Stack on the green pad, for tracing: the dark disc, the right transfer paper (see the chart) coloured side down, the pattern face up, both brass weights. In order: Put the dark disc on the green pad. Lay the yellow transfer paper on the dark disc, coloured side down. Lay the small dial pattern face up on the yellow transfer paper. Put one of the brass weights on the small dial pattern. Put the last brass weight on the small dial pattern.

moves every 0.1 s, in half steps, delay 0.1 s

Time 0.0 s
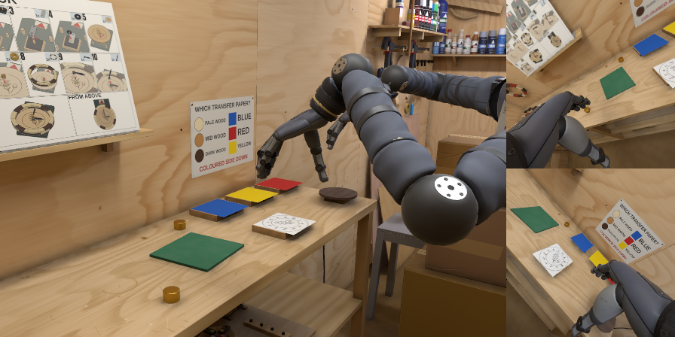C513 R571561575500600500406500534096t515488623i521606624m504606625r487607622l472604602e649521626 L520555471500600500594500466096t515512623i521394624m504394625r487393622l472396602e561548396

hold
B501500496
B503500485
B505500470
R501500504 L499500504 B507500455
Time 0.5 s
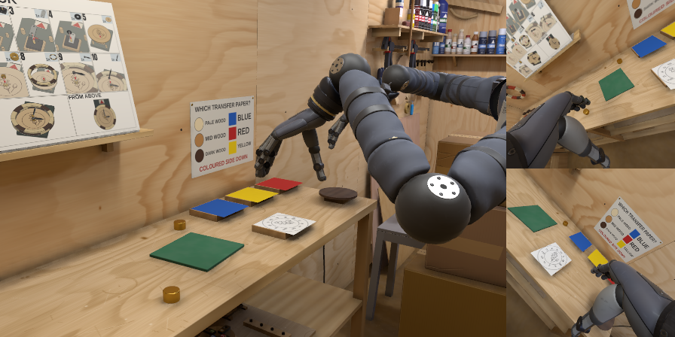C513 R573561577500600500407500537096t515488623i521606624m504606625r487607622l472604602e651521626 L519555475500600500593500463096t515512623i521394624m504394625r487393622l472396602e559548397

L499500506 B509499443
L501500506 B511499434
R503502503 B512499429
B513499426
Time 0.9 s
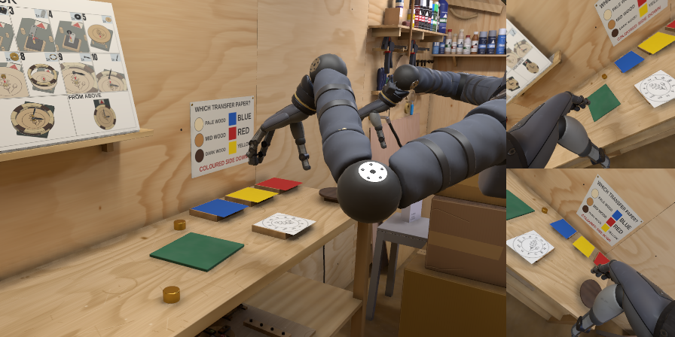C513 R586561593500600500415500553096t515488623i521606624m504606625r487607622l472604602e670521628 L516555502500600500585500448096t515512623i521394624m504394625r487393622l472396602e543548417

B513499426
B512499430
B510499438
R500498498 B509499447
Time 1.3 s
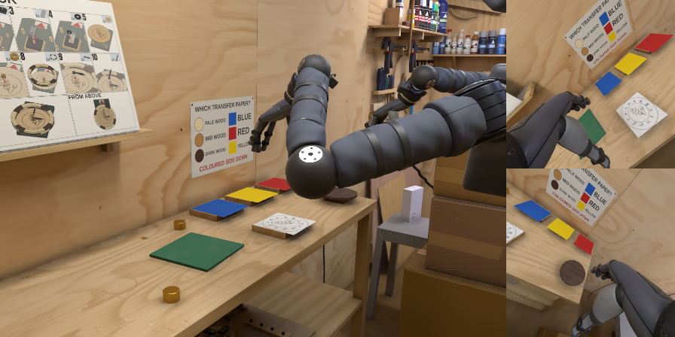C513 R606561610500600500428500569096t515488623i521606624m504606625r487607622l472604602e696521625 L518555536500600500572500431096t515512623i521394624m504394625r487393622l472396602e526548447

B507500459
R497498497 B504500473
L499500496 B502500488
R497498497 L499498494
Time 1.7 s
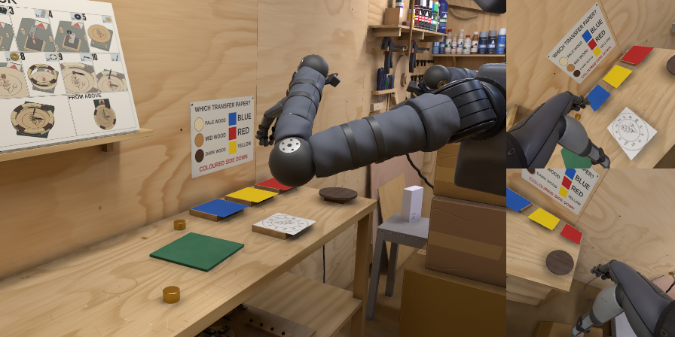C513 R617561616500600500436500577096t515488623i521606624m504606625r487607622l472604602e710521621 L522555552500600500564500423096t515512623i521394624m504394625r487393622l472396602e519548465

hold
hold
hold
hold
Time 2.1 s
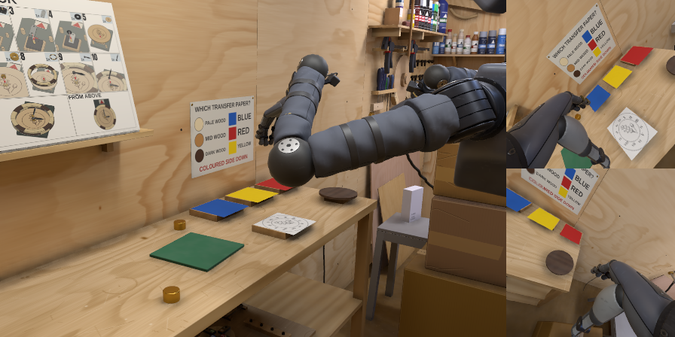C513 R617561616500600500436500577096t515488623i521606624m504606625r487607622l472604602e710521621 L521555551500600500564500423096t515512623i521394624m504394625r487393622l472396602e519548466

Lt500501500i500499500
Lt500506498i500493497m500496498r500499499
Lt500514493i500484491m500489494r500492496l500496497
Lt502520487i500479485m500481487r500484490l499489492
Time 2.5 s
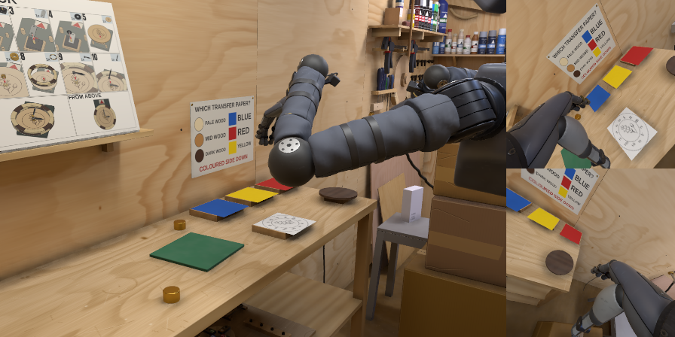C513 R617561616500600500436500577096t515488623i521606624m504606625r487607622l472604602e710521621 L521555551500600500564500423096t515515622i521392623m504392624r487393621l472396602e519548466

Lt501518486i500483487m500481486r500482488l499485488
Lt497511490i500490489r500488491l498485486
Lt499504495m500494494r500493494
Li500497497m500498498r500495495
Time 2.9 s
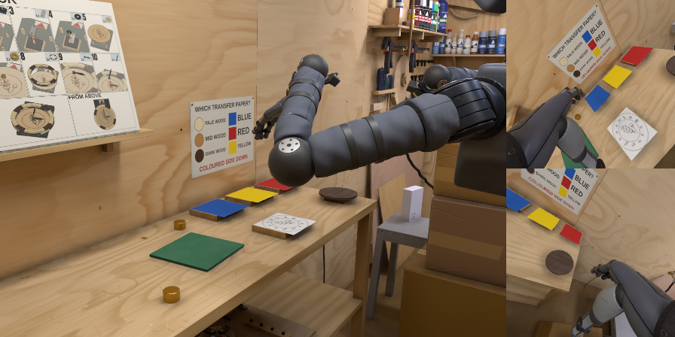C513 R617561616500600500436500577096t515488623i521606624m504606625r487607622l472604602e710521621 L521555551500600500564500423096t515536607i521372609m504371610r487374609l471381590e519548466

Lm500499499r500496496l499497496
R503492503 L507504511t500498501i500500501r500499499l499496495
R509474510 L522516532t500496503i500503502m500501501
R515456521 L538528555t500499500i500501500m500500501
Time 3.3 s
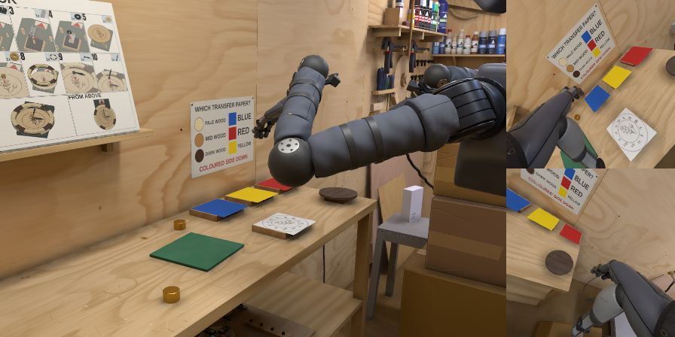C513 R617559616500600500436500577096t515488623i521606624m504606625r487607622l472604602e710520621 L522555553500600500564500424096t515535607i521370607m504370608r487370605l471379588e519548467

R521444530 L552536574t500497502i500502501m500501501
R524440531 L559540585t500501499i500499500
R521442530 L560542587
R518450524 L559542585t500502499
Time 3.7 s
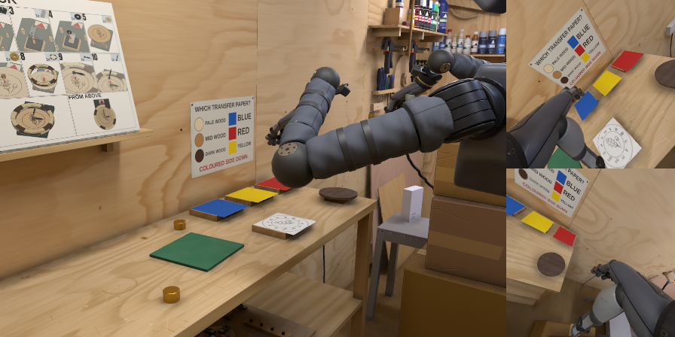C513 R622548622500600500436500577096t515488623i521606624m504606625r487607622l472604602e715518619 L533563569500600500564500423096t515533608i521372608m504371609r487371606l471379588e521553482

R513462520 L559544585502500501500
R507476513 L559544585
R503490505 L559544585
L559544585e542510572
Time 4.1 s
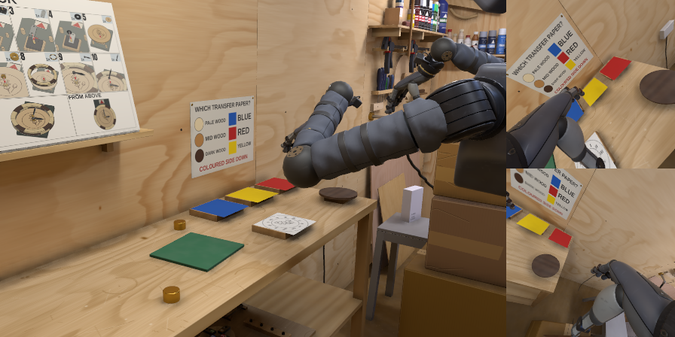C513 R624541626500600500436500577096t515488623i521606624m504606625r487607622l472604602e717516618 L546573587500600500564500423096t515535608i521371608m504371609r487371606l470379588e529558500

L559546585
L557546583
L559548583502500501500
L559550583
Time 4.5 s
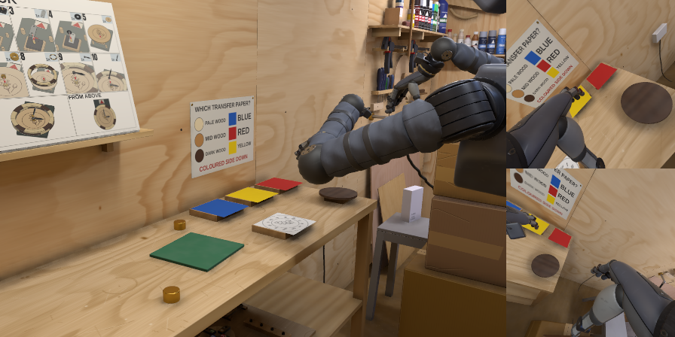C513 R624541626500600500436500577096t515488623i521606624m504606625r487607622l472604602e717516618 L558583605500600500564500423096t515535608i521371608m504371609r487371606l470379588e539560515

L557552583
L553552578e562498555
L547552569e553486549
L538548555e538478538
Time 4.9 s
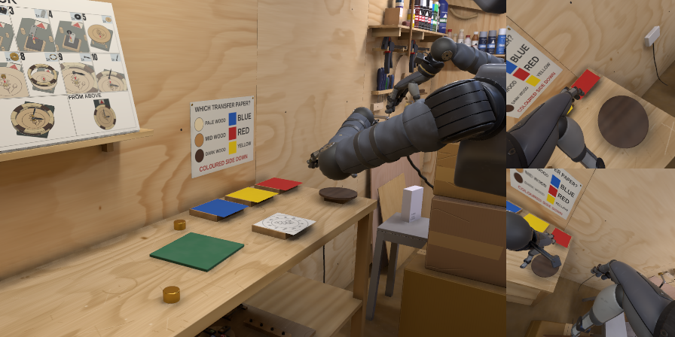C513 R624541626500600500436500577096t515488623i521606624m504606625r487607622l472604602e717516618 L570594622499600500564501423096t515535608i521371608m504371609r487371606l470379588e553561529

L525542537e523478527
L511530520e510484514
R500498498 L502514508
L500502500
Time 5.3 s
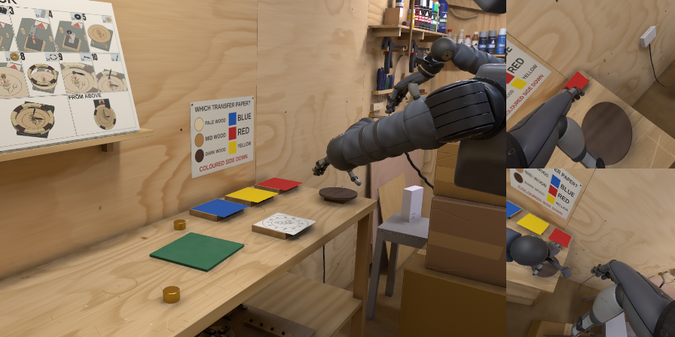C513 R624541626500600500436500577096t515488623i521606624m504606625r487607622l472604602e717516618 L575601630499600501564501423096t515535608i521371608m504371609r487371606l470379588e559557535

hold
hold
L500530502e500498500
L500560502e500496502
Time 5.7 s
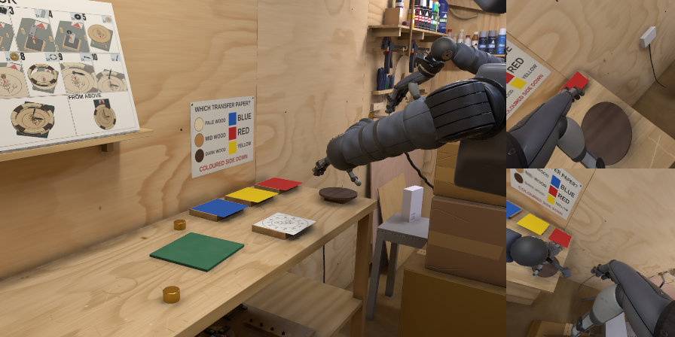C513 R624541626500600500436500577096t515488623i521606624m504606625r487607622l472604602e717516618 L575602630499600501564502424096t515535608i521371608m504371609r487371606l470379588e559557535

L500558502e500494502
L500538500e500498502
L500518500502500501500
hold
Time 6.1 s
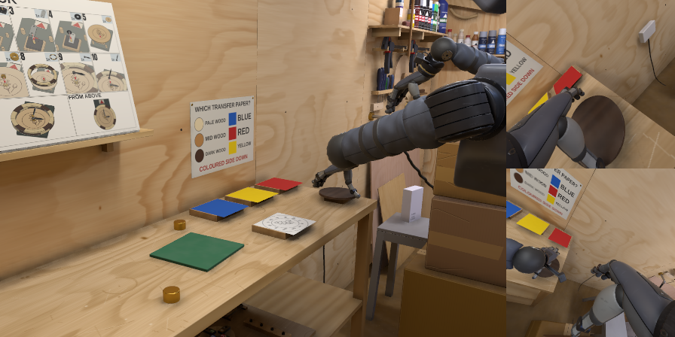C513 R624541626500600500436500577096t515488623i521606624m504606625r487607622l472604602e717516618 L575613630499600501564502424096t515535608i521371608m504371609r487371606l470379588e559556536

hold
hold
Lt500498503i500505504m500504504r500504504l501505505
R500500500 Lt500490508i500513510m500512510r500512510l501512511
Lt500489509i500513510m500512510r500512509l501512510
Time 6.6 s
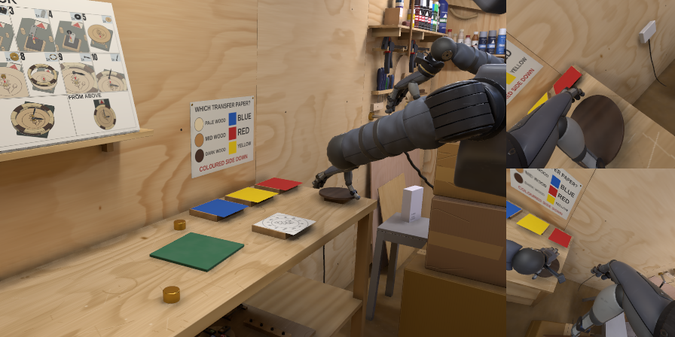C513 R624541626500600500436500577096t515488623i521606624m504606625r487607622l472604602e717516618 L575613630498600502564502424096t515533609i521374610m504373612r487373608l471382592e559556536

Lt500490507i500513509m500513509r500513509l500507506
Lt500499502i500505504m500507504r500507504l500499500
Lt500502497i500503500m500500498r500503502
Lt500499498i500503500l500497498
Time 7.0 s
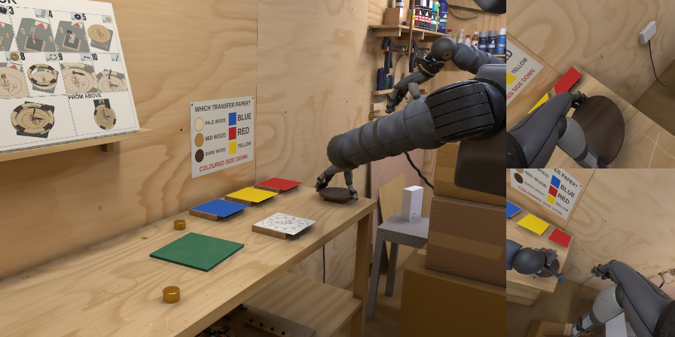C513 R624541626500600500436500577096t515488623i521606624m504606625r487607622l472604602e717516618 L575612630498600502564503424096t515528615i521382618m504384621r487387618l472392600e559556536

Lt500496501
Lt500490505i500506503m500504502r500504502l500502501
Lt500494504i500504503m500504503
Li499506503
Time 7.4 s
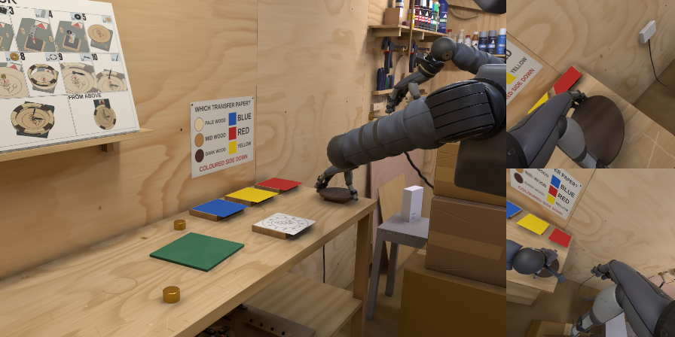C513 R624541626500600500436500577096t515488623i521606624m504606625r487607622l472604602e717516618 L575613630498600502564502424096t516524616i521383618m504384619r487388619l472392600e559556536

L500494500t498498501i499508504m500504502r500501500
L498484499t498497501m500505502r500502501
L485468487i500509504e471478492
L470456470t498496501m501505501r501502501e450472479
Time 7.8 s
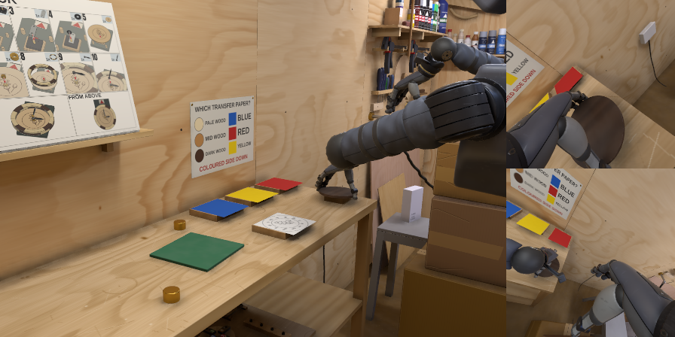C513 R624541626500600500436500577096t515488623i521606624m504606625r487607622l472604602e717516618 L575611630498600502564503423096t516523617i521383618m504384620r487389619l472393600e558556536

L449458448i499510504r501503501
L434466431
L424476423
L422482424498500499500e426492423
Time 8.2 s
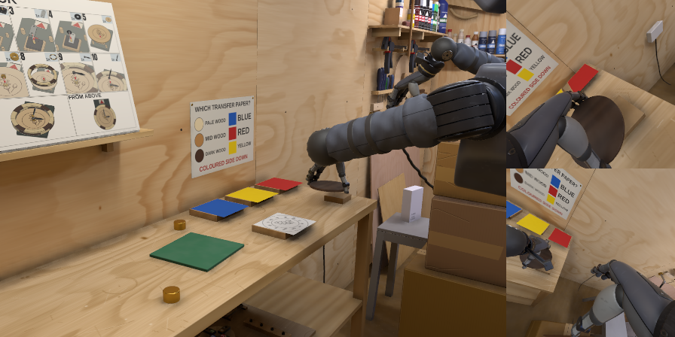C513 R624541626500600500436500577096t515488623i521606624m504606625r487607622l472604602e717516618 L563602618498600502564503424096t516522617i522383618m504384620r487389620l472393600e545552527

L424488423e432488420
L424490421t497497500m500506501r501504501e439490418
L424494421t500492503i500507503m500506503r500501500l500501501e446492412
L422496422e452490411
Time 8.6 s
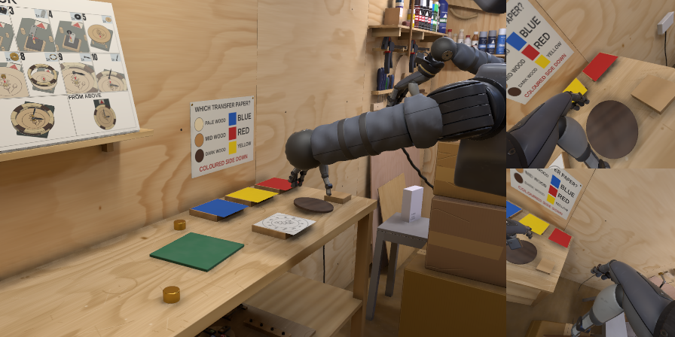C513 R624541626500600500436500577096t515488623i521606624m504606625r487607622l472604602e717516618 L547600601499600502564502424096t514519618i520392622m504389621r488392620l472393600e530550510

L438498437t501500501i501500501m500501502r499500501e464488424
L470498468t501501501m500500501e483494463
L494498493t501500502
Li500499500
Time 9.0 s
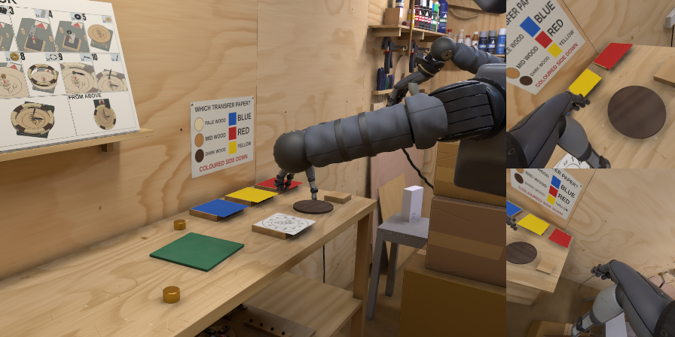C513 R624541625500600500436500577096t515488623i521606624m504606625r487607622l472604602e717516618 L537599591499600502564502423096t515516621i521393624m504392624r487392621l472394601e523549496

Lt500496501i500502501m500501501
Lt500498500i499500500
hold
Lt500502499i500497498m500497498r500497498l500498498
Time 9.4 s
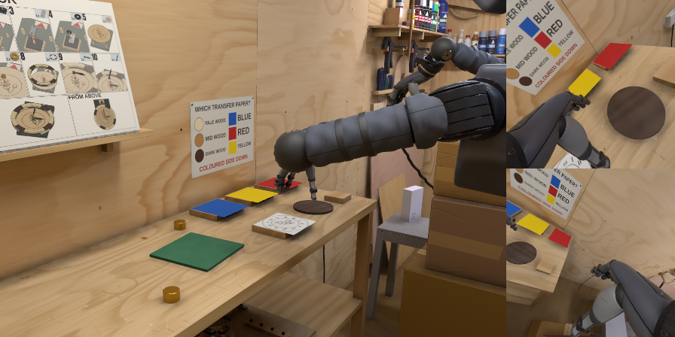C513 R624541626500600500436500577096t515488623i521606624m504606625r487607622l472604602e717516618 L537599591499600501564502424096t515513622i521394624m504393625r487392621l472394601e523549496

L509490510500496500500t500510495i500491494m500490493r500490494l500491493
L520476522500490500500t502517491i500482488m500484489r500481487l499486489
L537482543500482500500t500519487i500481486m500482487r501485489l498485486
L551502560500472500500t498512490l498490490
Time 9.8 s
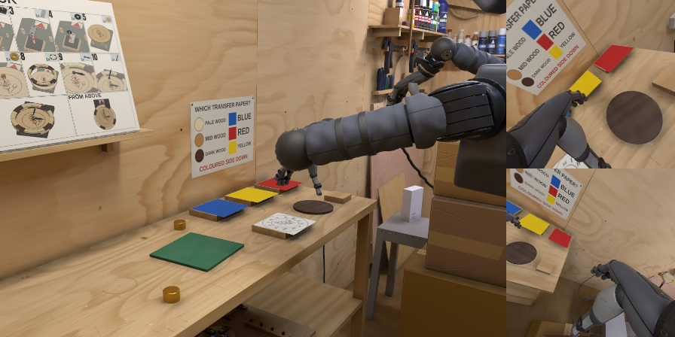C513 R624541626500600500436500577096t515488623i521606624m504606625r487607622l472604602e717516618 L539596594499600501568502427096t516526616i521381615m504380616r487378612l472383593e524548499

L554526561500472500500t499505494r500495495
L545540551500476502500t500501498i500498499e554520570
L528544532500484502500e539518544
L514540517500492500500e524514523
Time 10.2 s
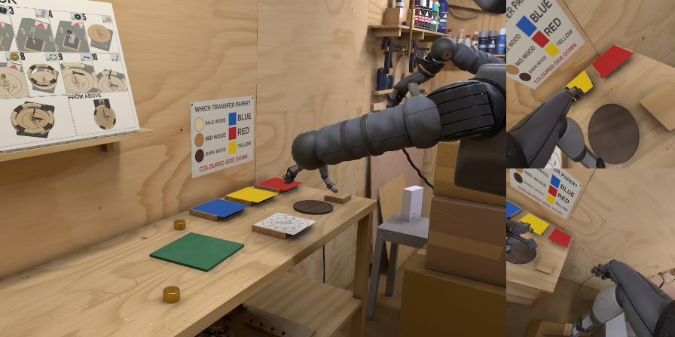C513 R624541626500600500436500577096t515488623i521606624m504606625r487607622l472604602e717516618 L550602606498600501581502441096t515535608i521371608m504371610r487371606l470376585e535552516

L503528505e510510506
Le504506499
hold
hold
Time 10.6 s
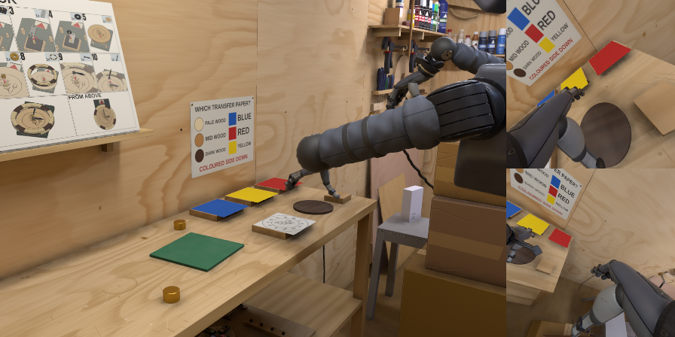C513 R624541626500600500436500577096t515488623i521606624m504606625r487607622l472604602e717516618 L551607607499600501582502442096t515535608i521371608m504371609r487371605l470376585e538554519

L500530500
L500558498
L500558498500498500500
L500536500
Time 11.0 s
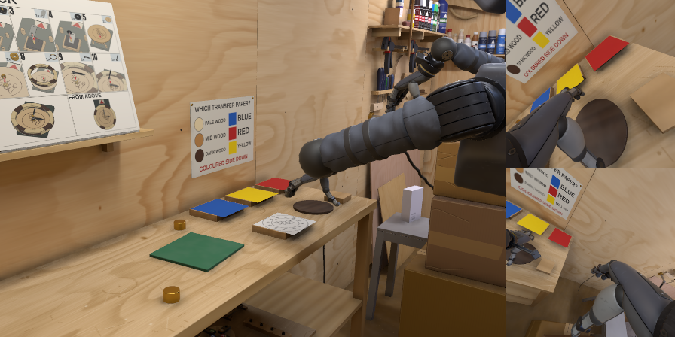C513 R624541626500600500436500577096t515488623i521606624m504606625r487607622l472604602e717516618 L551614607499600501582501442096t515535608i521371608m504371609r487371605l470376585e539557518

L502518500
hold
hold
hold
Lt500494506i500509508m500508507r500507507l502507508
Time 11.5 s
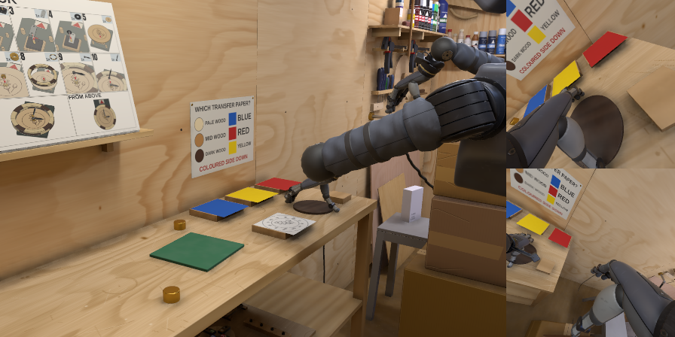C513 R624541626500600500436500577096t515488623i521606624m504606625r487607622l472604602e717516618 L551618607499600501582502443096t515535608i521371608m504371609r487371605l470376585e541560518

Lt500489509i500513510m500512510r500511509l502511511
L500500500t500489508i500514510m500512509r500512509l502511510
Lt500491506i500514509m500514509r500513508l501511509
Lt500495504i500505503m500515508r500511507l500504504
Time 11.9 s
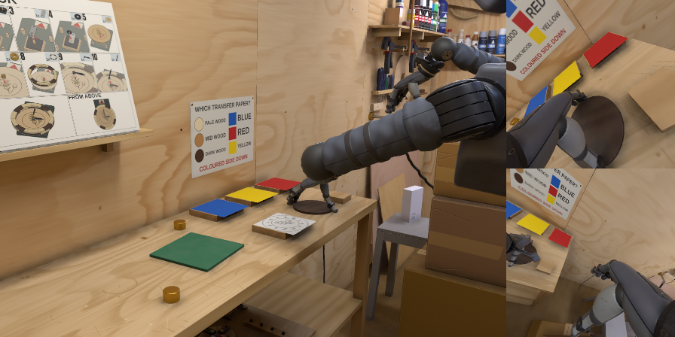C513 R624541626500600500436500577096t515488623i521606624m504606625r487607622l472604602e717516618 L551617608498600501582502443096t515528614i521383617m504378617r487381614l472386595e541559518

Lt500501499i500503500m500503499r500504503
Lt500501498i500503500
Lt500500498m500500497
Lt500493503i500507503m500505503r500505502l500504502
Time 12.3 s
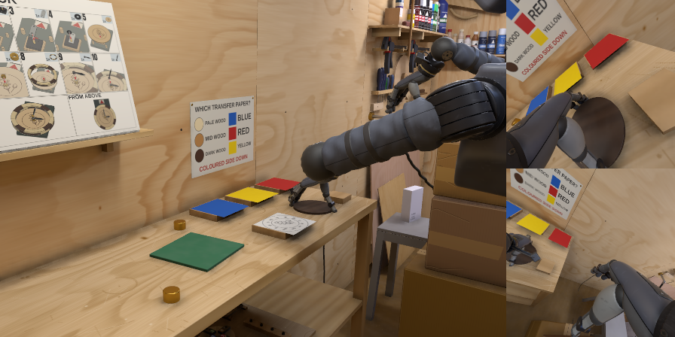C513 R624541626500600500436500577096t515488623i521606624m504606625r487607622l472604602e717516618 L550617608497600502582503443096t515528614i521385619m504382618r487389619l472392600e541559518

Lm500507504r500506503
Li500509504m500508504r500507503
Lt499497501i500510504m500508503r500503501
L500508498t498496501r500504501
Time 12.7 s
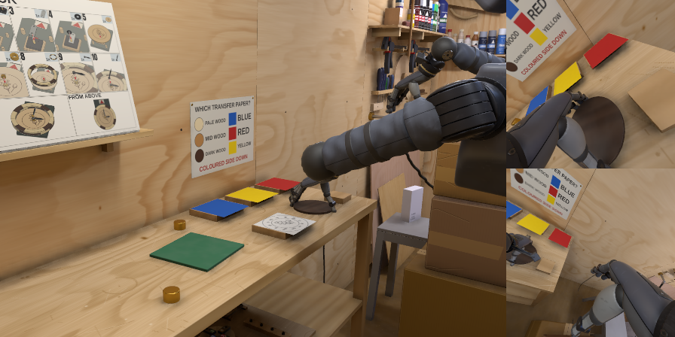C513 R624541626500600500436500577096t515488623i521606624m504606625r487607622l472604602e717516618 L551616608498600501582503443096t516523616i521385619m504383619r487390620l473399604e541559518

L500500498
L494484493t498495502i499512505m500508503r501505501e486486495
L484460483
L467444465
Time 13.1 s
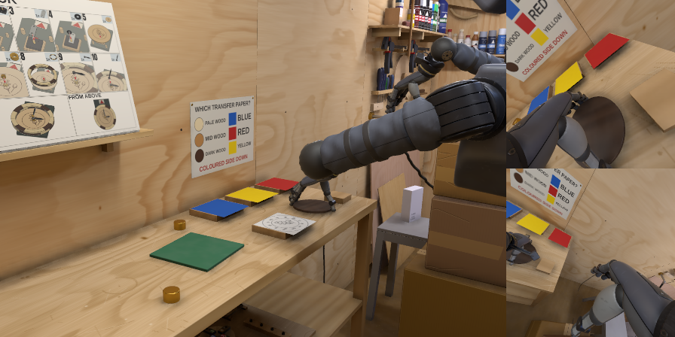C513 R624541626500600500436500577096t515488623i521606624m504606625r487607622l472604602e717516618 L550614607498600501582502443096t517522617i521385620m504385621r487390620l473399604e540558518

L445446443t496495501i500511504m501505501r501504501
L430458428
L424470421e444476413
L423482420e452476409
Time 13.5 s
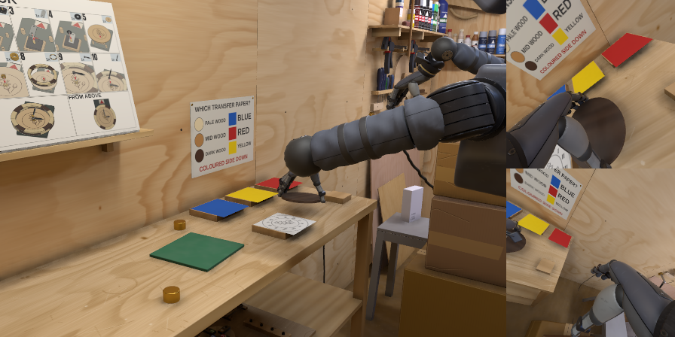C513 R624541626500600500436500577096t515488623i521606624m504606625r487607622l472604602e717516618 L538604594498600501582502443096t516522617i521385620m504384621r488390620l473399604e530554507

L423486420e459478405
L423490420e467480403
L423494420t496496501r501505502e473478404
L421496420
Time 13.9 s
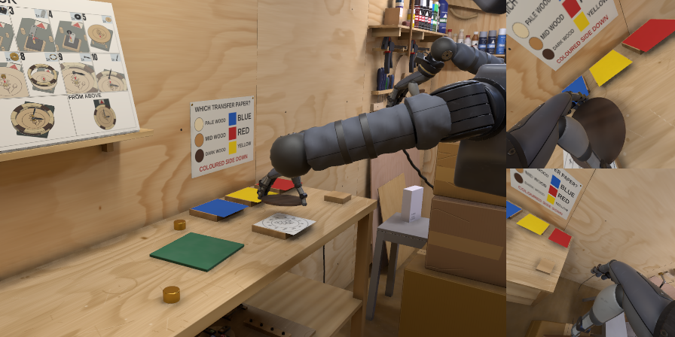C513 R624541626500600500436500577096t515488623i521606624m504606625r487607622l472604602e717516618 L522601577498600501582502443096t516522617i521385620m505384621r488390620l473399604e521549487

L421498418
L421500418r501507502
L423500420
L423500420
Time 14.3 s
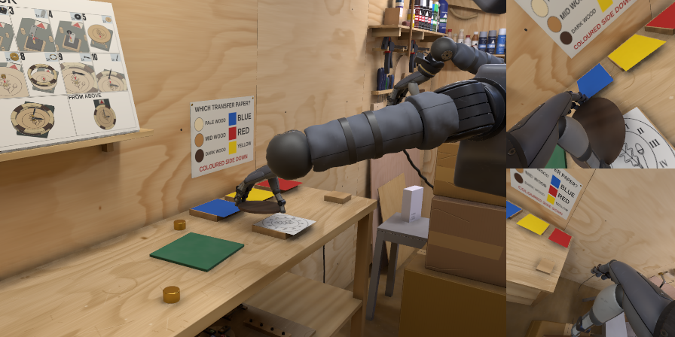C513 R624541626500600500436500577096t515488623i521606624m504606625r487607622l472604602e717516618 L505601560498600501582502443096t515523617i521385620m505384621r488390620l473399604e518545467

L423504420e506472422
L421506420e508470430
L421508420
L423514420
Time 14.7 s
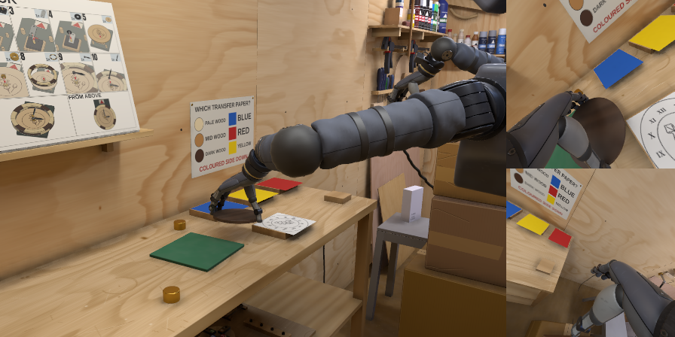C513 R624541626500600500436500577096t515488623i521606624m504606625r487607622l472604602e717516618 L489602542498600501582502443096t515523617i521385620m505385621r488390620l473398604e519539450

L423518420
L429524424
L437530435
L454534451
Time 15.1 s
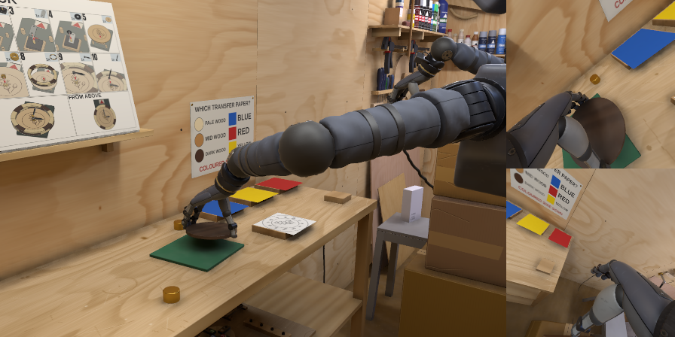C513 R624541626500600500436500577096t515488623i521606624m504606625r487607622l472604602e717516618 L473607526498600501582502443096t515523617i521385620m505385621r488390620l473398604e522536440

L470536468
L483530481
L492522492t497497501i499511504m500504501r500507502
L498512499
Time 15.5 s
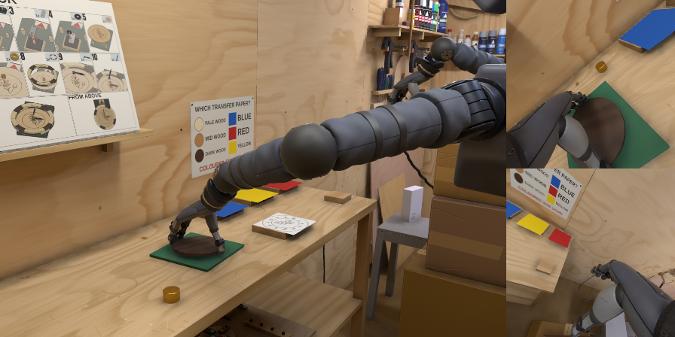C513 R624541626500600500436500577096t515488623i521606624m504606625r487607622l472604602e717516618 L467614520499600501582502443096t515523617i521385620m505385621r488390620l473398604e523537438

hold
hold
L500506500
hold
L502506500500502498500t503498501i499505502m500502500r500503501l500499499
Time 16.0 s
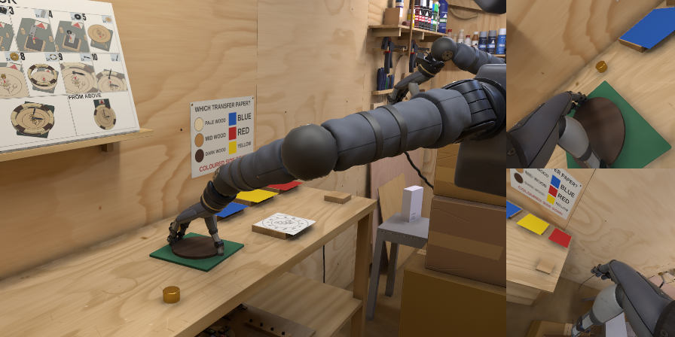C513 R624541626500600500436500577096t515488623i521606624m504606625r487607622l472604602e717516618 L467614520498600502582503443096t515524617i521386620m505385621r487391621l473398603e523538439

L502504500t500499500i500499500m500499500r500499500l500500501
L500500500t499501499i500498499m500498499r500498499l500498499
L500496500t499503498i500498498m500497498r500497498l500497498
L500486500t499505497i500496497m500497497r500497498l500497498
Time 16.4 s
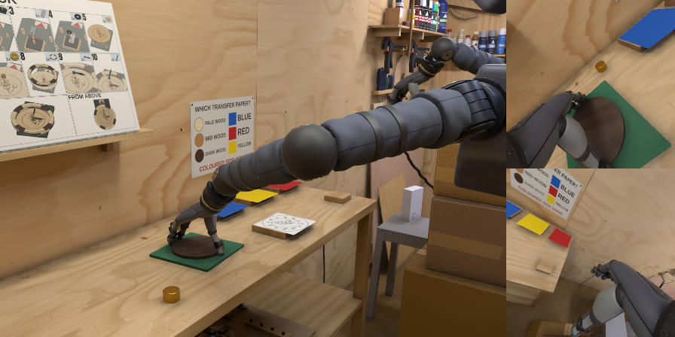C513 R624541626500600500436500577096t515488623i521606624m504606625r487607622l472604602e717516618 L467614520498600502581502442096t516525616i521383619m504383620r487389620l473397603e523537438

L502472501t498506495i500492493m500493494r501494495l500492495
L503460503t500506495i500490492m500491493r501490492l498482486
L503452505i500494494
L510448516r500492494
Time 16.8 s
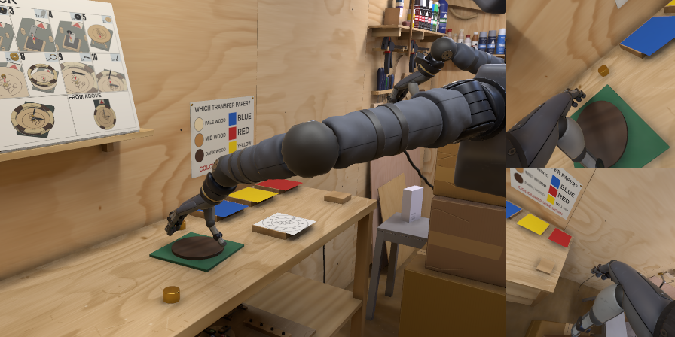C513 R624541626500600500436500577096t515488623i521606624m504606625r487607622l472604602e717516618 L467608520498600502582502442096t515532611i521375611m504375613r488381613l472386595e523536437

L517448529t500501499r500494496l499495495
L521454536l499497497
L519466537e493492514
L514480525m500501500
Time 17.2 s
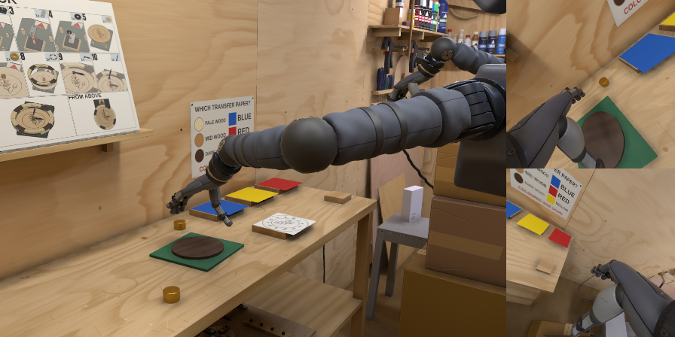C513 R624541626500600500436500577096t515488623i521606624m504606625r487607622l472604602e717516618 L470598526498600502582502442096t515533610i521374610m504373611r488374608l470378587e523534438

L507492513
hold
hold
L500500498
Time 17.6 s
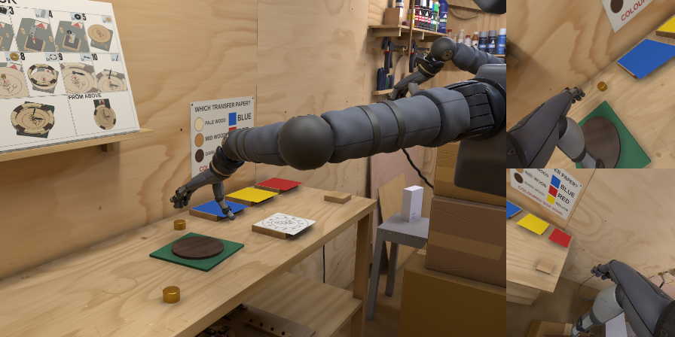C513 R624541626500600500436500577096t515488623i521606624m504606625r487607622l472604602e717516618 L472596529498600501582502442096t515533610i521374610m504374612r488373608l470378587e522533440

hold
hold
Lt500498502i499503503m499507503r500501500
Lt503492506i497509508m499536505r499524508l500507507
Lt500485511i495516512m501569487r500564499l503539519
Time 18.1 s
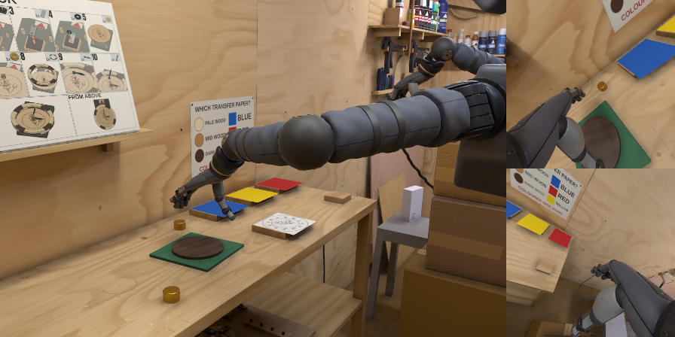C513 R624541626500600500436500577096t515488623i521606624m504606625r487607622l472604602e717516618 L472596528498600502582502442096t515532611i521375611m504379613r488375609l470378587e522533440

Lt498482511i495517511m502568468r501577473l507573503
Lt501487507i497513506m502542463r502556455l508572469
Lt500493503m501515477r502524464l505542456
Lt500497501m501504491r501506484l502510469
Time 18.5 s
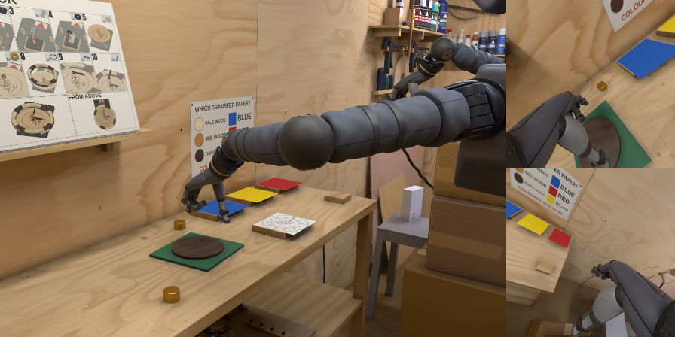C513 R624541626500600500436500577096t515488623i521606624m504606625r487607622l472604602e717516618 L472596528498600502582502442076t516514622i515393623m506454582r489457579l478459580e522533440

Lm500502494r501501496l500500489
Lr500500498l500499497
L503498503t500494501i500510502r500500495l501500498
L516492523503500505500t500486501i500519502r500500496l501500499
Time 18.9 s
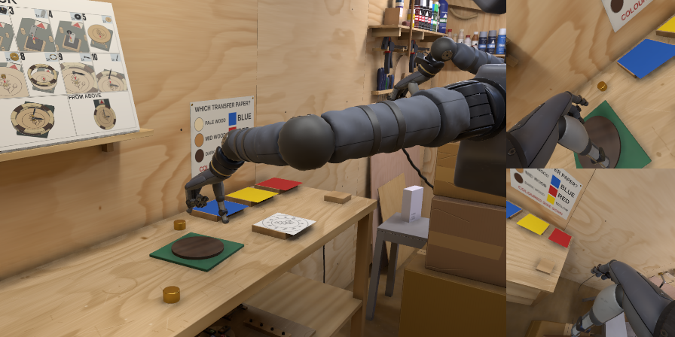C513 R624541626500600500436500577096t515488623i521606624m504606625r487607622l472604602e717516618 L472596528498600501582502442072t515512623i515394623m506456575r490460570l478461560e522533440

L532486548507500511500t500485501
L548486571510500516500i500513500
L557490585512500518500i500512500
L563496592515500519500t500497498i500512500
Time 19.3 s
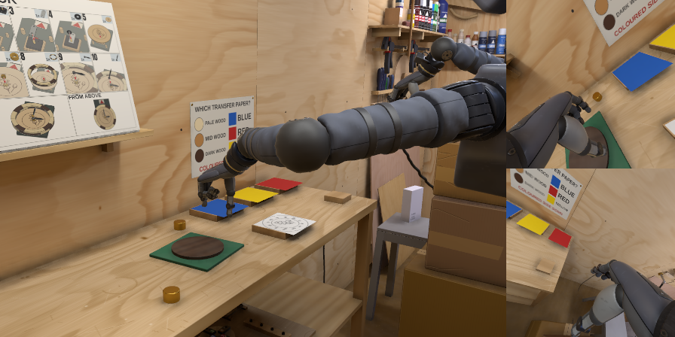C513 R624541626500600500436500577096t515488623i521606624m504606625r487607622l472604602e717516618 L479593540490599507581512443045t515496625i515415625m506457574r490460567l479461560e521535443

L563500592515500521500t500490500i500512500
L563502592515500521500t500488500i500512500e492534570
L561500590515500519500t500488500i500511500
L561500590515500519500t500490500i500505500
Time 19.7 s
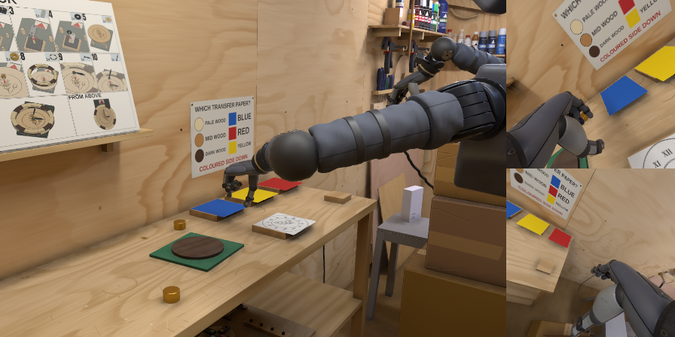C513 R624541626500600500436500577096t515488623i521606624m504606625r487607622l472604602e717516618 L491593560475595517578530445027t515486625i515430626m506457574r490460567l479461560e519542455

L562504590513500520500t500490500i500504500
L561504592513500522500t500490500
L561506592515500521500t500499499i500505499r500500499e520542592
L559510593515500521500t500495499i501508498m500500498r500500498l500500498e526538592
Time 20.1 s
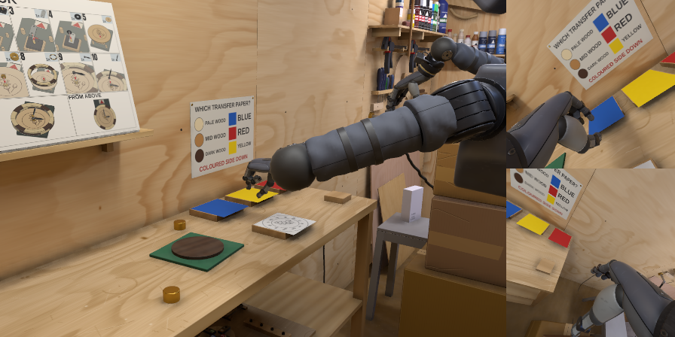C513 R624541626500600500436500577096t515488623i521606624m504606625r487607622l472604602e717516618 L504594580462589527572546449013t515474625i515436626m506457574r490460567l479461560e520552473

L557512591515500519500t500499500i500501500m500499500r500500499l500499500e534538593
L557516591513500520500t500494499i500502499m500500499e543540593
L552520590513500520500t501491498i501506498m500500497r500500497l500499498e550538591
L545526586512502518500t499500500i500498500m500500501r500500501l500500501e552532582
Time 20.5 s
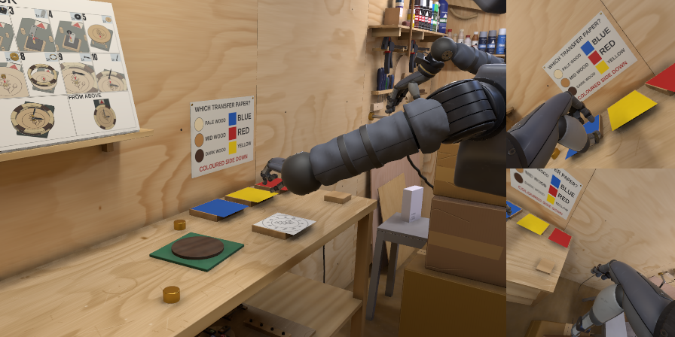C513 R624541626500600500436500577096t515488623i521606624m504606625r487607622l472604602e717516618 L515596600450579535565561454007t515471624i516440624m506456573r490460565l479460559e527560493

L534532574512502516500t500499500i499500500m500500501r500500501l500501500e552526570
L517534554509500510500t499503502i498493502m500500502l500500501
L504532532505500505500m500500501l500500501
L497520513
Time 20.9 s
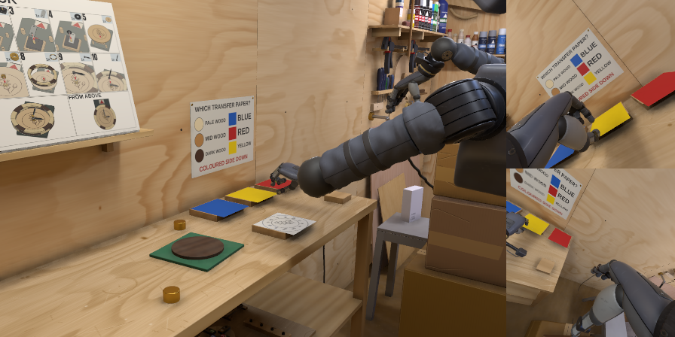C513 R624541626500600500436500577096t515488623i521606624m504606625r487607622l472604602e717516618 L520603614443571541558570459007t515470624i515438625m506456573r490460566l478461559e538566508

hold
Li500499500
hold
L498502500
L491522506
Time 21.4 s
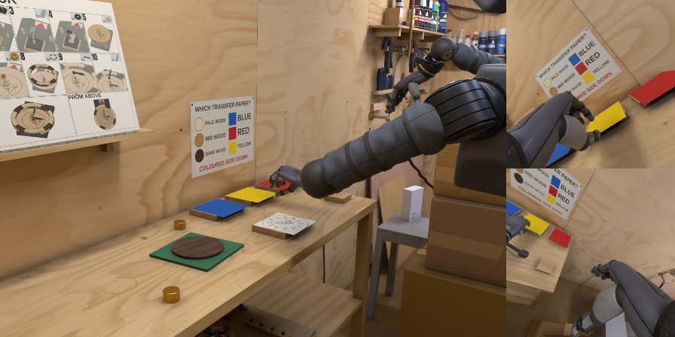C513 R624541626500600500436500577096t515488623i521606624m504606625r487607622l472604602e717516618 L520604615443571541558571459009t515470625i515436625m506456574r490460566l478461560e540567510

L484540510
L482538512
L484524510
L484512512
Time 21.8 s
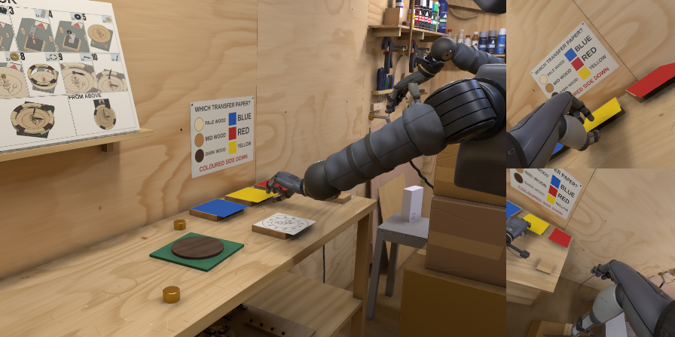C513 R624541626500600500436500577096t515488623i521606624m504606625r487607622l472604602e717516618 L517610617443571541558571459009t515470625i515436625m506456574r490460566l478461560e542569512

L482504512
L478500513
L479500515t500502500
L482500512
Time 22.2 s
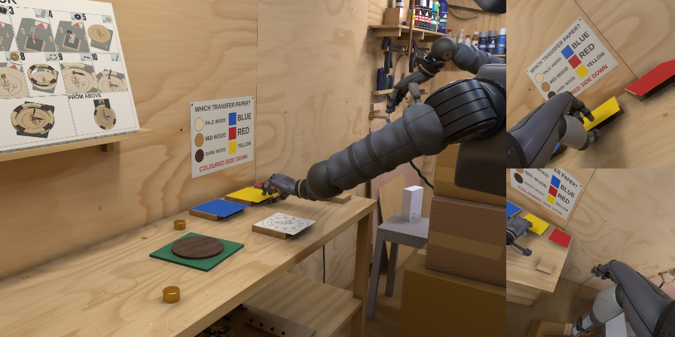C513 R624541626500600500436500577096t515488623i521606624m504606625r487607622l472604602e717516618 L514612620443571541558571459008t515469625i515436625m506456574r490460566l478461560e544569514

L486500510
Lt500502500
L499500502500500502500
L500500500t500502500
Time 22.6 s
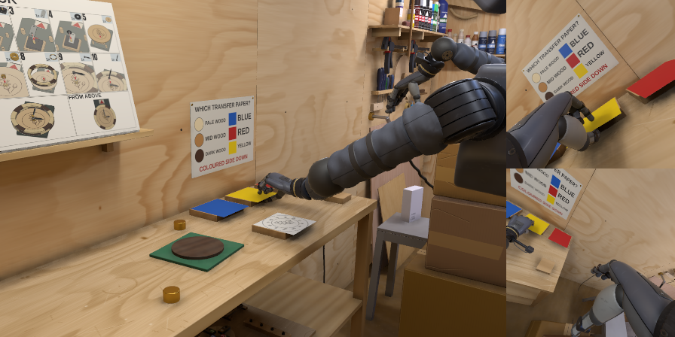C513 R624541626500600500436500577096t515488623i521606624m504606625r487607622l472604602e717516618 L511612622443571541558571459009t515470624i515436625m506456574r490460566l478461560e545568516

Lt500502500
L500498500t500497500i500504500
L500490500t500496500i500505500e492490500
L500480500
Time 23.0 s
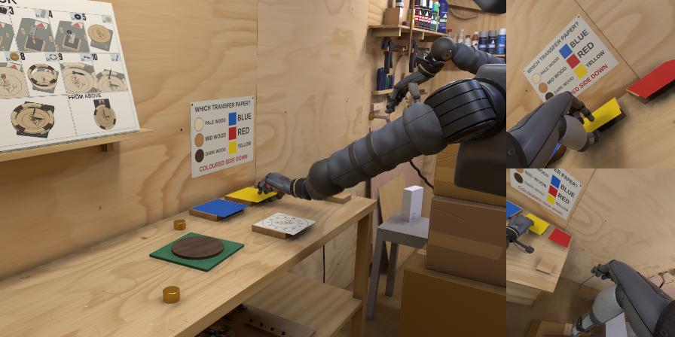C513 R624541626500600500436500577096t515488623i521606624m504606625r487607622l472604602e717516618 L511612622442570541557571459007t515469624i515438625m506456574r490460566l478461560e545568516

L498478500t500496500i501505500
L498482499t500497500i501505500
L498484500t500497500i501505500
L499484502t500496500i500505500
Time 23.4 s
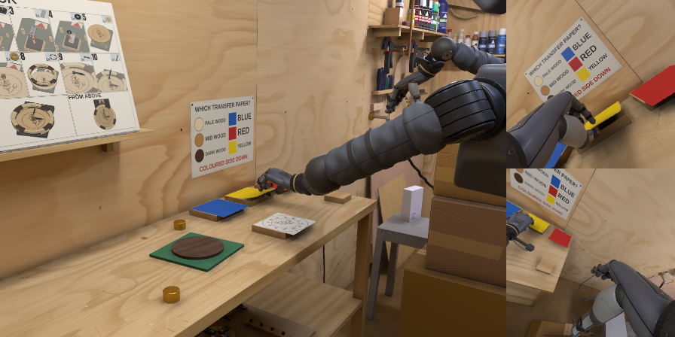C513 R624541626500600500436500577096t515488623i521606624m504606625r487607622l472604602e717516618 L510608622442570541557571459000t515465624i516444626m506456574r490460566l478461560e543566516

L499484502i500505499
L496484501498500499500t500496500i501505499
L496480501497500495500t500496500i501505499
L497470503494500491500t500495500
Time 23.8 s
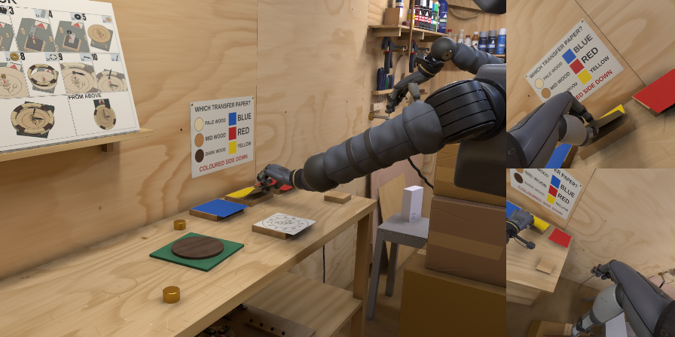C513 R624541626500600500436500577096t515488623i521606624m504606625r487607622l472604602e717516618 L510604622443571540558570458000t515462625i517447626m506456574r490460566l478461560e542565515

L495456503488500484500t500494500
L493442504484500477500t500492499i501506498e474454502
L491428504481500474500t500493498l501500499
L490420502479500470500t500491497i501510497m500500497r500500497l501500497
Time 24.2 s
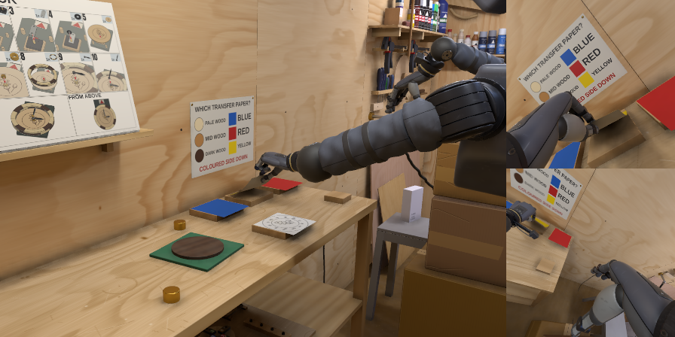C513 R624541626500600500436500577096t515488623i521606624m504606625r487607622l472604602e717516618 L509594623453581534566558453000t515461626i517446626m506456574r490460566l478461560e538559515

L490424492476504469500
L485434479477510471500m500500497r500500497
L476454460478518475500t501491497m500500497r500500497l500500498
L470472443480524476500m500500497l500500498e456466445
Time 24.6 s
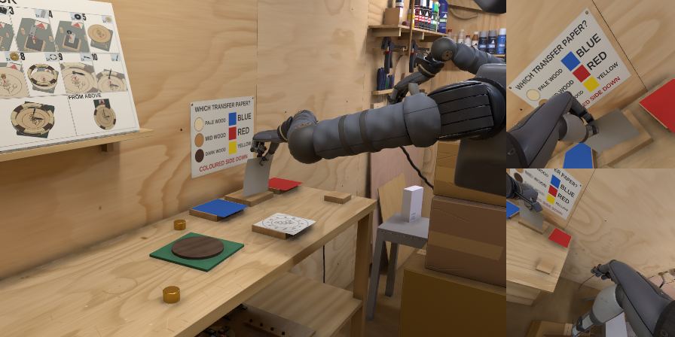C513 R624541626500600500436500577096t515488623i521606624m504606625r487607622l472604602e717516618 L507580620473594521574534442000t515461626i516447626m506456571r490460563l479461557e532548515

L467482432480526478500m500500497r500499498l500500498e456470436
L465486430481528480500m500500497r500499498l500499498
L467490430479530482500
L467492430479530482500r500499499
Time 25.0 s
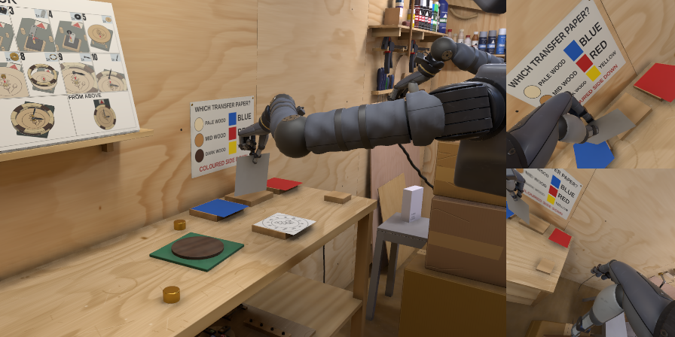C513 R624541626500600500436500577096t515488623i521606624m504606625r487607622l472604602e717516618 L501576605490599511564514425000t515462625i516447626m506456567r490459560l478460554e524541503

L466494428480530484500
L466494426478530487500
L467496423477532489500
L468498425477532489500
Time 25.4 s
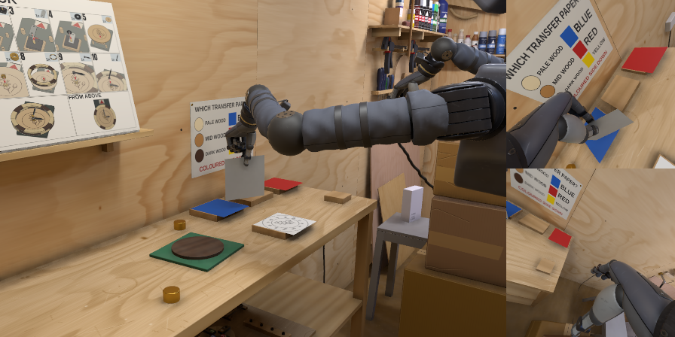C513 R624541626500600500436500577096t515488623i521606624m504606625r487607622l472604602e717516618 L494575589501600496546496411000t515462625i516447626m506456566r490458559l478459554e519538493

L466500426477530489500
L466498426477530491500
L468500425478532493500
L467502423476532495500e495480487
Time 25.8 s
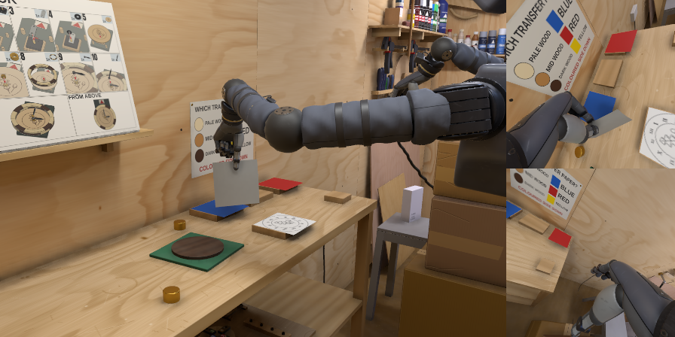C513 R624541626500600500436500577096t515488623i521606624m504606625r487607622l472604602e717516618 L487575573506598479524478405000t515462625i516447626m506456566r490458559l478459554e518536487

L467502423475532498500
L467500423475532500500
L470502425477532499500
L470502425477532499500
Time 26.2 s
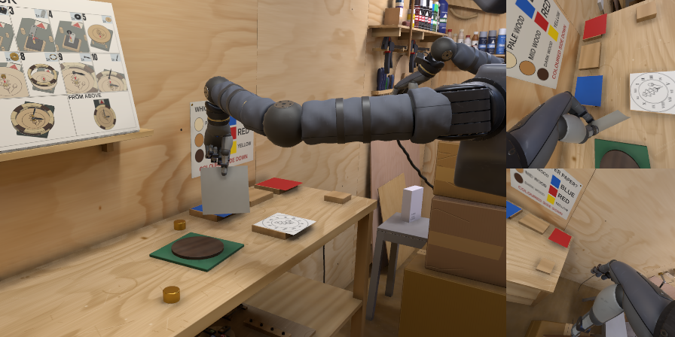C513 R624541626500600500436500577096t515488623i521606624m504606625r487607622l472604602e717516618 L480575556500592462502462408000t515461625i516447626m506456566r490458559l478459554e517532485

L469504423476532502500
L469506423474530504500
L471508423477530506500
L472508424477530506500
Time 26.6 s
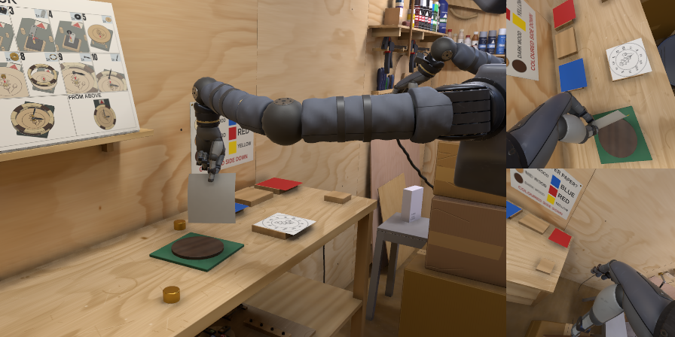C513 R624541626500600500436500577096t515488623i521606624m504606625r487607622l472604602e717516618 L474576539489584448482446417000t514461625i516447626m506456566r490458559l478459554e516531482

L473510428479528507500
L477512438481526507500
L481514445485522506500
L485516454487518505500e498496474
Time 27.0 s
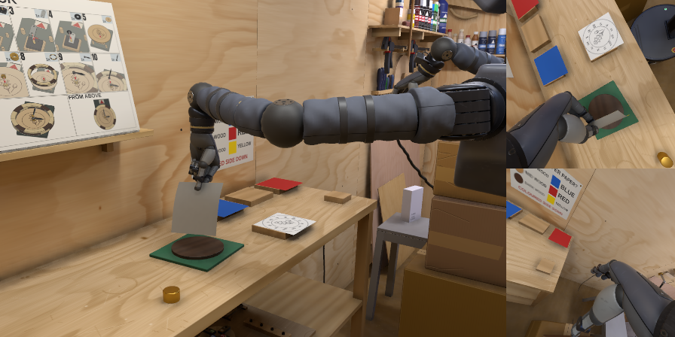C513 R624541626500600500436500577096t515488623i521606624m504606625r487607622l472604602e717516618 L468578524473575440470434431000t514461625i516447626m506456566r490458559l478459554e516531476

L488518466491514504500
L493518477495510503500
L496514491
L499506496
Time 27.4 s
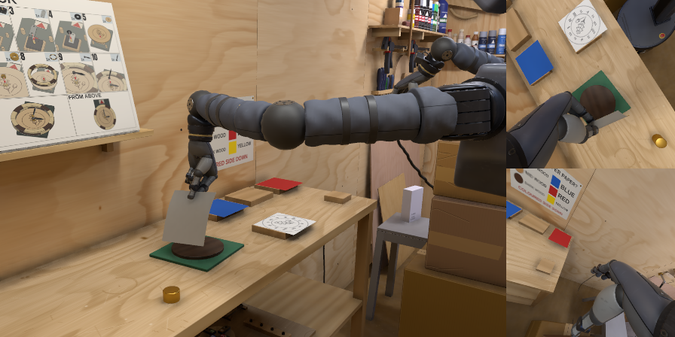C513 R624541626500600500436500577096t515488623i521606624m504606625r487607622l472604602e717516618 L465581517465571438465429438000t514461625i516447626m506456566r490458559l478459554e515531471

L500500500
hold
L500502502
L503518505
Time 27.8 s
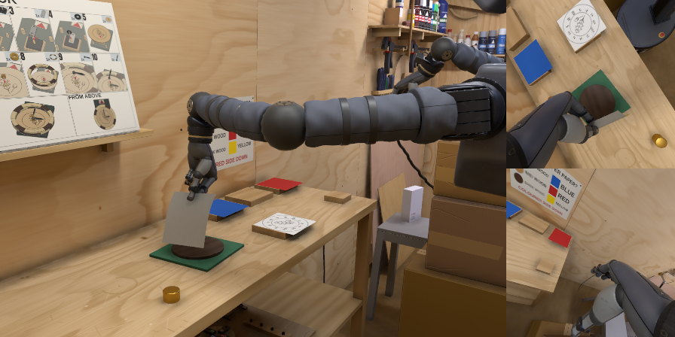C513 R624541626500600500436500577096t515488623i521606624m504606625r487607622l472604602e717516618 L465582517465571438465429438000t514461625i516447626m506456566r490458559l478459554e515531470

L506536509
L513546520
L517550529
L521550536
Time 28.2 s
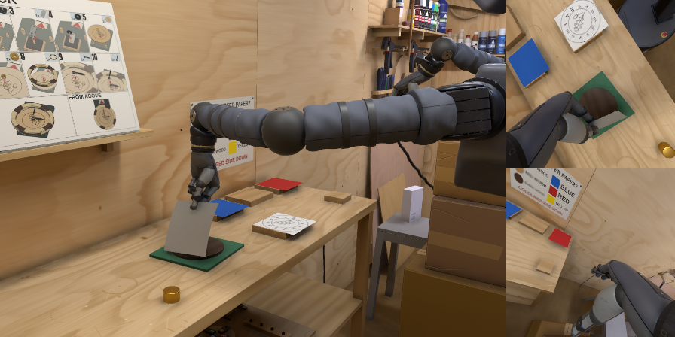C513 R624541626500600500436500577096t515488623i521606624m504606625r487607622l472604602e717516618 L467589520466571438465429438000t514461625i516447626m506456566r490458559l478459554e516534472

L521548536
L519550535
L517554529
L513550520
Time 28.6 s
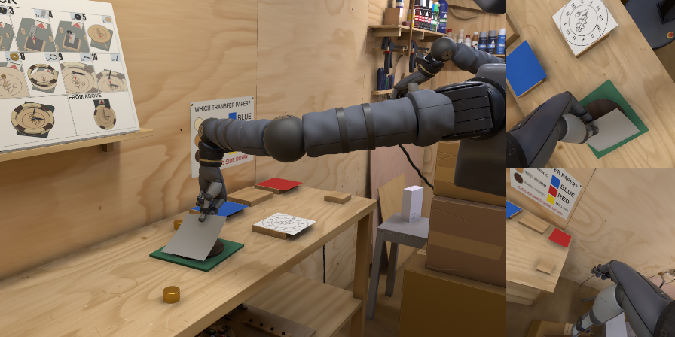C513 R624541626500600500436500577096t515488623i521606624m504606625r487607622l472604602e717516618 L471600528466571438465429438000t514461625i516447626m506456566r490458559l478459554e517539478

L507542513
L503524505
hold
hold
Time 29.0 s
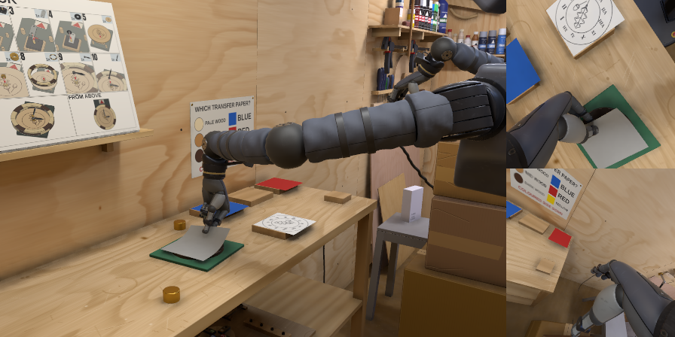C513 R624541626500600500436500577096t515488623i521606624m504606625r487607622l472604602e717516618 L472607530466571438465429438000t514461625i516447626m506456566r490458559l478459554e518543481

hold
hold
L500498498505500497500
L498496499513500493500t501495498i501504499m500500502r500500501l501500501
L497494497523500486500t501503499i499494500m500500505r500500502l501501504
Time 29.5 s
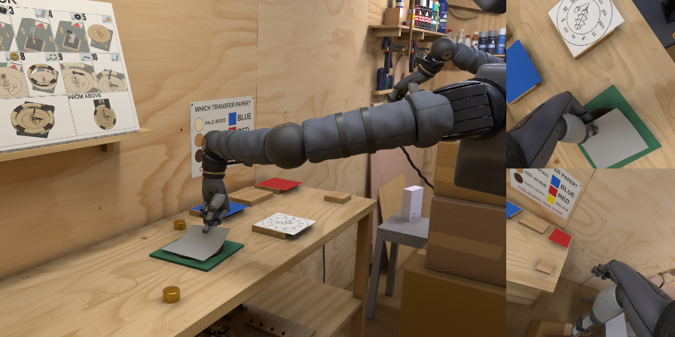C513 R624541626500600500436500577096t515488623i521606624m504606625r487607622l472604602e717516618 L472607530467573440464432436000t514461625i516447626m506456566r490458559l478459554e518543480

L499494496531500482500t501508499i499488500m500500506r500503504l500501503
L499494494533500482500t501509499i498485500m500500506r500502504l500500503
L500496498533500482500t500507500l500500502
L503496503531500482500i500497499r500500502e499502471
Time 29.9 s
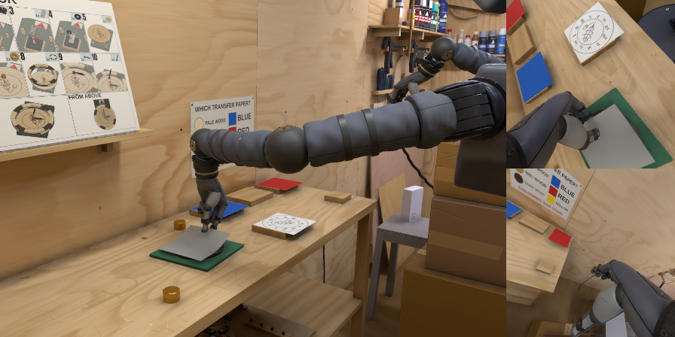C513 R624541626500600500436500577096t515488623i521606624m504606625r487607622l472604602e717516618 L472606530476587458457451424007t515469624i515436626m506456574r490461564l479460558e518543473

L504496507529500483500
L507496513522500487500r500499501l500501501
L511496520516500490500r500499501
L514488523511500493500
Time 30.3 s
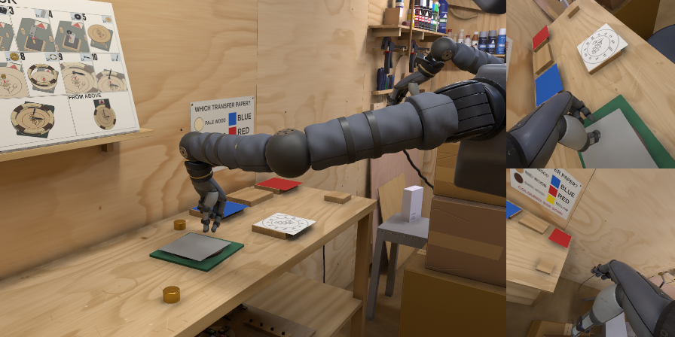C513 R624541626500600500436500577096t515488623i521606624m504606625r487607622l472604602e717516618 L474606533486596475453471416010t515471624i516436625m506456574r490460565l479461559e518544468

L515480521509498496500
L522466515509492496500
L528456506511484493500
L537458499517476492500
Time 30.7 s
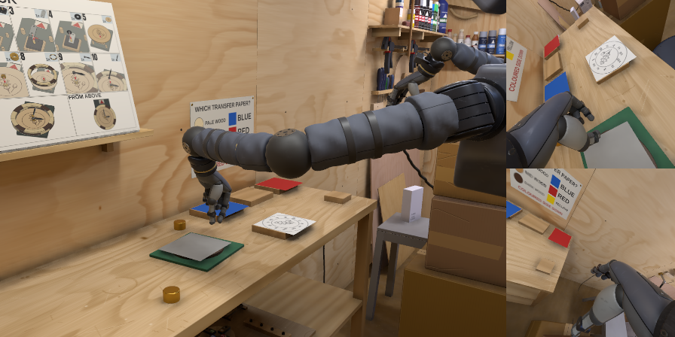C513 R624541626500600500436500577096t515488623i521606624m504606625r487607622l472604602e717516618 L478601537490598482455479413010t515471624i516436625m506456574r490460566l478461559e518544467

L547472499519470493500
L551482500521468493500
L551486500521470493500
L549490501521470495500
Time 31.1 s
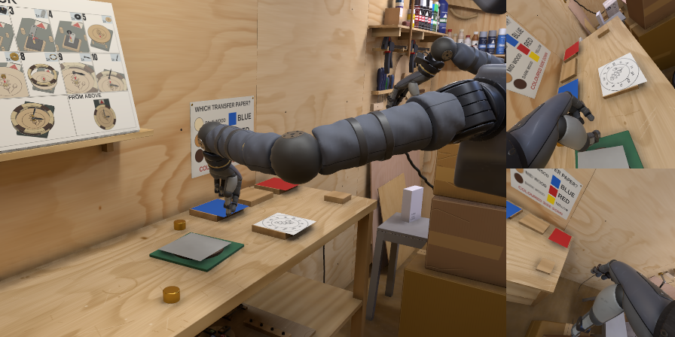C513 R624541626500600500436500577096t515488623i521606624m504606625r487607622l472604602e717516618 L488595538498600494475494403010t515471624i516436625m506456574r490460566l478461559e519543452

L551494500521468495500
L551496500522468497500
L551498500522470499500
L552500502522470499500
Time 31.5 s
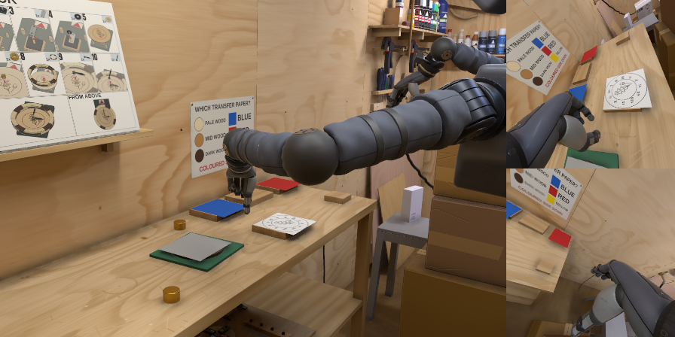C513 R624541626500600500436500577096t515488623i521606624m504606625r487607622l472604602e717516618 L499594538500600510497510400010t515471624i516436625m506456574r490460566l478461559e523539438

L552500502521468501500
L548500501519472502500
L544500502519476502500
L541504500517476502500
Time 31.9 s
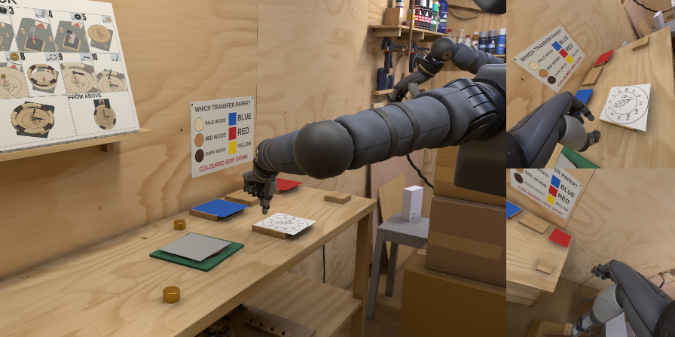C513 R624541626500600500436500577096t515488623i521606624m504606625r487607622l472604602e717516618 L509593539495597524518524405010t515471624i516436625m506456574r490460566l478461559e527534429

L539504501515478503500
L537502501513478503500
L540502503515476505500
L546504503518472508500e509536496
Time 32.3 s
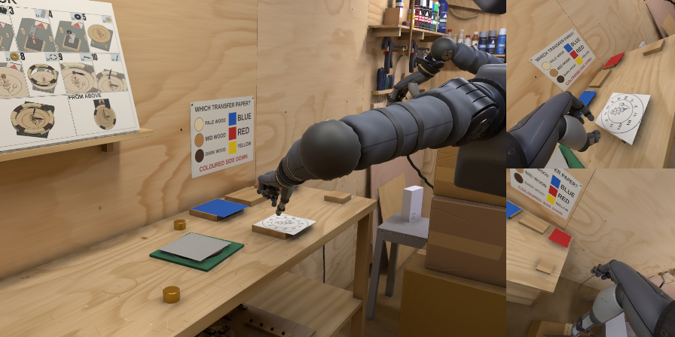C513 R624541626500600500436500577096t515488623i521606624m504606625r487607622l472604602e717516618 L517594540488594532532534412010t515471624i516436625m506456574r490460566l478461559e529534426

L551504506521470509500
L553504506521468511500
L553506506519468512500
L553508506517470512500
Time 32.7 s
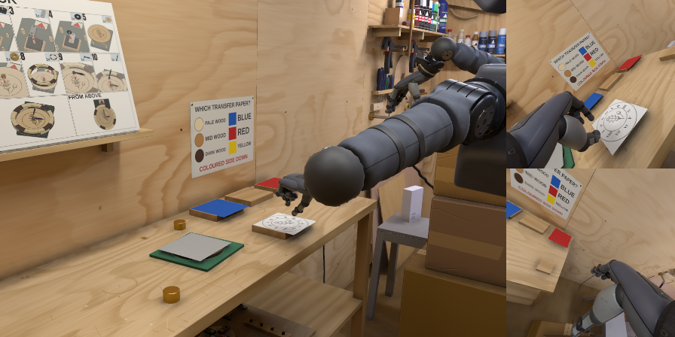C513 R624541626500600500436500577096t515488623i521606624m504606625r487607622l472604602e717516618 L528595541474587541547549426010t515471624i516436625m506456574r490460566l478461559e531544426

L551512506518470514500
L549516509516468515500
L547520509514468515500e560616543
L542524511512472516500
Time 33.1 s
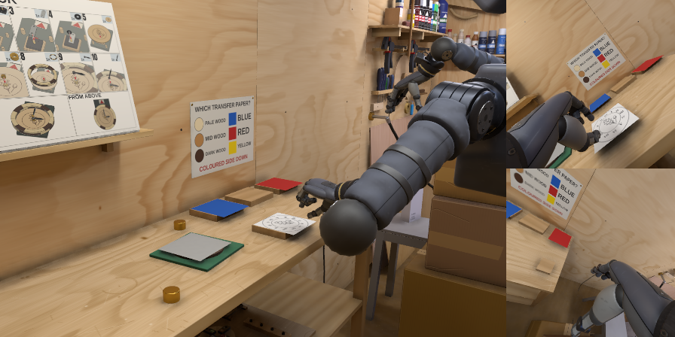C513 R624541626500600500436500577096t515488623i521606624m504606625r487607622l472604602e717516618 L538597543456579544556562445010t515471624i516436625m506456574r490460566l478461559e540568432

L531528511510478514500
L515534513506484509500
L505530511505492505500
hold
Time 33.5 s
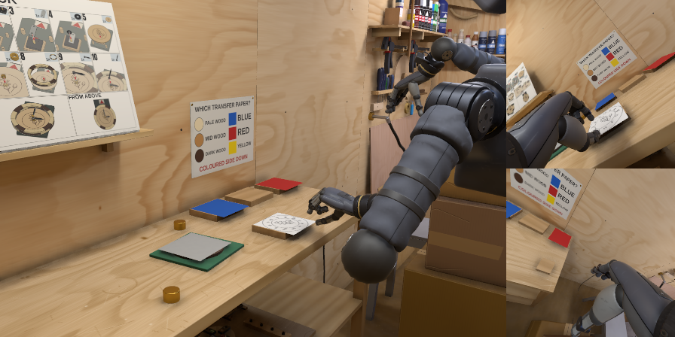C513 R624541626500600500436500577096t515488623i521606624m504606625r487607622l472604602e717516618 L543603545444572541558570458010t515471624i516436625m506456574r490460566l478461559e551585440

L500504500
hold
hold
L489520507498498500500
L482540512
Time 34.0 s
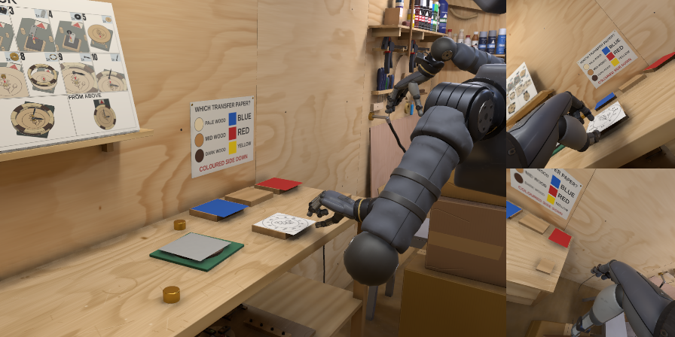C513 R624541626500600500436500577096t515488623i521606624m504606625r487607622l472604602e717516618 L543604545443571541558571459010t515471624i516436625m506456574r490460566l478461559e552586440

L482540512
L484526510
L484510512
L482502512
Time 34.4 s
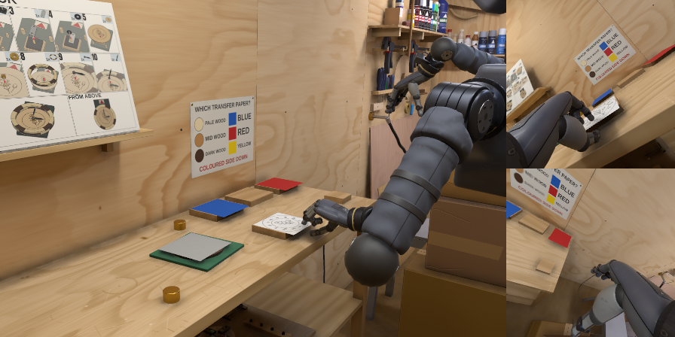C513 R624541626500600500436500577096t515488623i521606624m504606625r487607622l472604602e717516618 L539612548442571540558570459009t515470624i516436625m506456574r490460566l478461559e553587442

L479502515e486496511
L477502516
L480500513
L486500510t500502501
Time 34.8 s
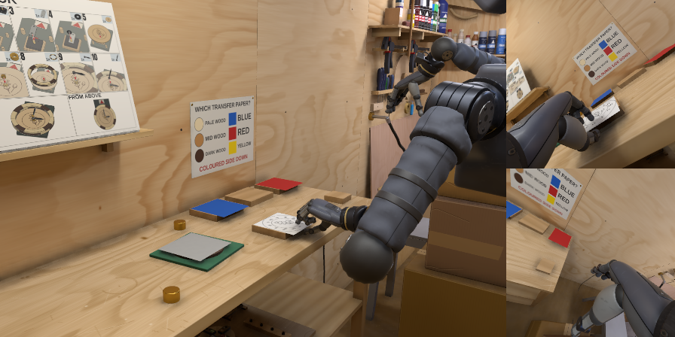C513 R624541626500600500436500577096t515488623i521606624m504606625r487607622l472604602e717516618 L535612551442571540558570459008t515469624i516436625m506456574r490460566l478461559e551587444

hold
Lt500503501
hold
hold
L500490500t500495500i500504500
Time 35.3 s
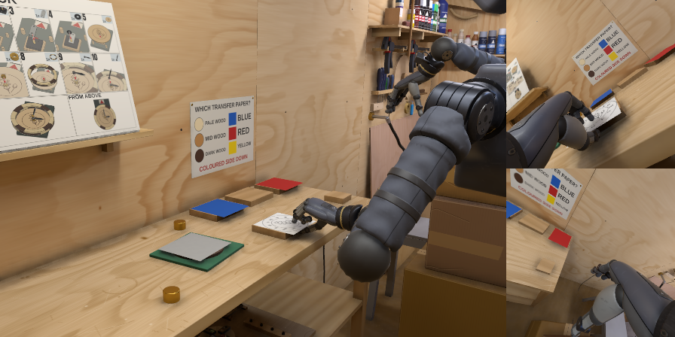C513 R624541626500600500436500577096t515488623i521606624m504606625r487607622l472604602e717516618 L533612552442571540558570459008t515469624i516436625m506456574r490460566l478461559e551587445

L500480500
L498478500t500494500i500505500
L498482500t500495500i500505500
L498484500t500495500i501505500
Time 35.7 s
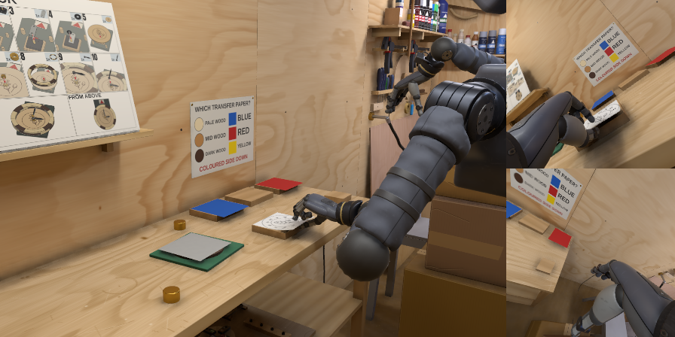C513 R624541626500600500436500577096t515488623i521606624m504606625r487607622l472604602e717516618 L533608552443571540558570459001t515464625i516440625m506456574r490460566l478461559e550586445

L498484500t500495500i501505500
L497484503t500495500i501505500
L497484503t499494500i500505500
L499476502t500494499i501506499
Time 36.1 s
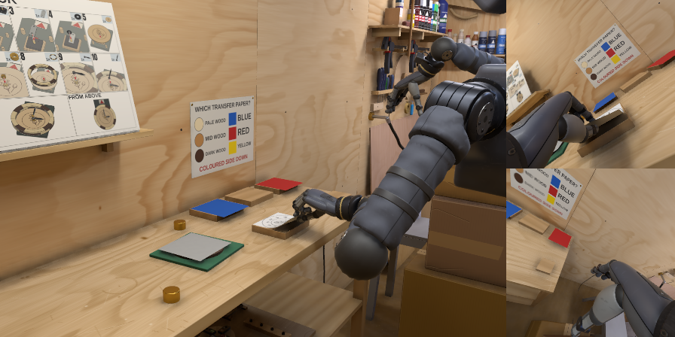C513 R624541626500600500436500577096t515488623i521606624m504606625r487607622l472604602e717516618 L533605552442571540558570459000t515460625i516445626m506456574r490460566l478461559e549586445

L498466500t500493499i501507498
L497446503t500494498i501506498e481488509
L495428503t500490497i501510497m500500498r500500498l500499498e474484512
L488414501t501489496i502512496m500500497r500500497l501500497e472480513
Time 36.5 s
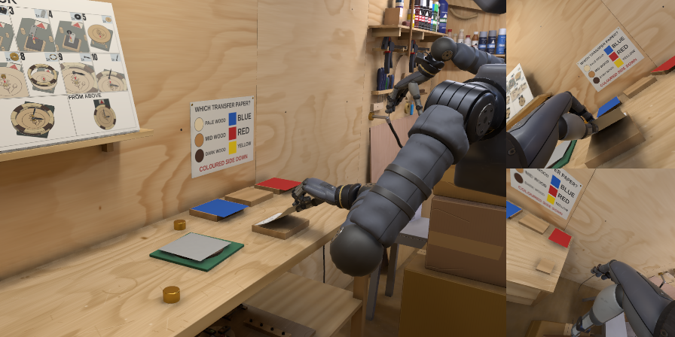C513 R624541626500600500436500577096t515488623i521606624m504606625r487607622l472604602e717516618 L532596553442571540558570459000t515459626i516444627m506456574r490460566l478461559e547584446

L478412493t501489497m500500497l501499497e468474505
L452432479500498502500m500500497r500500497l501499498e464456478
L424458465503498503500m500500497r500500497l500499498e461434450
L407478456503498503500m500500497l500500498e465420432
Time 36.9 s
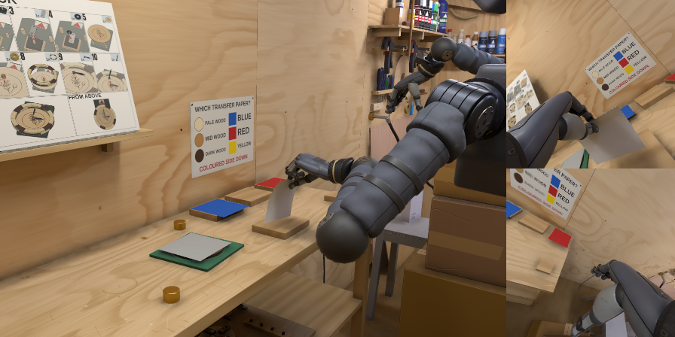C513 R624541626500600500436500577096t515488623i521606624m504606625r487607622l472604602e717516618 L525580550442571540558571459000t515459626i517444627m506456570r490460562l479460556e540578446

L405488453503498503500m500500497r499499498l500500498e474416432
L406494452503498503500e481416439
L407496454503498503500m500500498l500499499e485418446
L407498454503496503500r500499499e487420456
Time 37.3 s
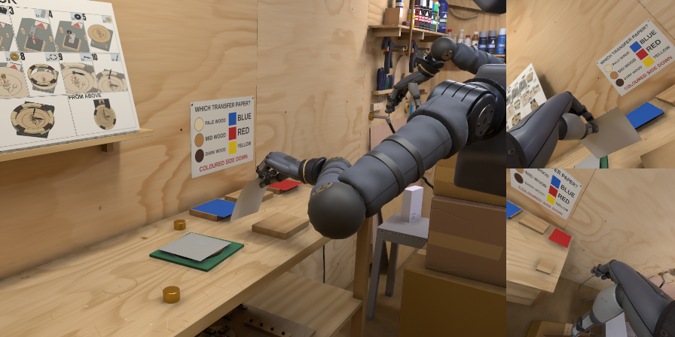C513 R624541626500600500436500577096t515488623i521606624m504606625r487607622l472604602e717516618 L505578540440568541556573461000t515459626i517444627m506456567r490459560l479460554e534561432

L407500454
L406502452501498504500
L407504454501498504500
L416506456503496503500
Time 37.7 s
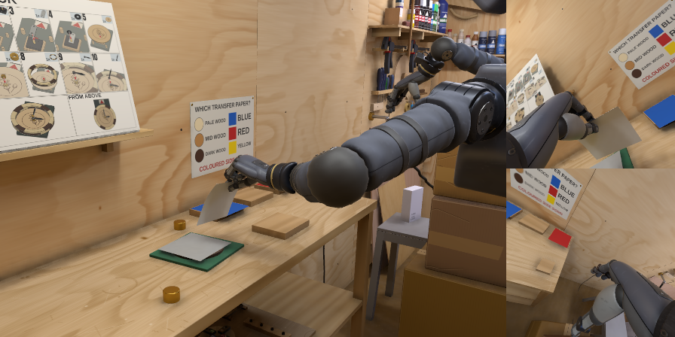C513 R624541626500600500436500577096t515488623i521606624m504606625r487607622l472604602e717516618 L485578530437566541555575463000t515459626i517444627m506456566r490458559l478459553e532544424

L425506462
L435508468500498502500
L446510474500498502500
L462514480
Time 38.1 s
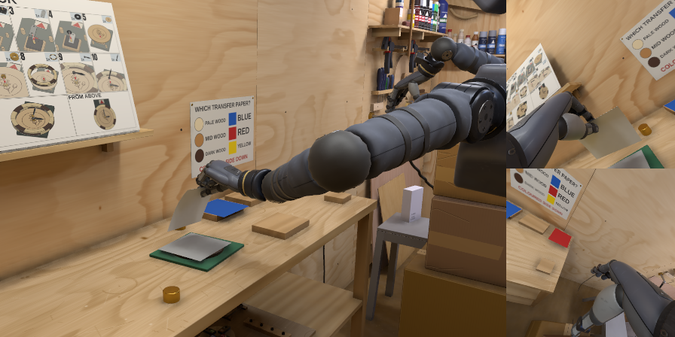C513 R624541626500600500436500577096t515488623i521606624m504606625r487607622l472604602e717516618 L469579523436565541555576465000t515459626i517444627m506456566r490458559l478459553e532538422

L474514488
L488510493
hold
L500500500
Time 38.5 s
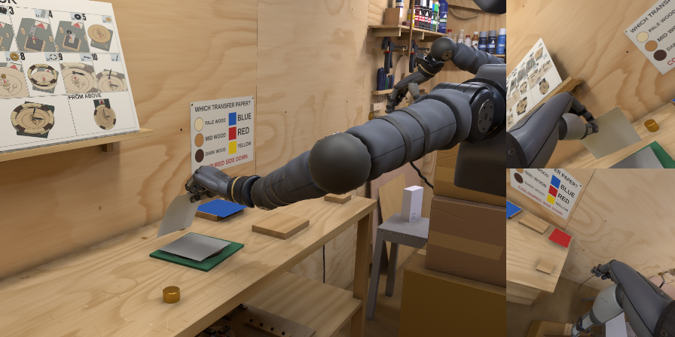C513 R624541626500600500436500577096t515488623i521606624m504606625r487607622l472604602e717516618 L464582520435565540555576466000t515459626i517444627m506456566r490458559l478459553e532538422

hold
hold
L504518499
L510536498502498501500
L520548489
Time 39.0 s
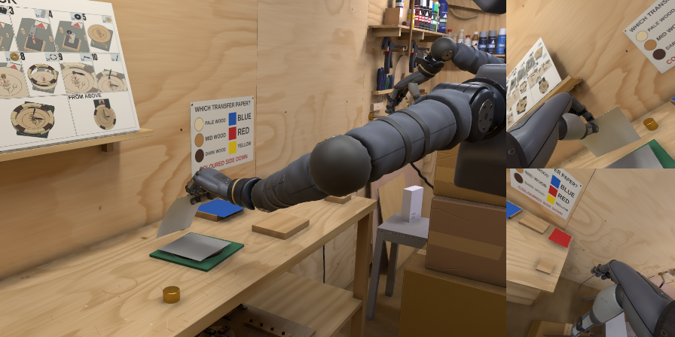C513 R624541626500600500436500577096t515488623i521606624m504606625r487607622l472604602e717516618 L465584520435564540555576466000t515459626i517444627m506456566r490458559l478459553e533539422

L529550483
L534550480
L536548477
L534550480
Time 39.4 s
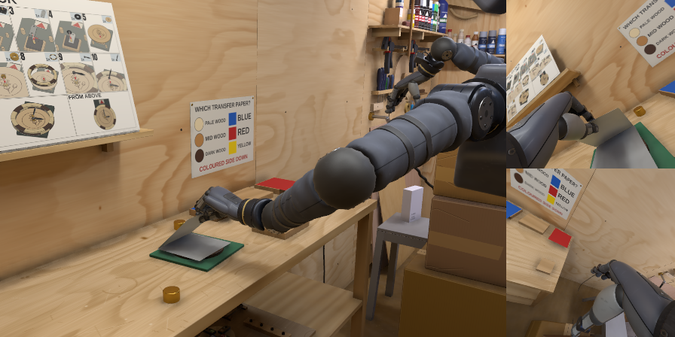C513 R624541626500600500436500577096t515488623i521606624m504606625r487607622l472604602e717516618 L471595517434564540554577467000t515459626i517444627m506456566r490458559l478459553e534544421

L529554483e508520498
L518548488
L509534494
L503520497
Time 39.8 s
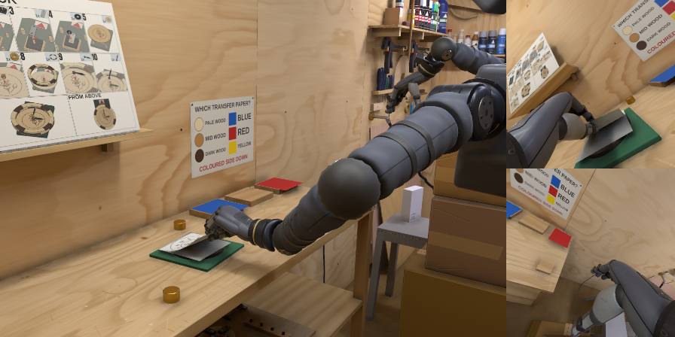C513 R624541626500600500436500577096t515488623i521606624m504606625r487607622l472604602e717516618 L476605513434564541554577467000t515459626i517444627m506456566r490458559l478459553e536548421

L502506500
hold
hold
L498496500494500493500t500490497
L496494501490500486500t500495498i500507498m500500502r500500501l501500501
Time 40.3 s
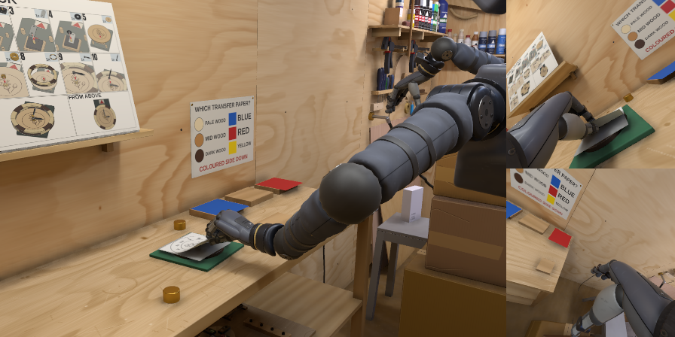C513 R624541626500600500436500577096t515488623i521606624m504606625r487607622l472604602e717516618 L476606513434564540554577467000t515459626i517444627m506456566r490458559l478459553e537550421

L496492501486500477500t500504499i499498499m500500505r500500503l500500502
L498494500483500471500t500511499i499492499m500500507r500501504l501502504
L499494502480500468500t500512499i499490499m500500506
L500494502480500468500t500509499r500500502l500501504
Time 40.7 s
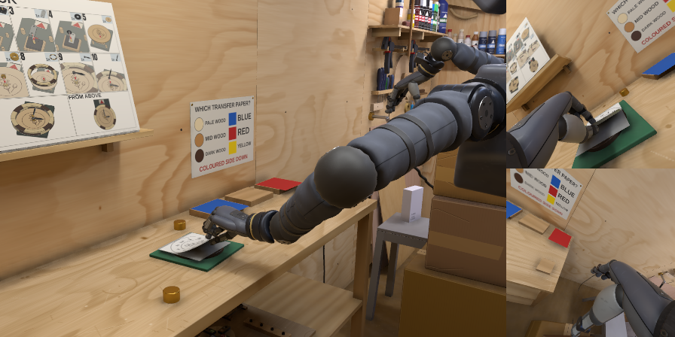C513 R624541626500600500436500577096t515488623i521606624m504606625r487607622l472604602e717516618 L476606513445577534565564460000t515462625i516443626m506456571r490459562l479460556e534542421

L503494497480500470500t500503500i500497500r500500502l500500502
L509496494483500471500i500499500r500500502l500500502
L514496490486500477500r500500502
L520494487490500484500
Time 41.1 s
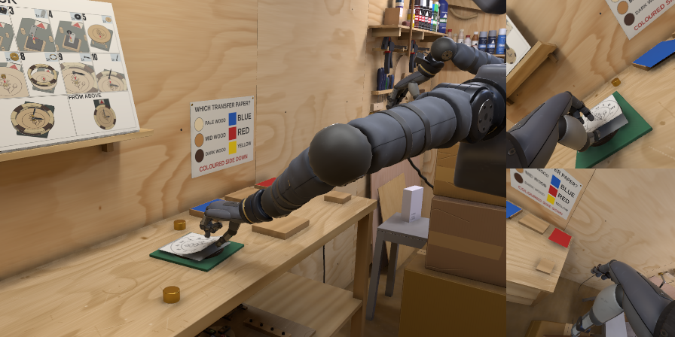C513 R624541626500600500436500577096t515488623i521606624m504606625r487607622l472604602e717516618 L477605513464591522577542453010t515471625i516436625m506456574r490459565l479461559e532534421

L523488486493500489500r500500501
L520480489494500491500
L502462508496500493500
L481448531496500493500
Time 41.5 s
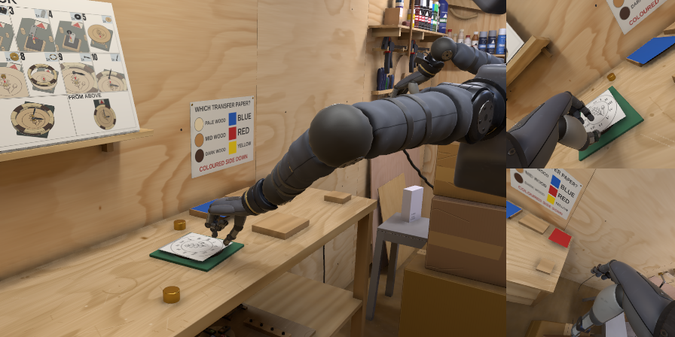C513 R624541626500600500436500577096t515488623i521606624m504606625r487607622l472604602e717516618 L482603510473595517581532450009t515470625i516436625m506456574r490459566l479461560e532526421

L460454557494500491500
L446470576491502488500
L441484588490504486500e475622586
L440490594490506486500
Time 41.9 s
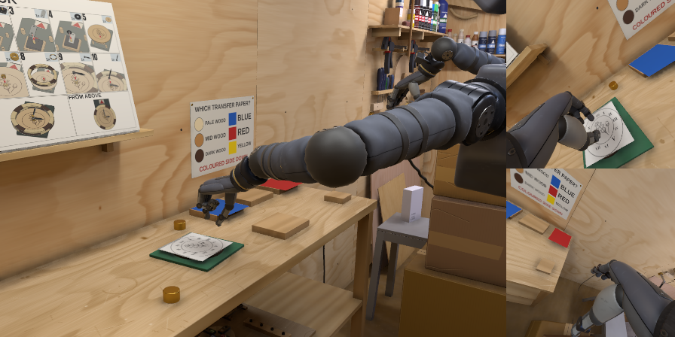C513 R624541626500600500436500577096t515488623i521606624m504606625r487607622l472604602e717516618 L475594520479597513583524449009t515470625i516436625m506456574r490459566l479461560e530540426

L442496594491506488500
L442500594491504488500
L439506590491502490500
L441512588491502490500
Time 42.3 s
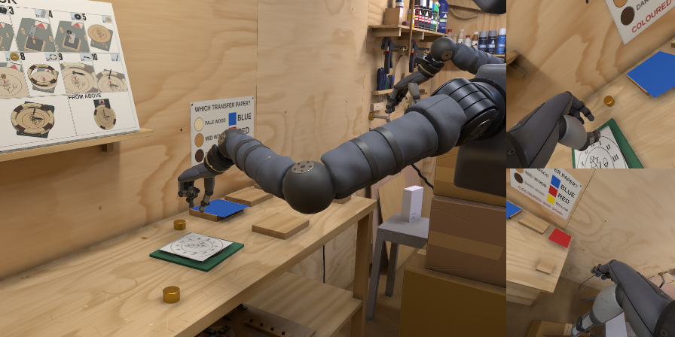C513 R624541626500600500436500577096t515488623i521606624m504606625r487607622l472604602e717516618 L463593540491599507583512445009t515470625i516436625m506456574r490459566l479461560e524556451

L445522579489502490500
L452528567492502492500
L467534545495502497500
L482536521496500501500
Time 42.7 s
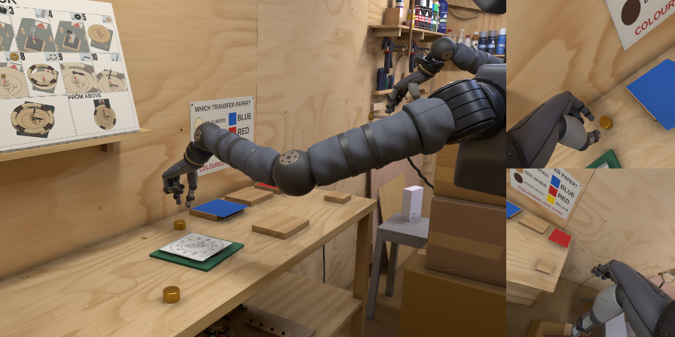C513 R624541626500600500436500577096t515488623i521606624m504606625r487607622l472604602e717516618 L452597557500600501582501443009t515470625i516436625m506456574r490459566l479461560e522555480

L490526502
L495510497
hold
hold
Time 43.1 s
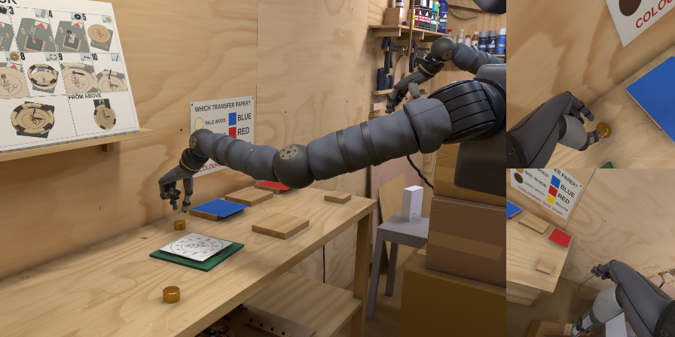C513 R624541626500600500436500577096t515488623i521606624m504606625r487607622l472604602e717516618 L450602560500600499582500442009t515470625i516436625m506456574r490459566l479461560e523555487

L500514498t500504499i500496500
L499530496502498500500t500512499i500488500
L500536498t500516500i500485500
L498534499i499488500
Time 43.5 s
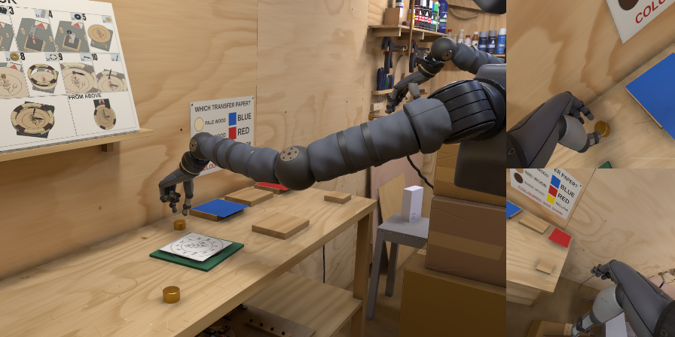C513 R624541626500600500436500577096t515488623i521606624m504606625r487607622l472604602e717516618 L449605560500600500582500443016t515475624i516431625m506456574r490459566l479461560e524556487

L500532500
L502526500t500502500
L500518500
L500512500
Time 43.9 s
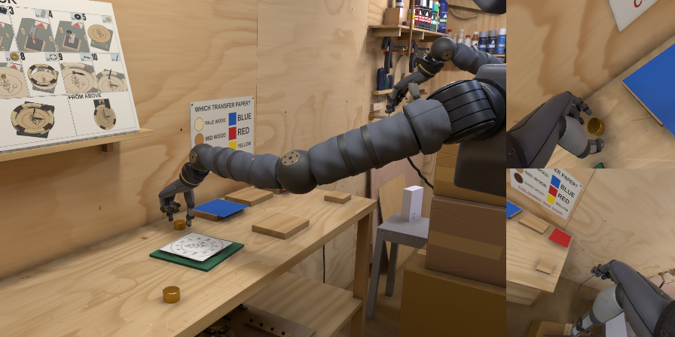C513 R624541626500600500436500577096t515488623i521606624m504606625r487607622l472604602e717516618 L449611560500600500582500443034t515487625i515420625m506456574r490459566l479461560e525558488

L500506500
hold
hold
Lt500495500i500504500
Lt500487500i500512500
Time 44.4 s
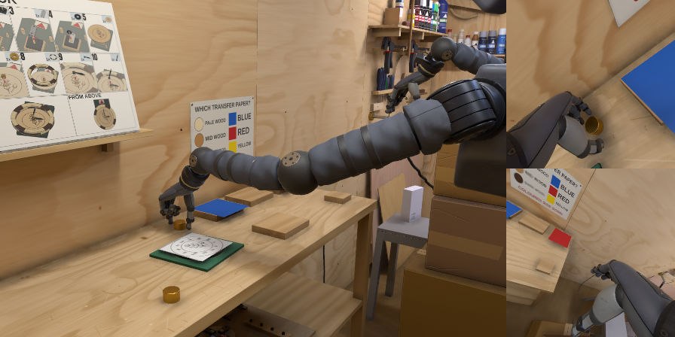C513 R624541626500600500436500577096t515488623i521606624m504606625r487607622l472604602e717516618 L449613560500600500582500443034t515487624i515420625m506456574r490459566l479461560e525559489

Li500512500
Lt500489500i501512500
Lt500496500i501509500
Lt500497499i501505499m500500499r500500499l500500499
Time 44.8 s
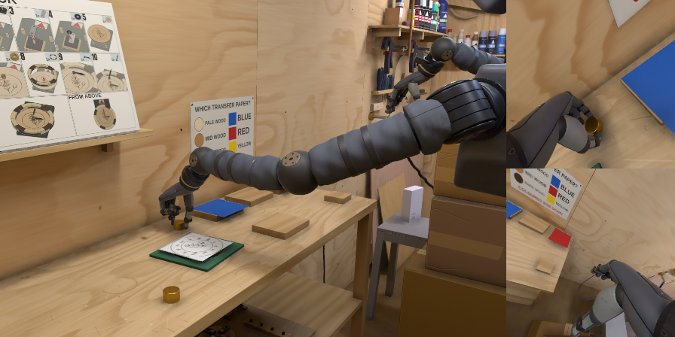C513 R624541626500600500436500577096t515488623i521606624m504606625r487607622l472604602e717516618 L449613560500600500582500443017t515476625i515430626m506456574r490459566l479461560e525559489

Lt501492497i501508497m500500497r500500497l500500497
Lt501487496i501511496l501500497
L500498500m500500497r500500497
L500486500t501486497i501512497m500500497r500500497l501499497
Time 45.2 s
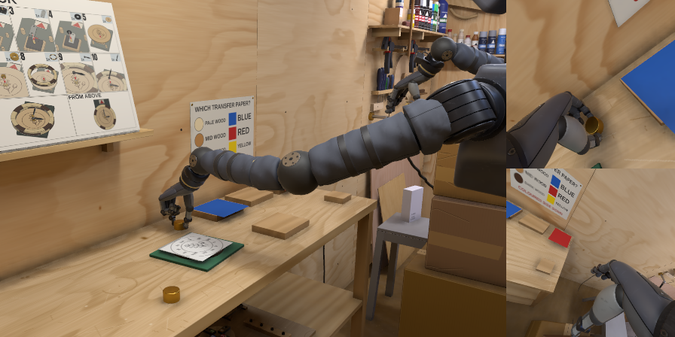C513 R624541626500600500436500577096t515488623i521606624m504606625r487607622l472604602e717516618 L449613560500600500582500443017t515476624i515432625m506456572r490459564l479461557e525559489

L500472500m500500497
L501454494m500500497r500500497
L504440483t501491498i502509498m500500497r500500497l500500498
L510436456t501490498i502510498m500500497l500500498e482486434
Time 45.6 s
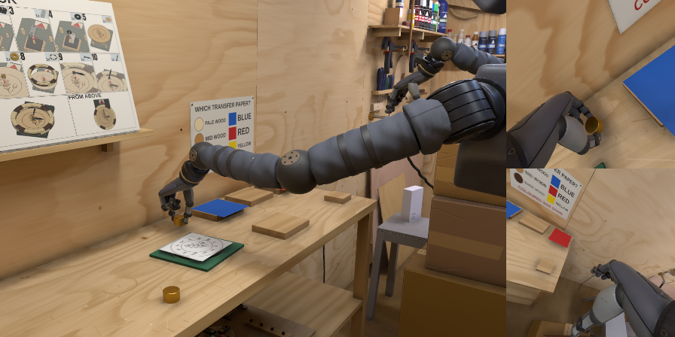C513 R624541626500600500436500577096t515488623i521606624m504606625r487607622l472604602e717516618 L449608559500600500582500443016t515475624i515432625m507456568r490459560l479460554e524558487

L516442430t501488498i502511498m500500497r500499497l500500498
L520458409t501487497i502513497m500500497l500499498
L522474402m500499498
L523490398r499499499l500499499
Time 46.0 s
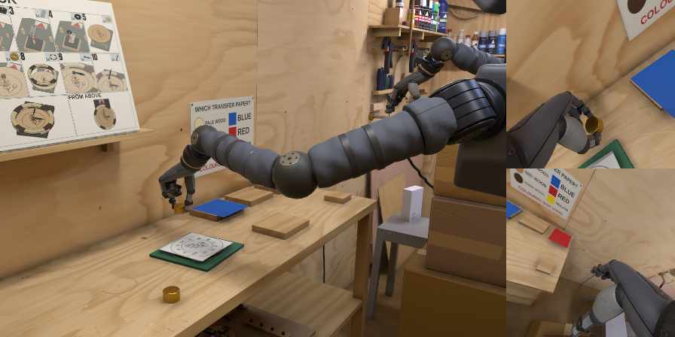C513 R624541626500600500436500577096t515488623i521606624m504606625r487607622l472604602e717516618 L452597547499600500582501443016t515475624i515431625m507456564r490459557l479460552e522556469

L525500397m500499499
L523510400
L522518404
L519532417500502498500
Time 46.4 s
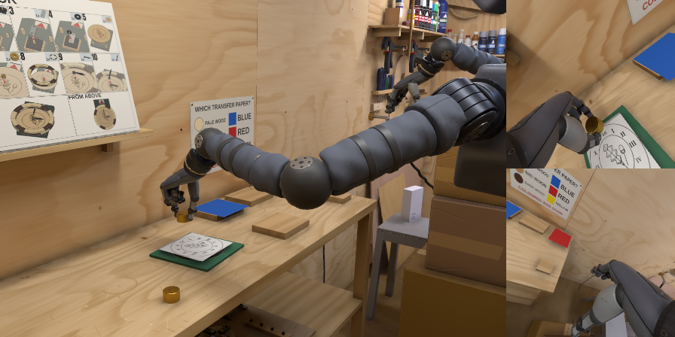C513 R624541626500600500436500577096t515488623i521606624m504606625r487607622l472604602e717516618 L457596525499600500582501443017t515475624i516432625m507455563r490458556l478459551e524553446

L516542437
L509544461
L506538480
L502528491
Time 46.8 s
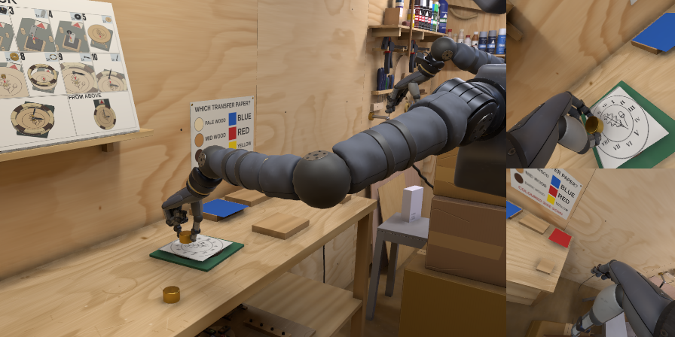C513 R624541626500600500436500577096t515488623i521606624m504606625r487607622l472604602e717516618 L461604512500600500582500442017t515475624i516431625m507455563r490458556l478459551e528548433

L501518496
L500508500
L500502500
hold
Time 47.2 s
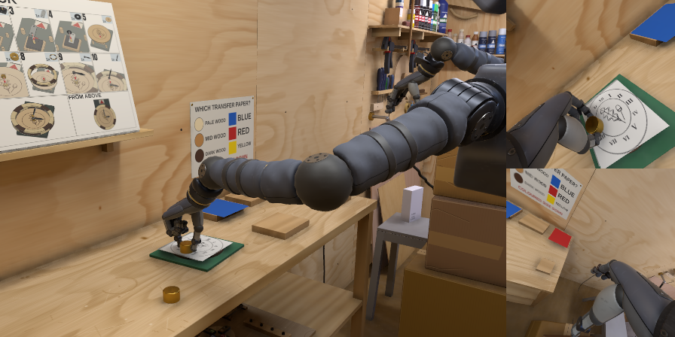C513 R624541626500600500436500577096t515488623i521606624m504606625r487607622l472604602e717516618 L461609510500600500582500442017t515475624i516432625m507455563r490458556l478459551e529549433

hold
Lt501494499i500507499
L500496500t500501500i500501500
L500492500t500502500i500499500
L500488500t500502500i501497500
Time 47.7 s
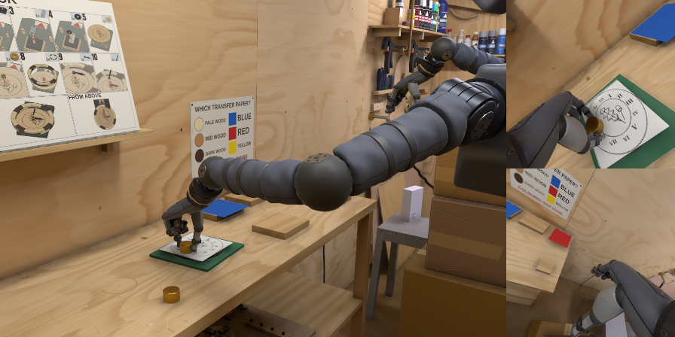C513 R624541626500600500436500577096t515488623i521606624m504606625r487607622l472604602e717516618 L461608510500600500582500442019t515477624i515431626m507455563r490458556l478459551e529549433

L500476500t500503500i500496500
L501466498t500507500i500492500m500501503r500501502l500501501
L500450482t500509500i500491500m500501507r501503503l501503503
L499442461i500494500m500502507r500501506l501502505
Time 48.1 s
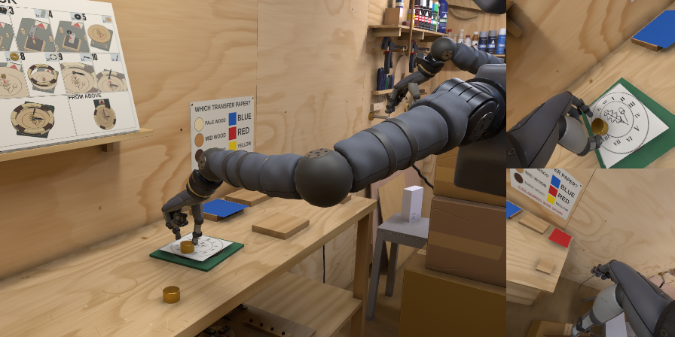C513 R624541626500600500436500577096t515488623i521606624m504606625r487607622l472604602e717516618 L461603510500600500582500442027t515482624i516424626m507456564r490459557l478459552e528547432

L498450431m500501507r500500504
L500466403i499499500m500500505r500501503l500500502
L499482391r500500502l500500502
L498492389r500500502e526374471
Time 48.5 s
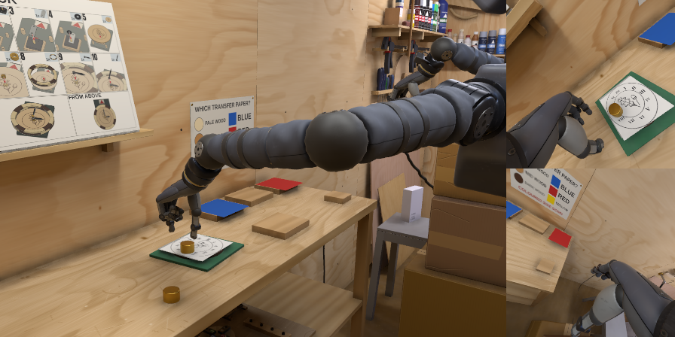C513 R624541626500600500436500577096t515488623i521606624m504606625r487607622l472604602e717516618 L460593494500600500582500442033t515487624i515420626m507457573r490460562l479461556e531530422

L497502392m500500501r500500502e526406481
L495508392500498500500r500500502l501500502e525438484
L497520400r500500502
L498530414l500500502
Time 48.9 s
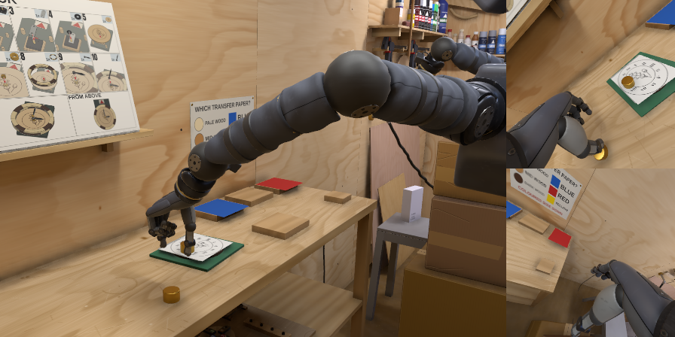C513 R624541626500600500436500577096t515488623i521606624m504606625r487607622l472604602e717516618 L460594471499600500582500443034t515487624i515420626m507457574r490460565l479461558e536508418

L499536443
L499536471
L500524492500500500500
hold
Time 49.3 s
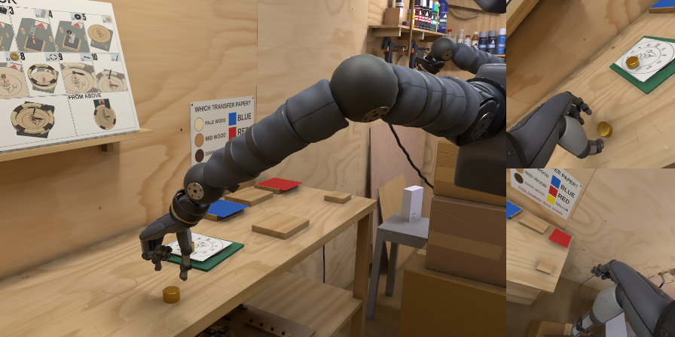C513 R624541626500600500436500577096t515488623i521606624m504606625r487607622l472604602e717516618 L460602460500600500582500443034t515487624i515420626m507457574r490460566l478461560e538510415

hold
L502500500
hold
L500504500
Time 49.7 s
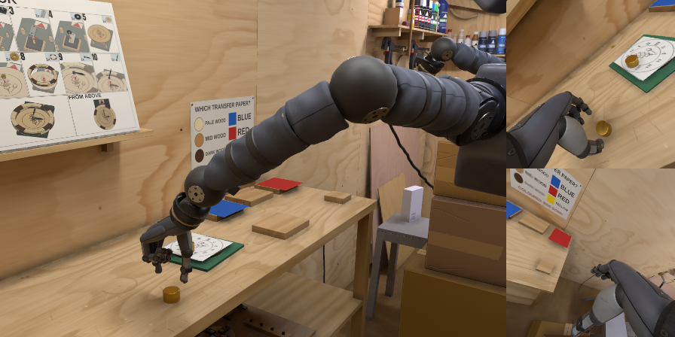C513 R624541626500600500436500577096t515488623i521606624m504606625r487607622l472604602e717516618 L460602460500600500582500443034t515487624i515420626m507457574r490460566l478461560e538510415

L498528500
L500554500
L500556500500502498500
L498540500
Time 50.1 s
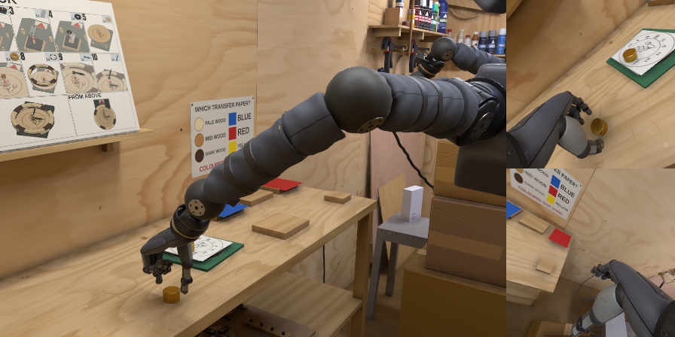C513 R624541626500600500436500577096t515488623i521606624m504606625r487607622l472604602e717516618 L460609460500600500582500443034t515487624i515420626m507457574r490460566l478461560e536514416

L500520500500500500500
hold
hold
hold
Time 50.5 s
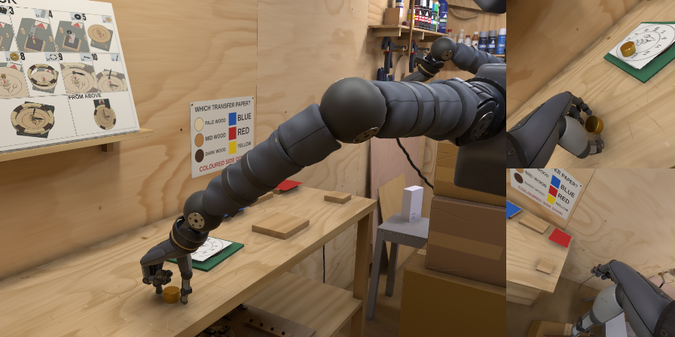C513 R624541626500600500436500577096t515488623i521606624m504606625r487607622l472604602e717516618 L460613460500600500582500443034t515487624i515420626m507457574r490460566l478461560e535518417

Lt500496500i500505500
Lt500488500i500512500
Lt500488500i500513500
Lt500489500i501514500
Lt500490500i500503500
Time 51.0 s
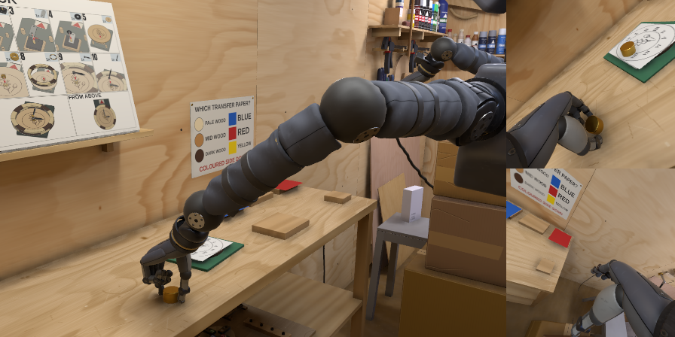C513 R624541626500600500436500577096t515488623i521606624m504606625r487607622l472604602e717516618 L460613460500600500582500443020t515478625i515429626m507457574r490460566l478461560e535517417

Lt500499499i501505498
L500500500t500494498i501510497m500500498r500499498l501499498
Lt501490497i502516496m500500497r500500497
L500498500t502487497m500500497r500500497l501500497
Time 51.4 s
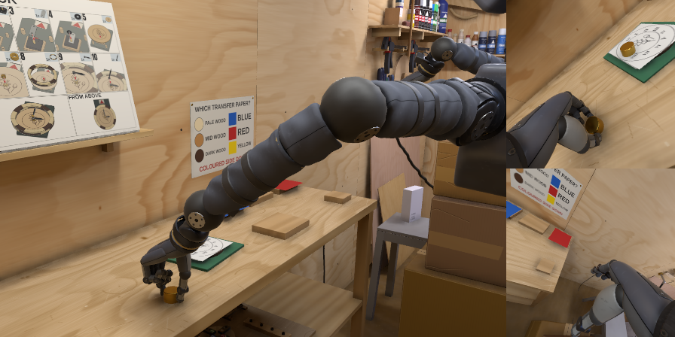C513 R624541626500600500436500577096t515488623i521606624m504606625r487607622l472604602e717516618 L460613460500600500582500443017t515477625i515432626m507457574r490460565l479461559e535517417

L500486500t502486497m500500497r500500497l500500497
L500472502m500500497r500500497
L502454510t501486497m500500497r500500497l500500498
L506440523m500500497r500500497l501499498
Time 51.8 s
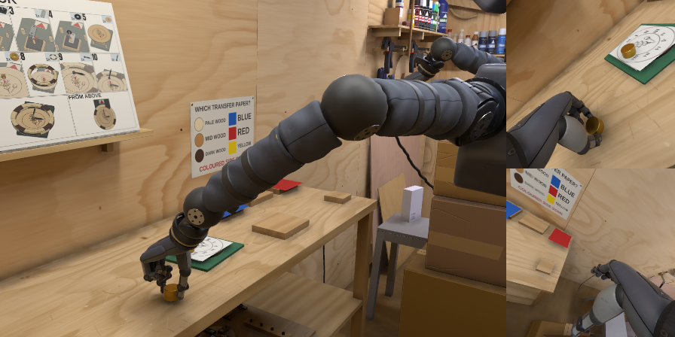C513 R624541626500600500436500577096t515488623i521606624m504606625r487607622l472604602e717516618 L460611460500600500582500443017t516477624i515434626m507456570r490460561l479460556e536516417

L511436553
L515442581m500500497r500499497l500499498
L519460598
L519476606m500500497l500500498
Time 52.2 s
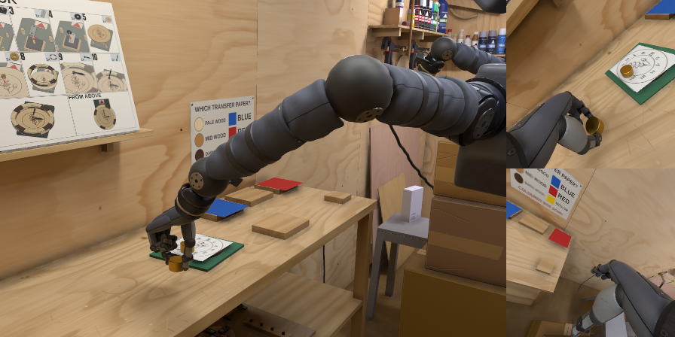C513 R624541626500600500436500577096t515488623i521606624m504606625r487607622l472604602e717516618 L462599471500600500582500442017t516477624i515434626m507456566r490460558l479459553e536509417

L520488610
L520494608m500499498r499499499l500499499
L520498608
L520504608
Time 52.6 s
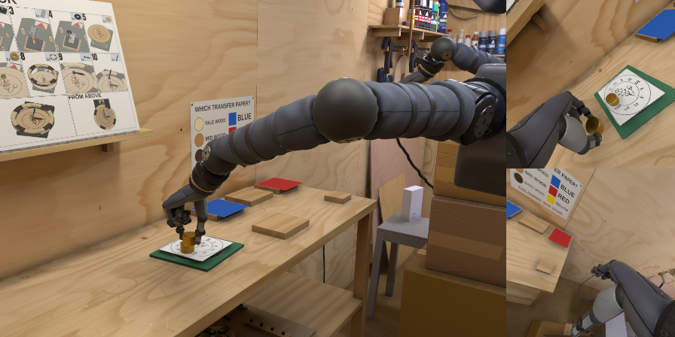C513 R624541626500600500436500577096t515488623i521606624m504606625r487607622l472604602e717516618 L466595494501600500582499443017t516477624i515433626m507456563r490459557l479459551e532521420

L520510608r500498499
L519518606
L518528592
L516538574
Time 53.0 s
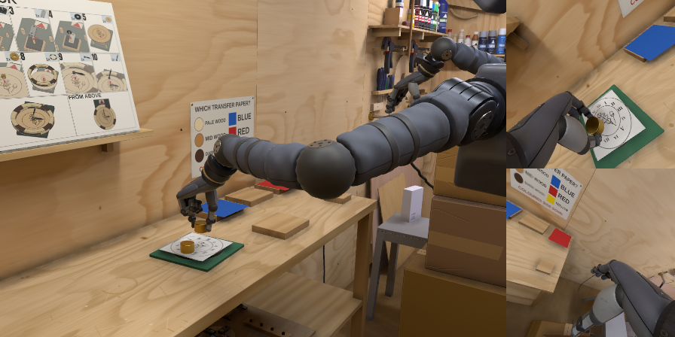C513 R624541626500600500436500577096t515488623i521606624m504606625r487607622l472604602e717516618 L470598516501600500582500443017t516477624i515433626m507455563r490457556l478458551e528545432

L511542547
L506538525
L502530510
L501520504
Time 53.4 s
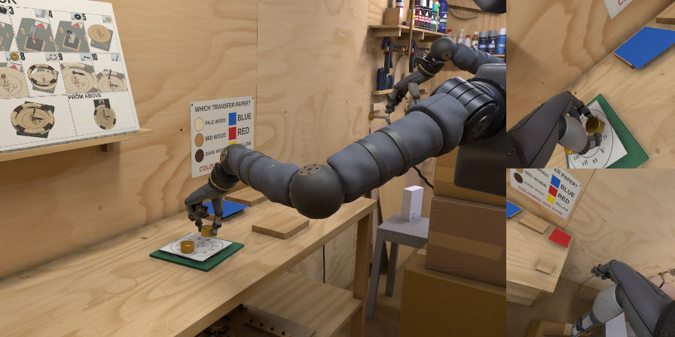C513 R624541626500600500436500577096t515488623i521606624m504606625r487607622l472604602e717516618 L472606528500600500582499443017t516477624i515433626m507455563r490457556l478458551e527556441

hold
L502502500
L502498500
hold
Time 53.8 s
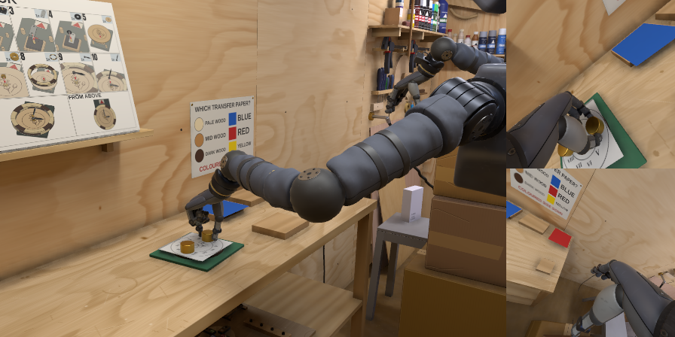C513 R624541626500600500436500577096t515488623i521606624m504606625r487607622l472604602e717516618 L472609528500600500582500443017t516477624i515433626m507455563r490457556l478458551e528557442

hold
hold
hold
Lt500493499i501507499
L500496500t499500500i500501500
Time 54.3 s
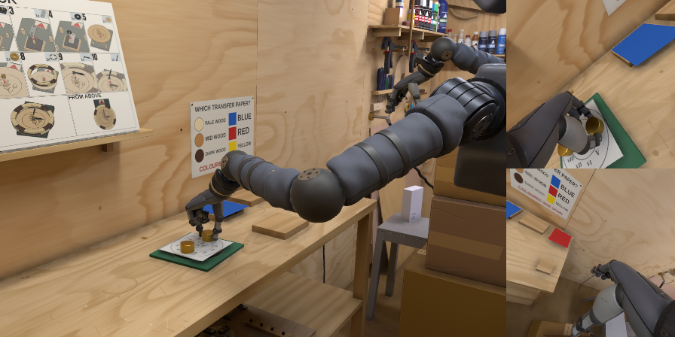C513 R624541626500600500436500577096t515488623i521606624m504606625r487607622l472604602e717516618 L472609528500600500582500443017t516477624i515433626m507455563r490457556l478458551e528557442

L500492500t500502500i500499500
L500486500t500503500i500498500
L502478500t500503500i500496500
L501466498t500507500i500491500m500501503r500501502l500501501
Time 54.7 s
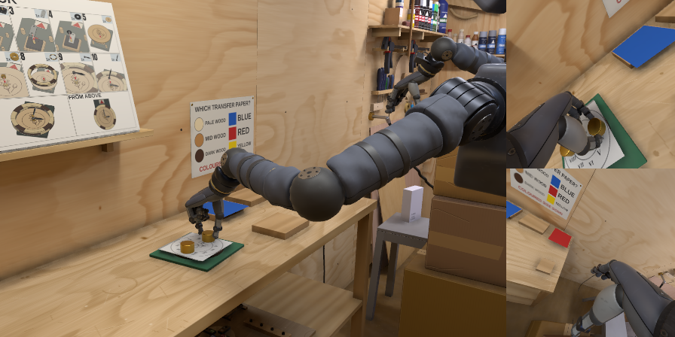C513 R624541626500600500436500577096t515488623i521606624m504606625r487607622l472604602e717516618 L472607528500600500582500443021t515480625i515431626m507455563r490457556l478458551e528557442

L501448487t500514500i500484500m500501506r500504503l500500503
L504432472t500520500i500479500r500501505l500501504
L508426449t500514499i500484499m499500506r500501503l501503504
L512426429t500507499m499500506r500499505l501502504
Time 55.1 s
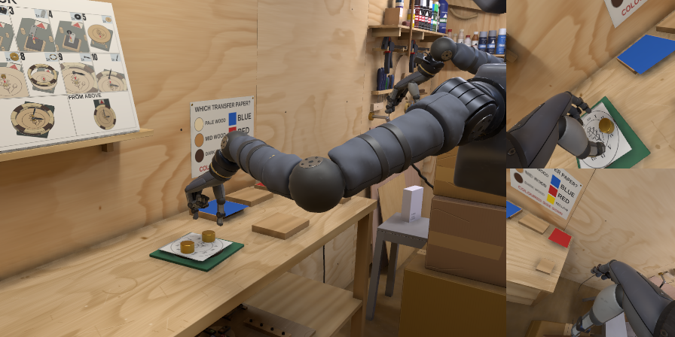C513 R624541626500600500436500577096t515488623i521606624m504606625r487607622l472604602e717516618 L472595524500600500582500443047t515496625i515411626m507457568r490459560l478459555e527551438

L513430415r500501505l501501504
L514438412
L513450425r500500502
L511462442r500500501l500500501
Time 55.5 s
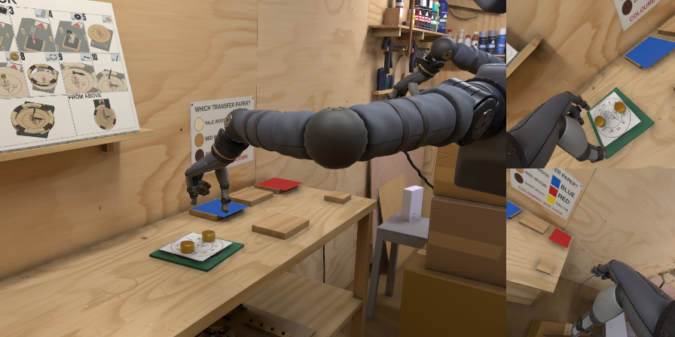C513 R624541626500600500436500577096t515488623i521606624m504606625r487607622l472604602e717516618 L475581507500600500582500443053t515499624i515407625m506457574r490460565l479461559e531529423

L504480466500498500500r500500501
hold
hold
hold
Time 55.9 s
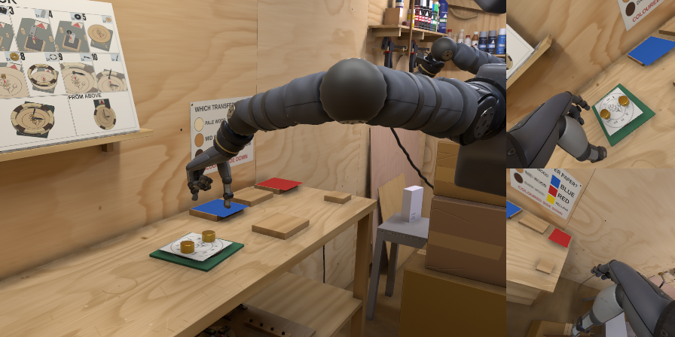C513 R624541626500600500436500577096t515488623i521606624m504606625r487607622l472604602e717516618 L476577501500600500582500443053t515499624i515407625m506457574r490460566l479461560e535511418

hold
L502498500
hold
hold
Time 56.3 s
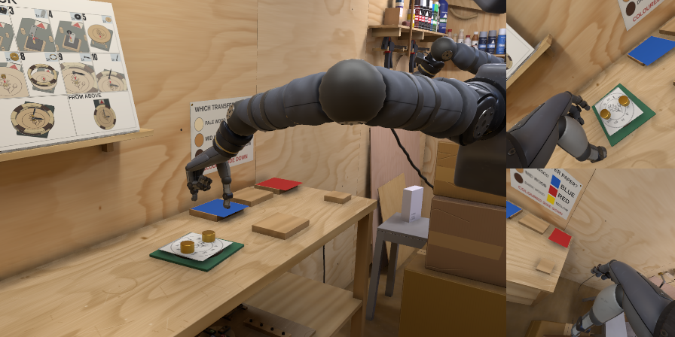C513 R624541626500600500436500577096t515488623i521606624m504606625r487607622l472604602e717516618 L476577501500600500582500443053t515499624i515407625m506457574r490460566l479461560e535511418

hold
hold
hold
hold
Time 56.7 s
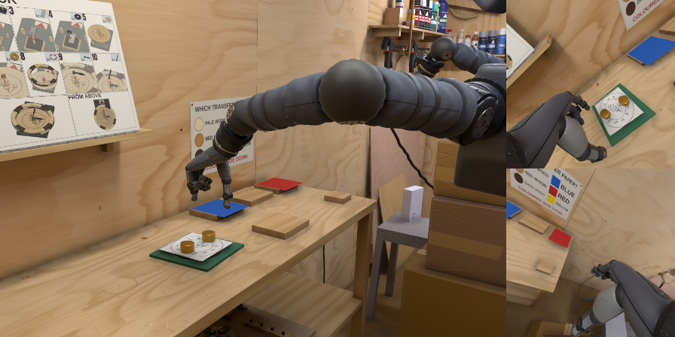C513 R624541626500600500436500577096t515488623i521606624m504606625r487607622l472604602e717516618 L476577501500600500582500443053t515499624i515407625m506457574r490460566l479461560e535511418

hold
hold
hold
hold
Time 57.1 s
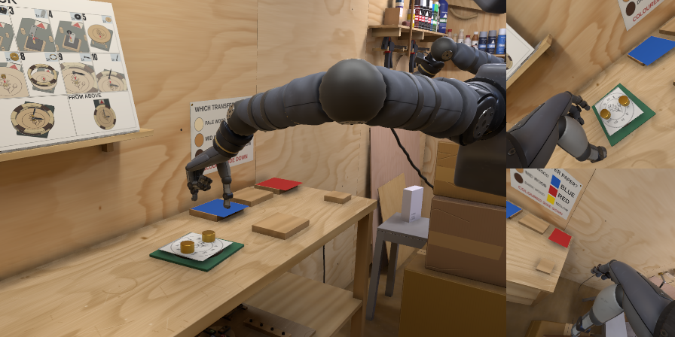C513 R624541626500600500436500577096t515488623i521606624m504606625r487607622l472604602e717516618 L476577501500600500582500443053t515499624i515407625m506457574r490460566l479461560e535511418

done
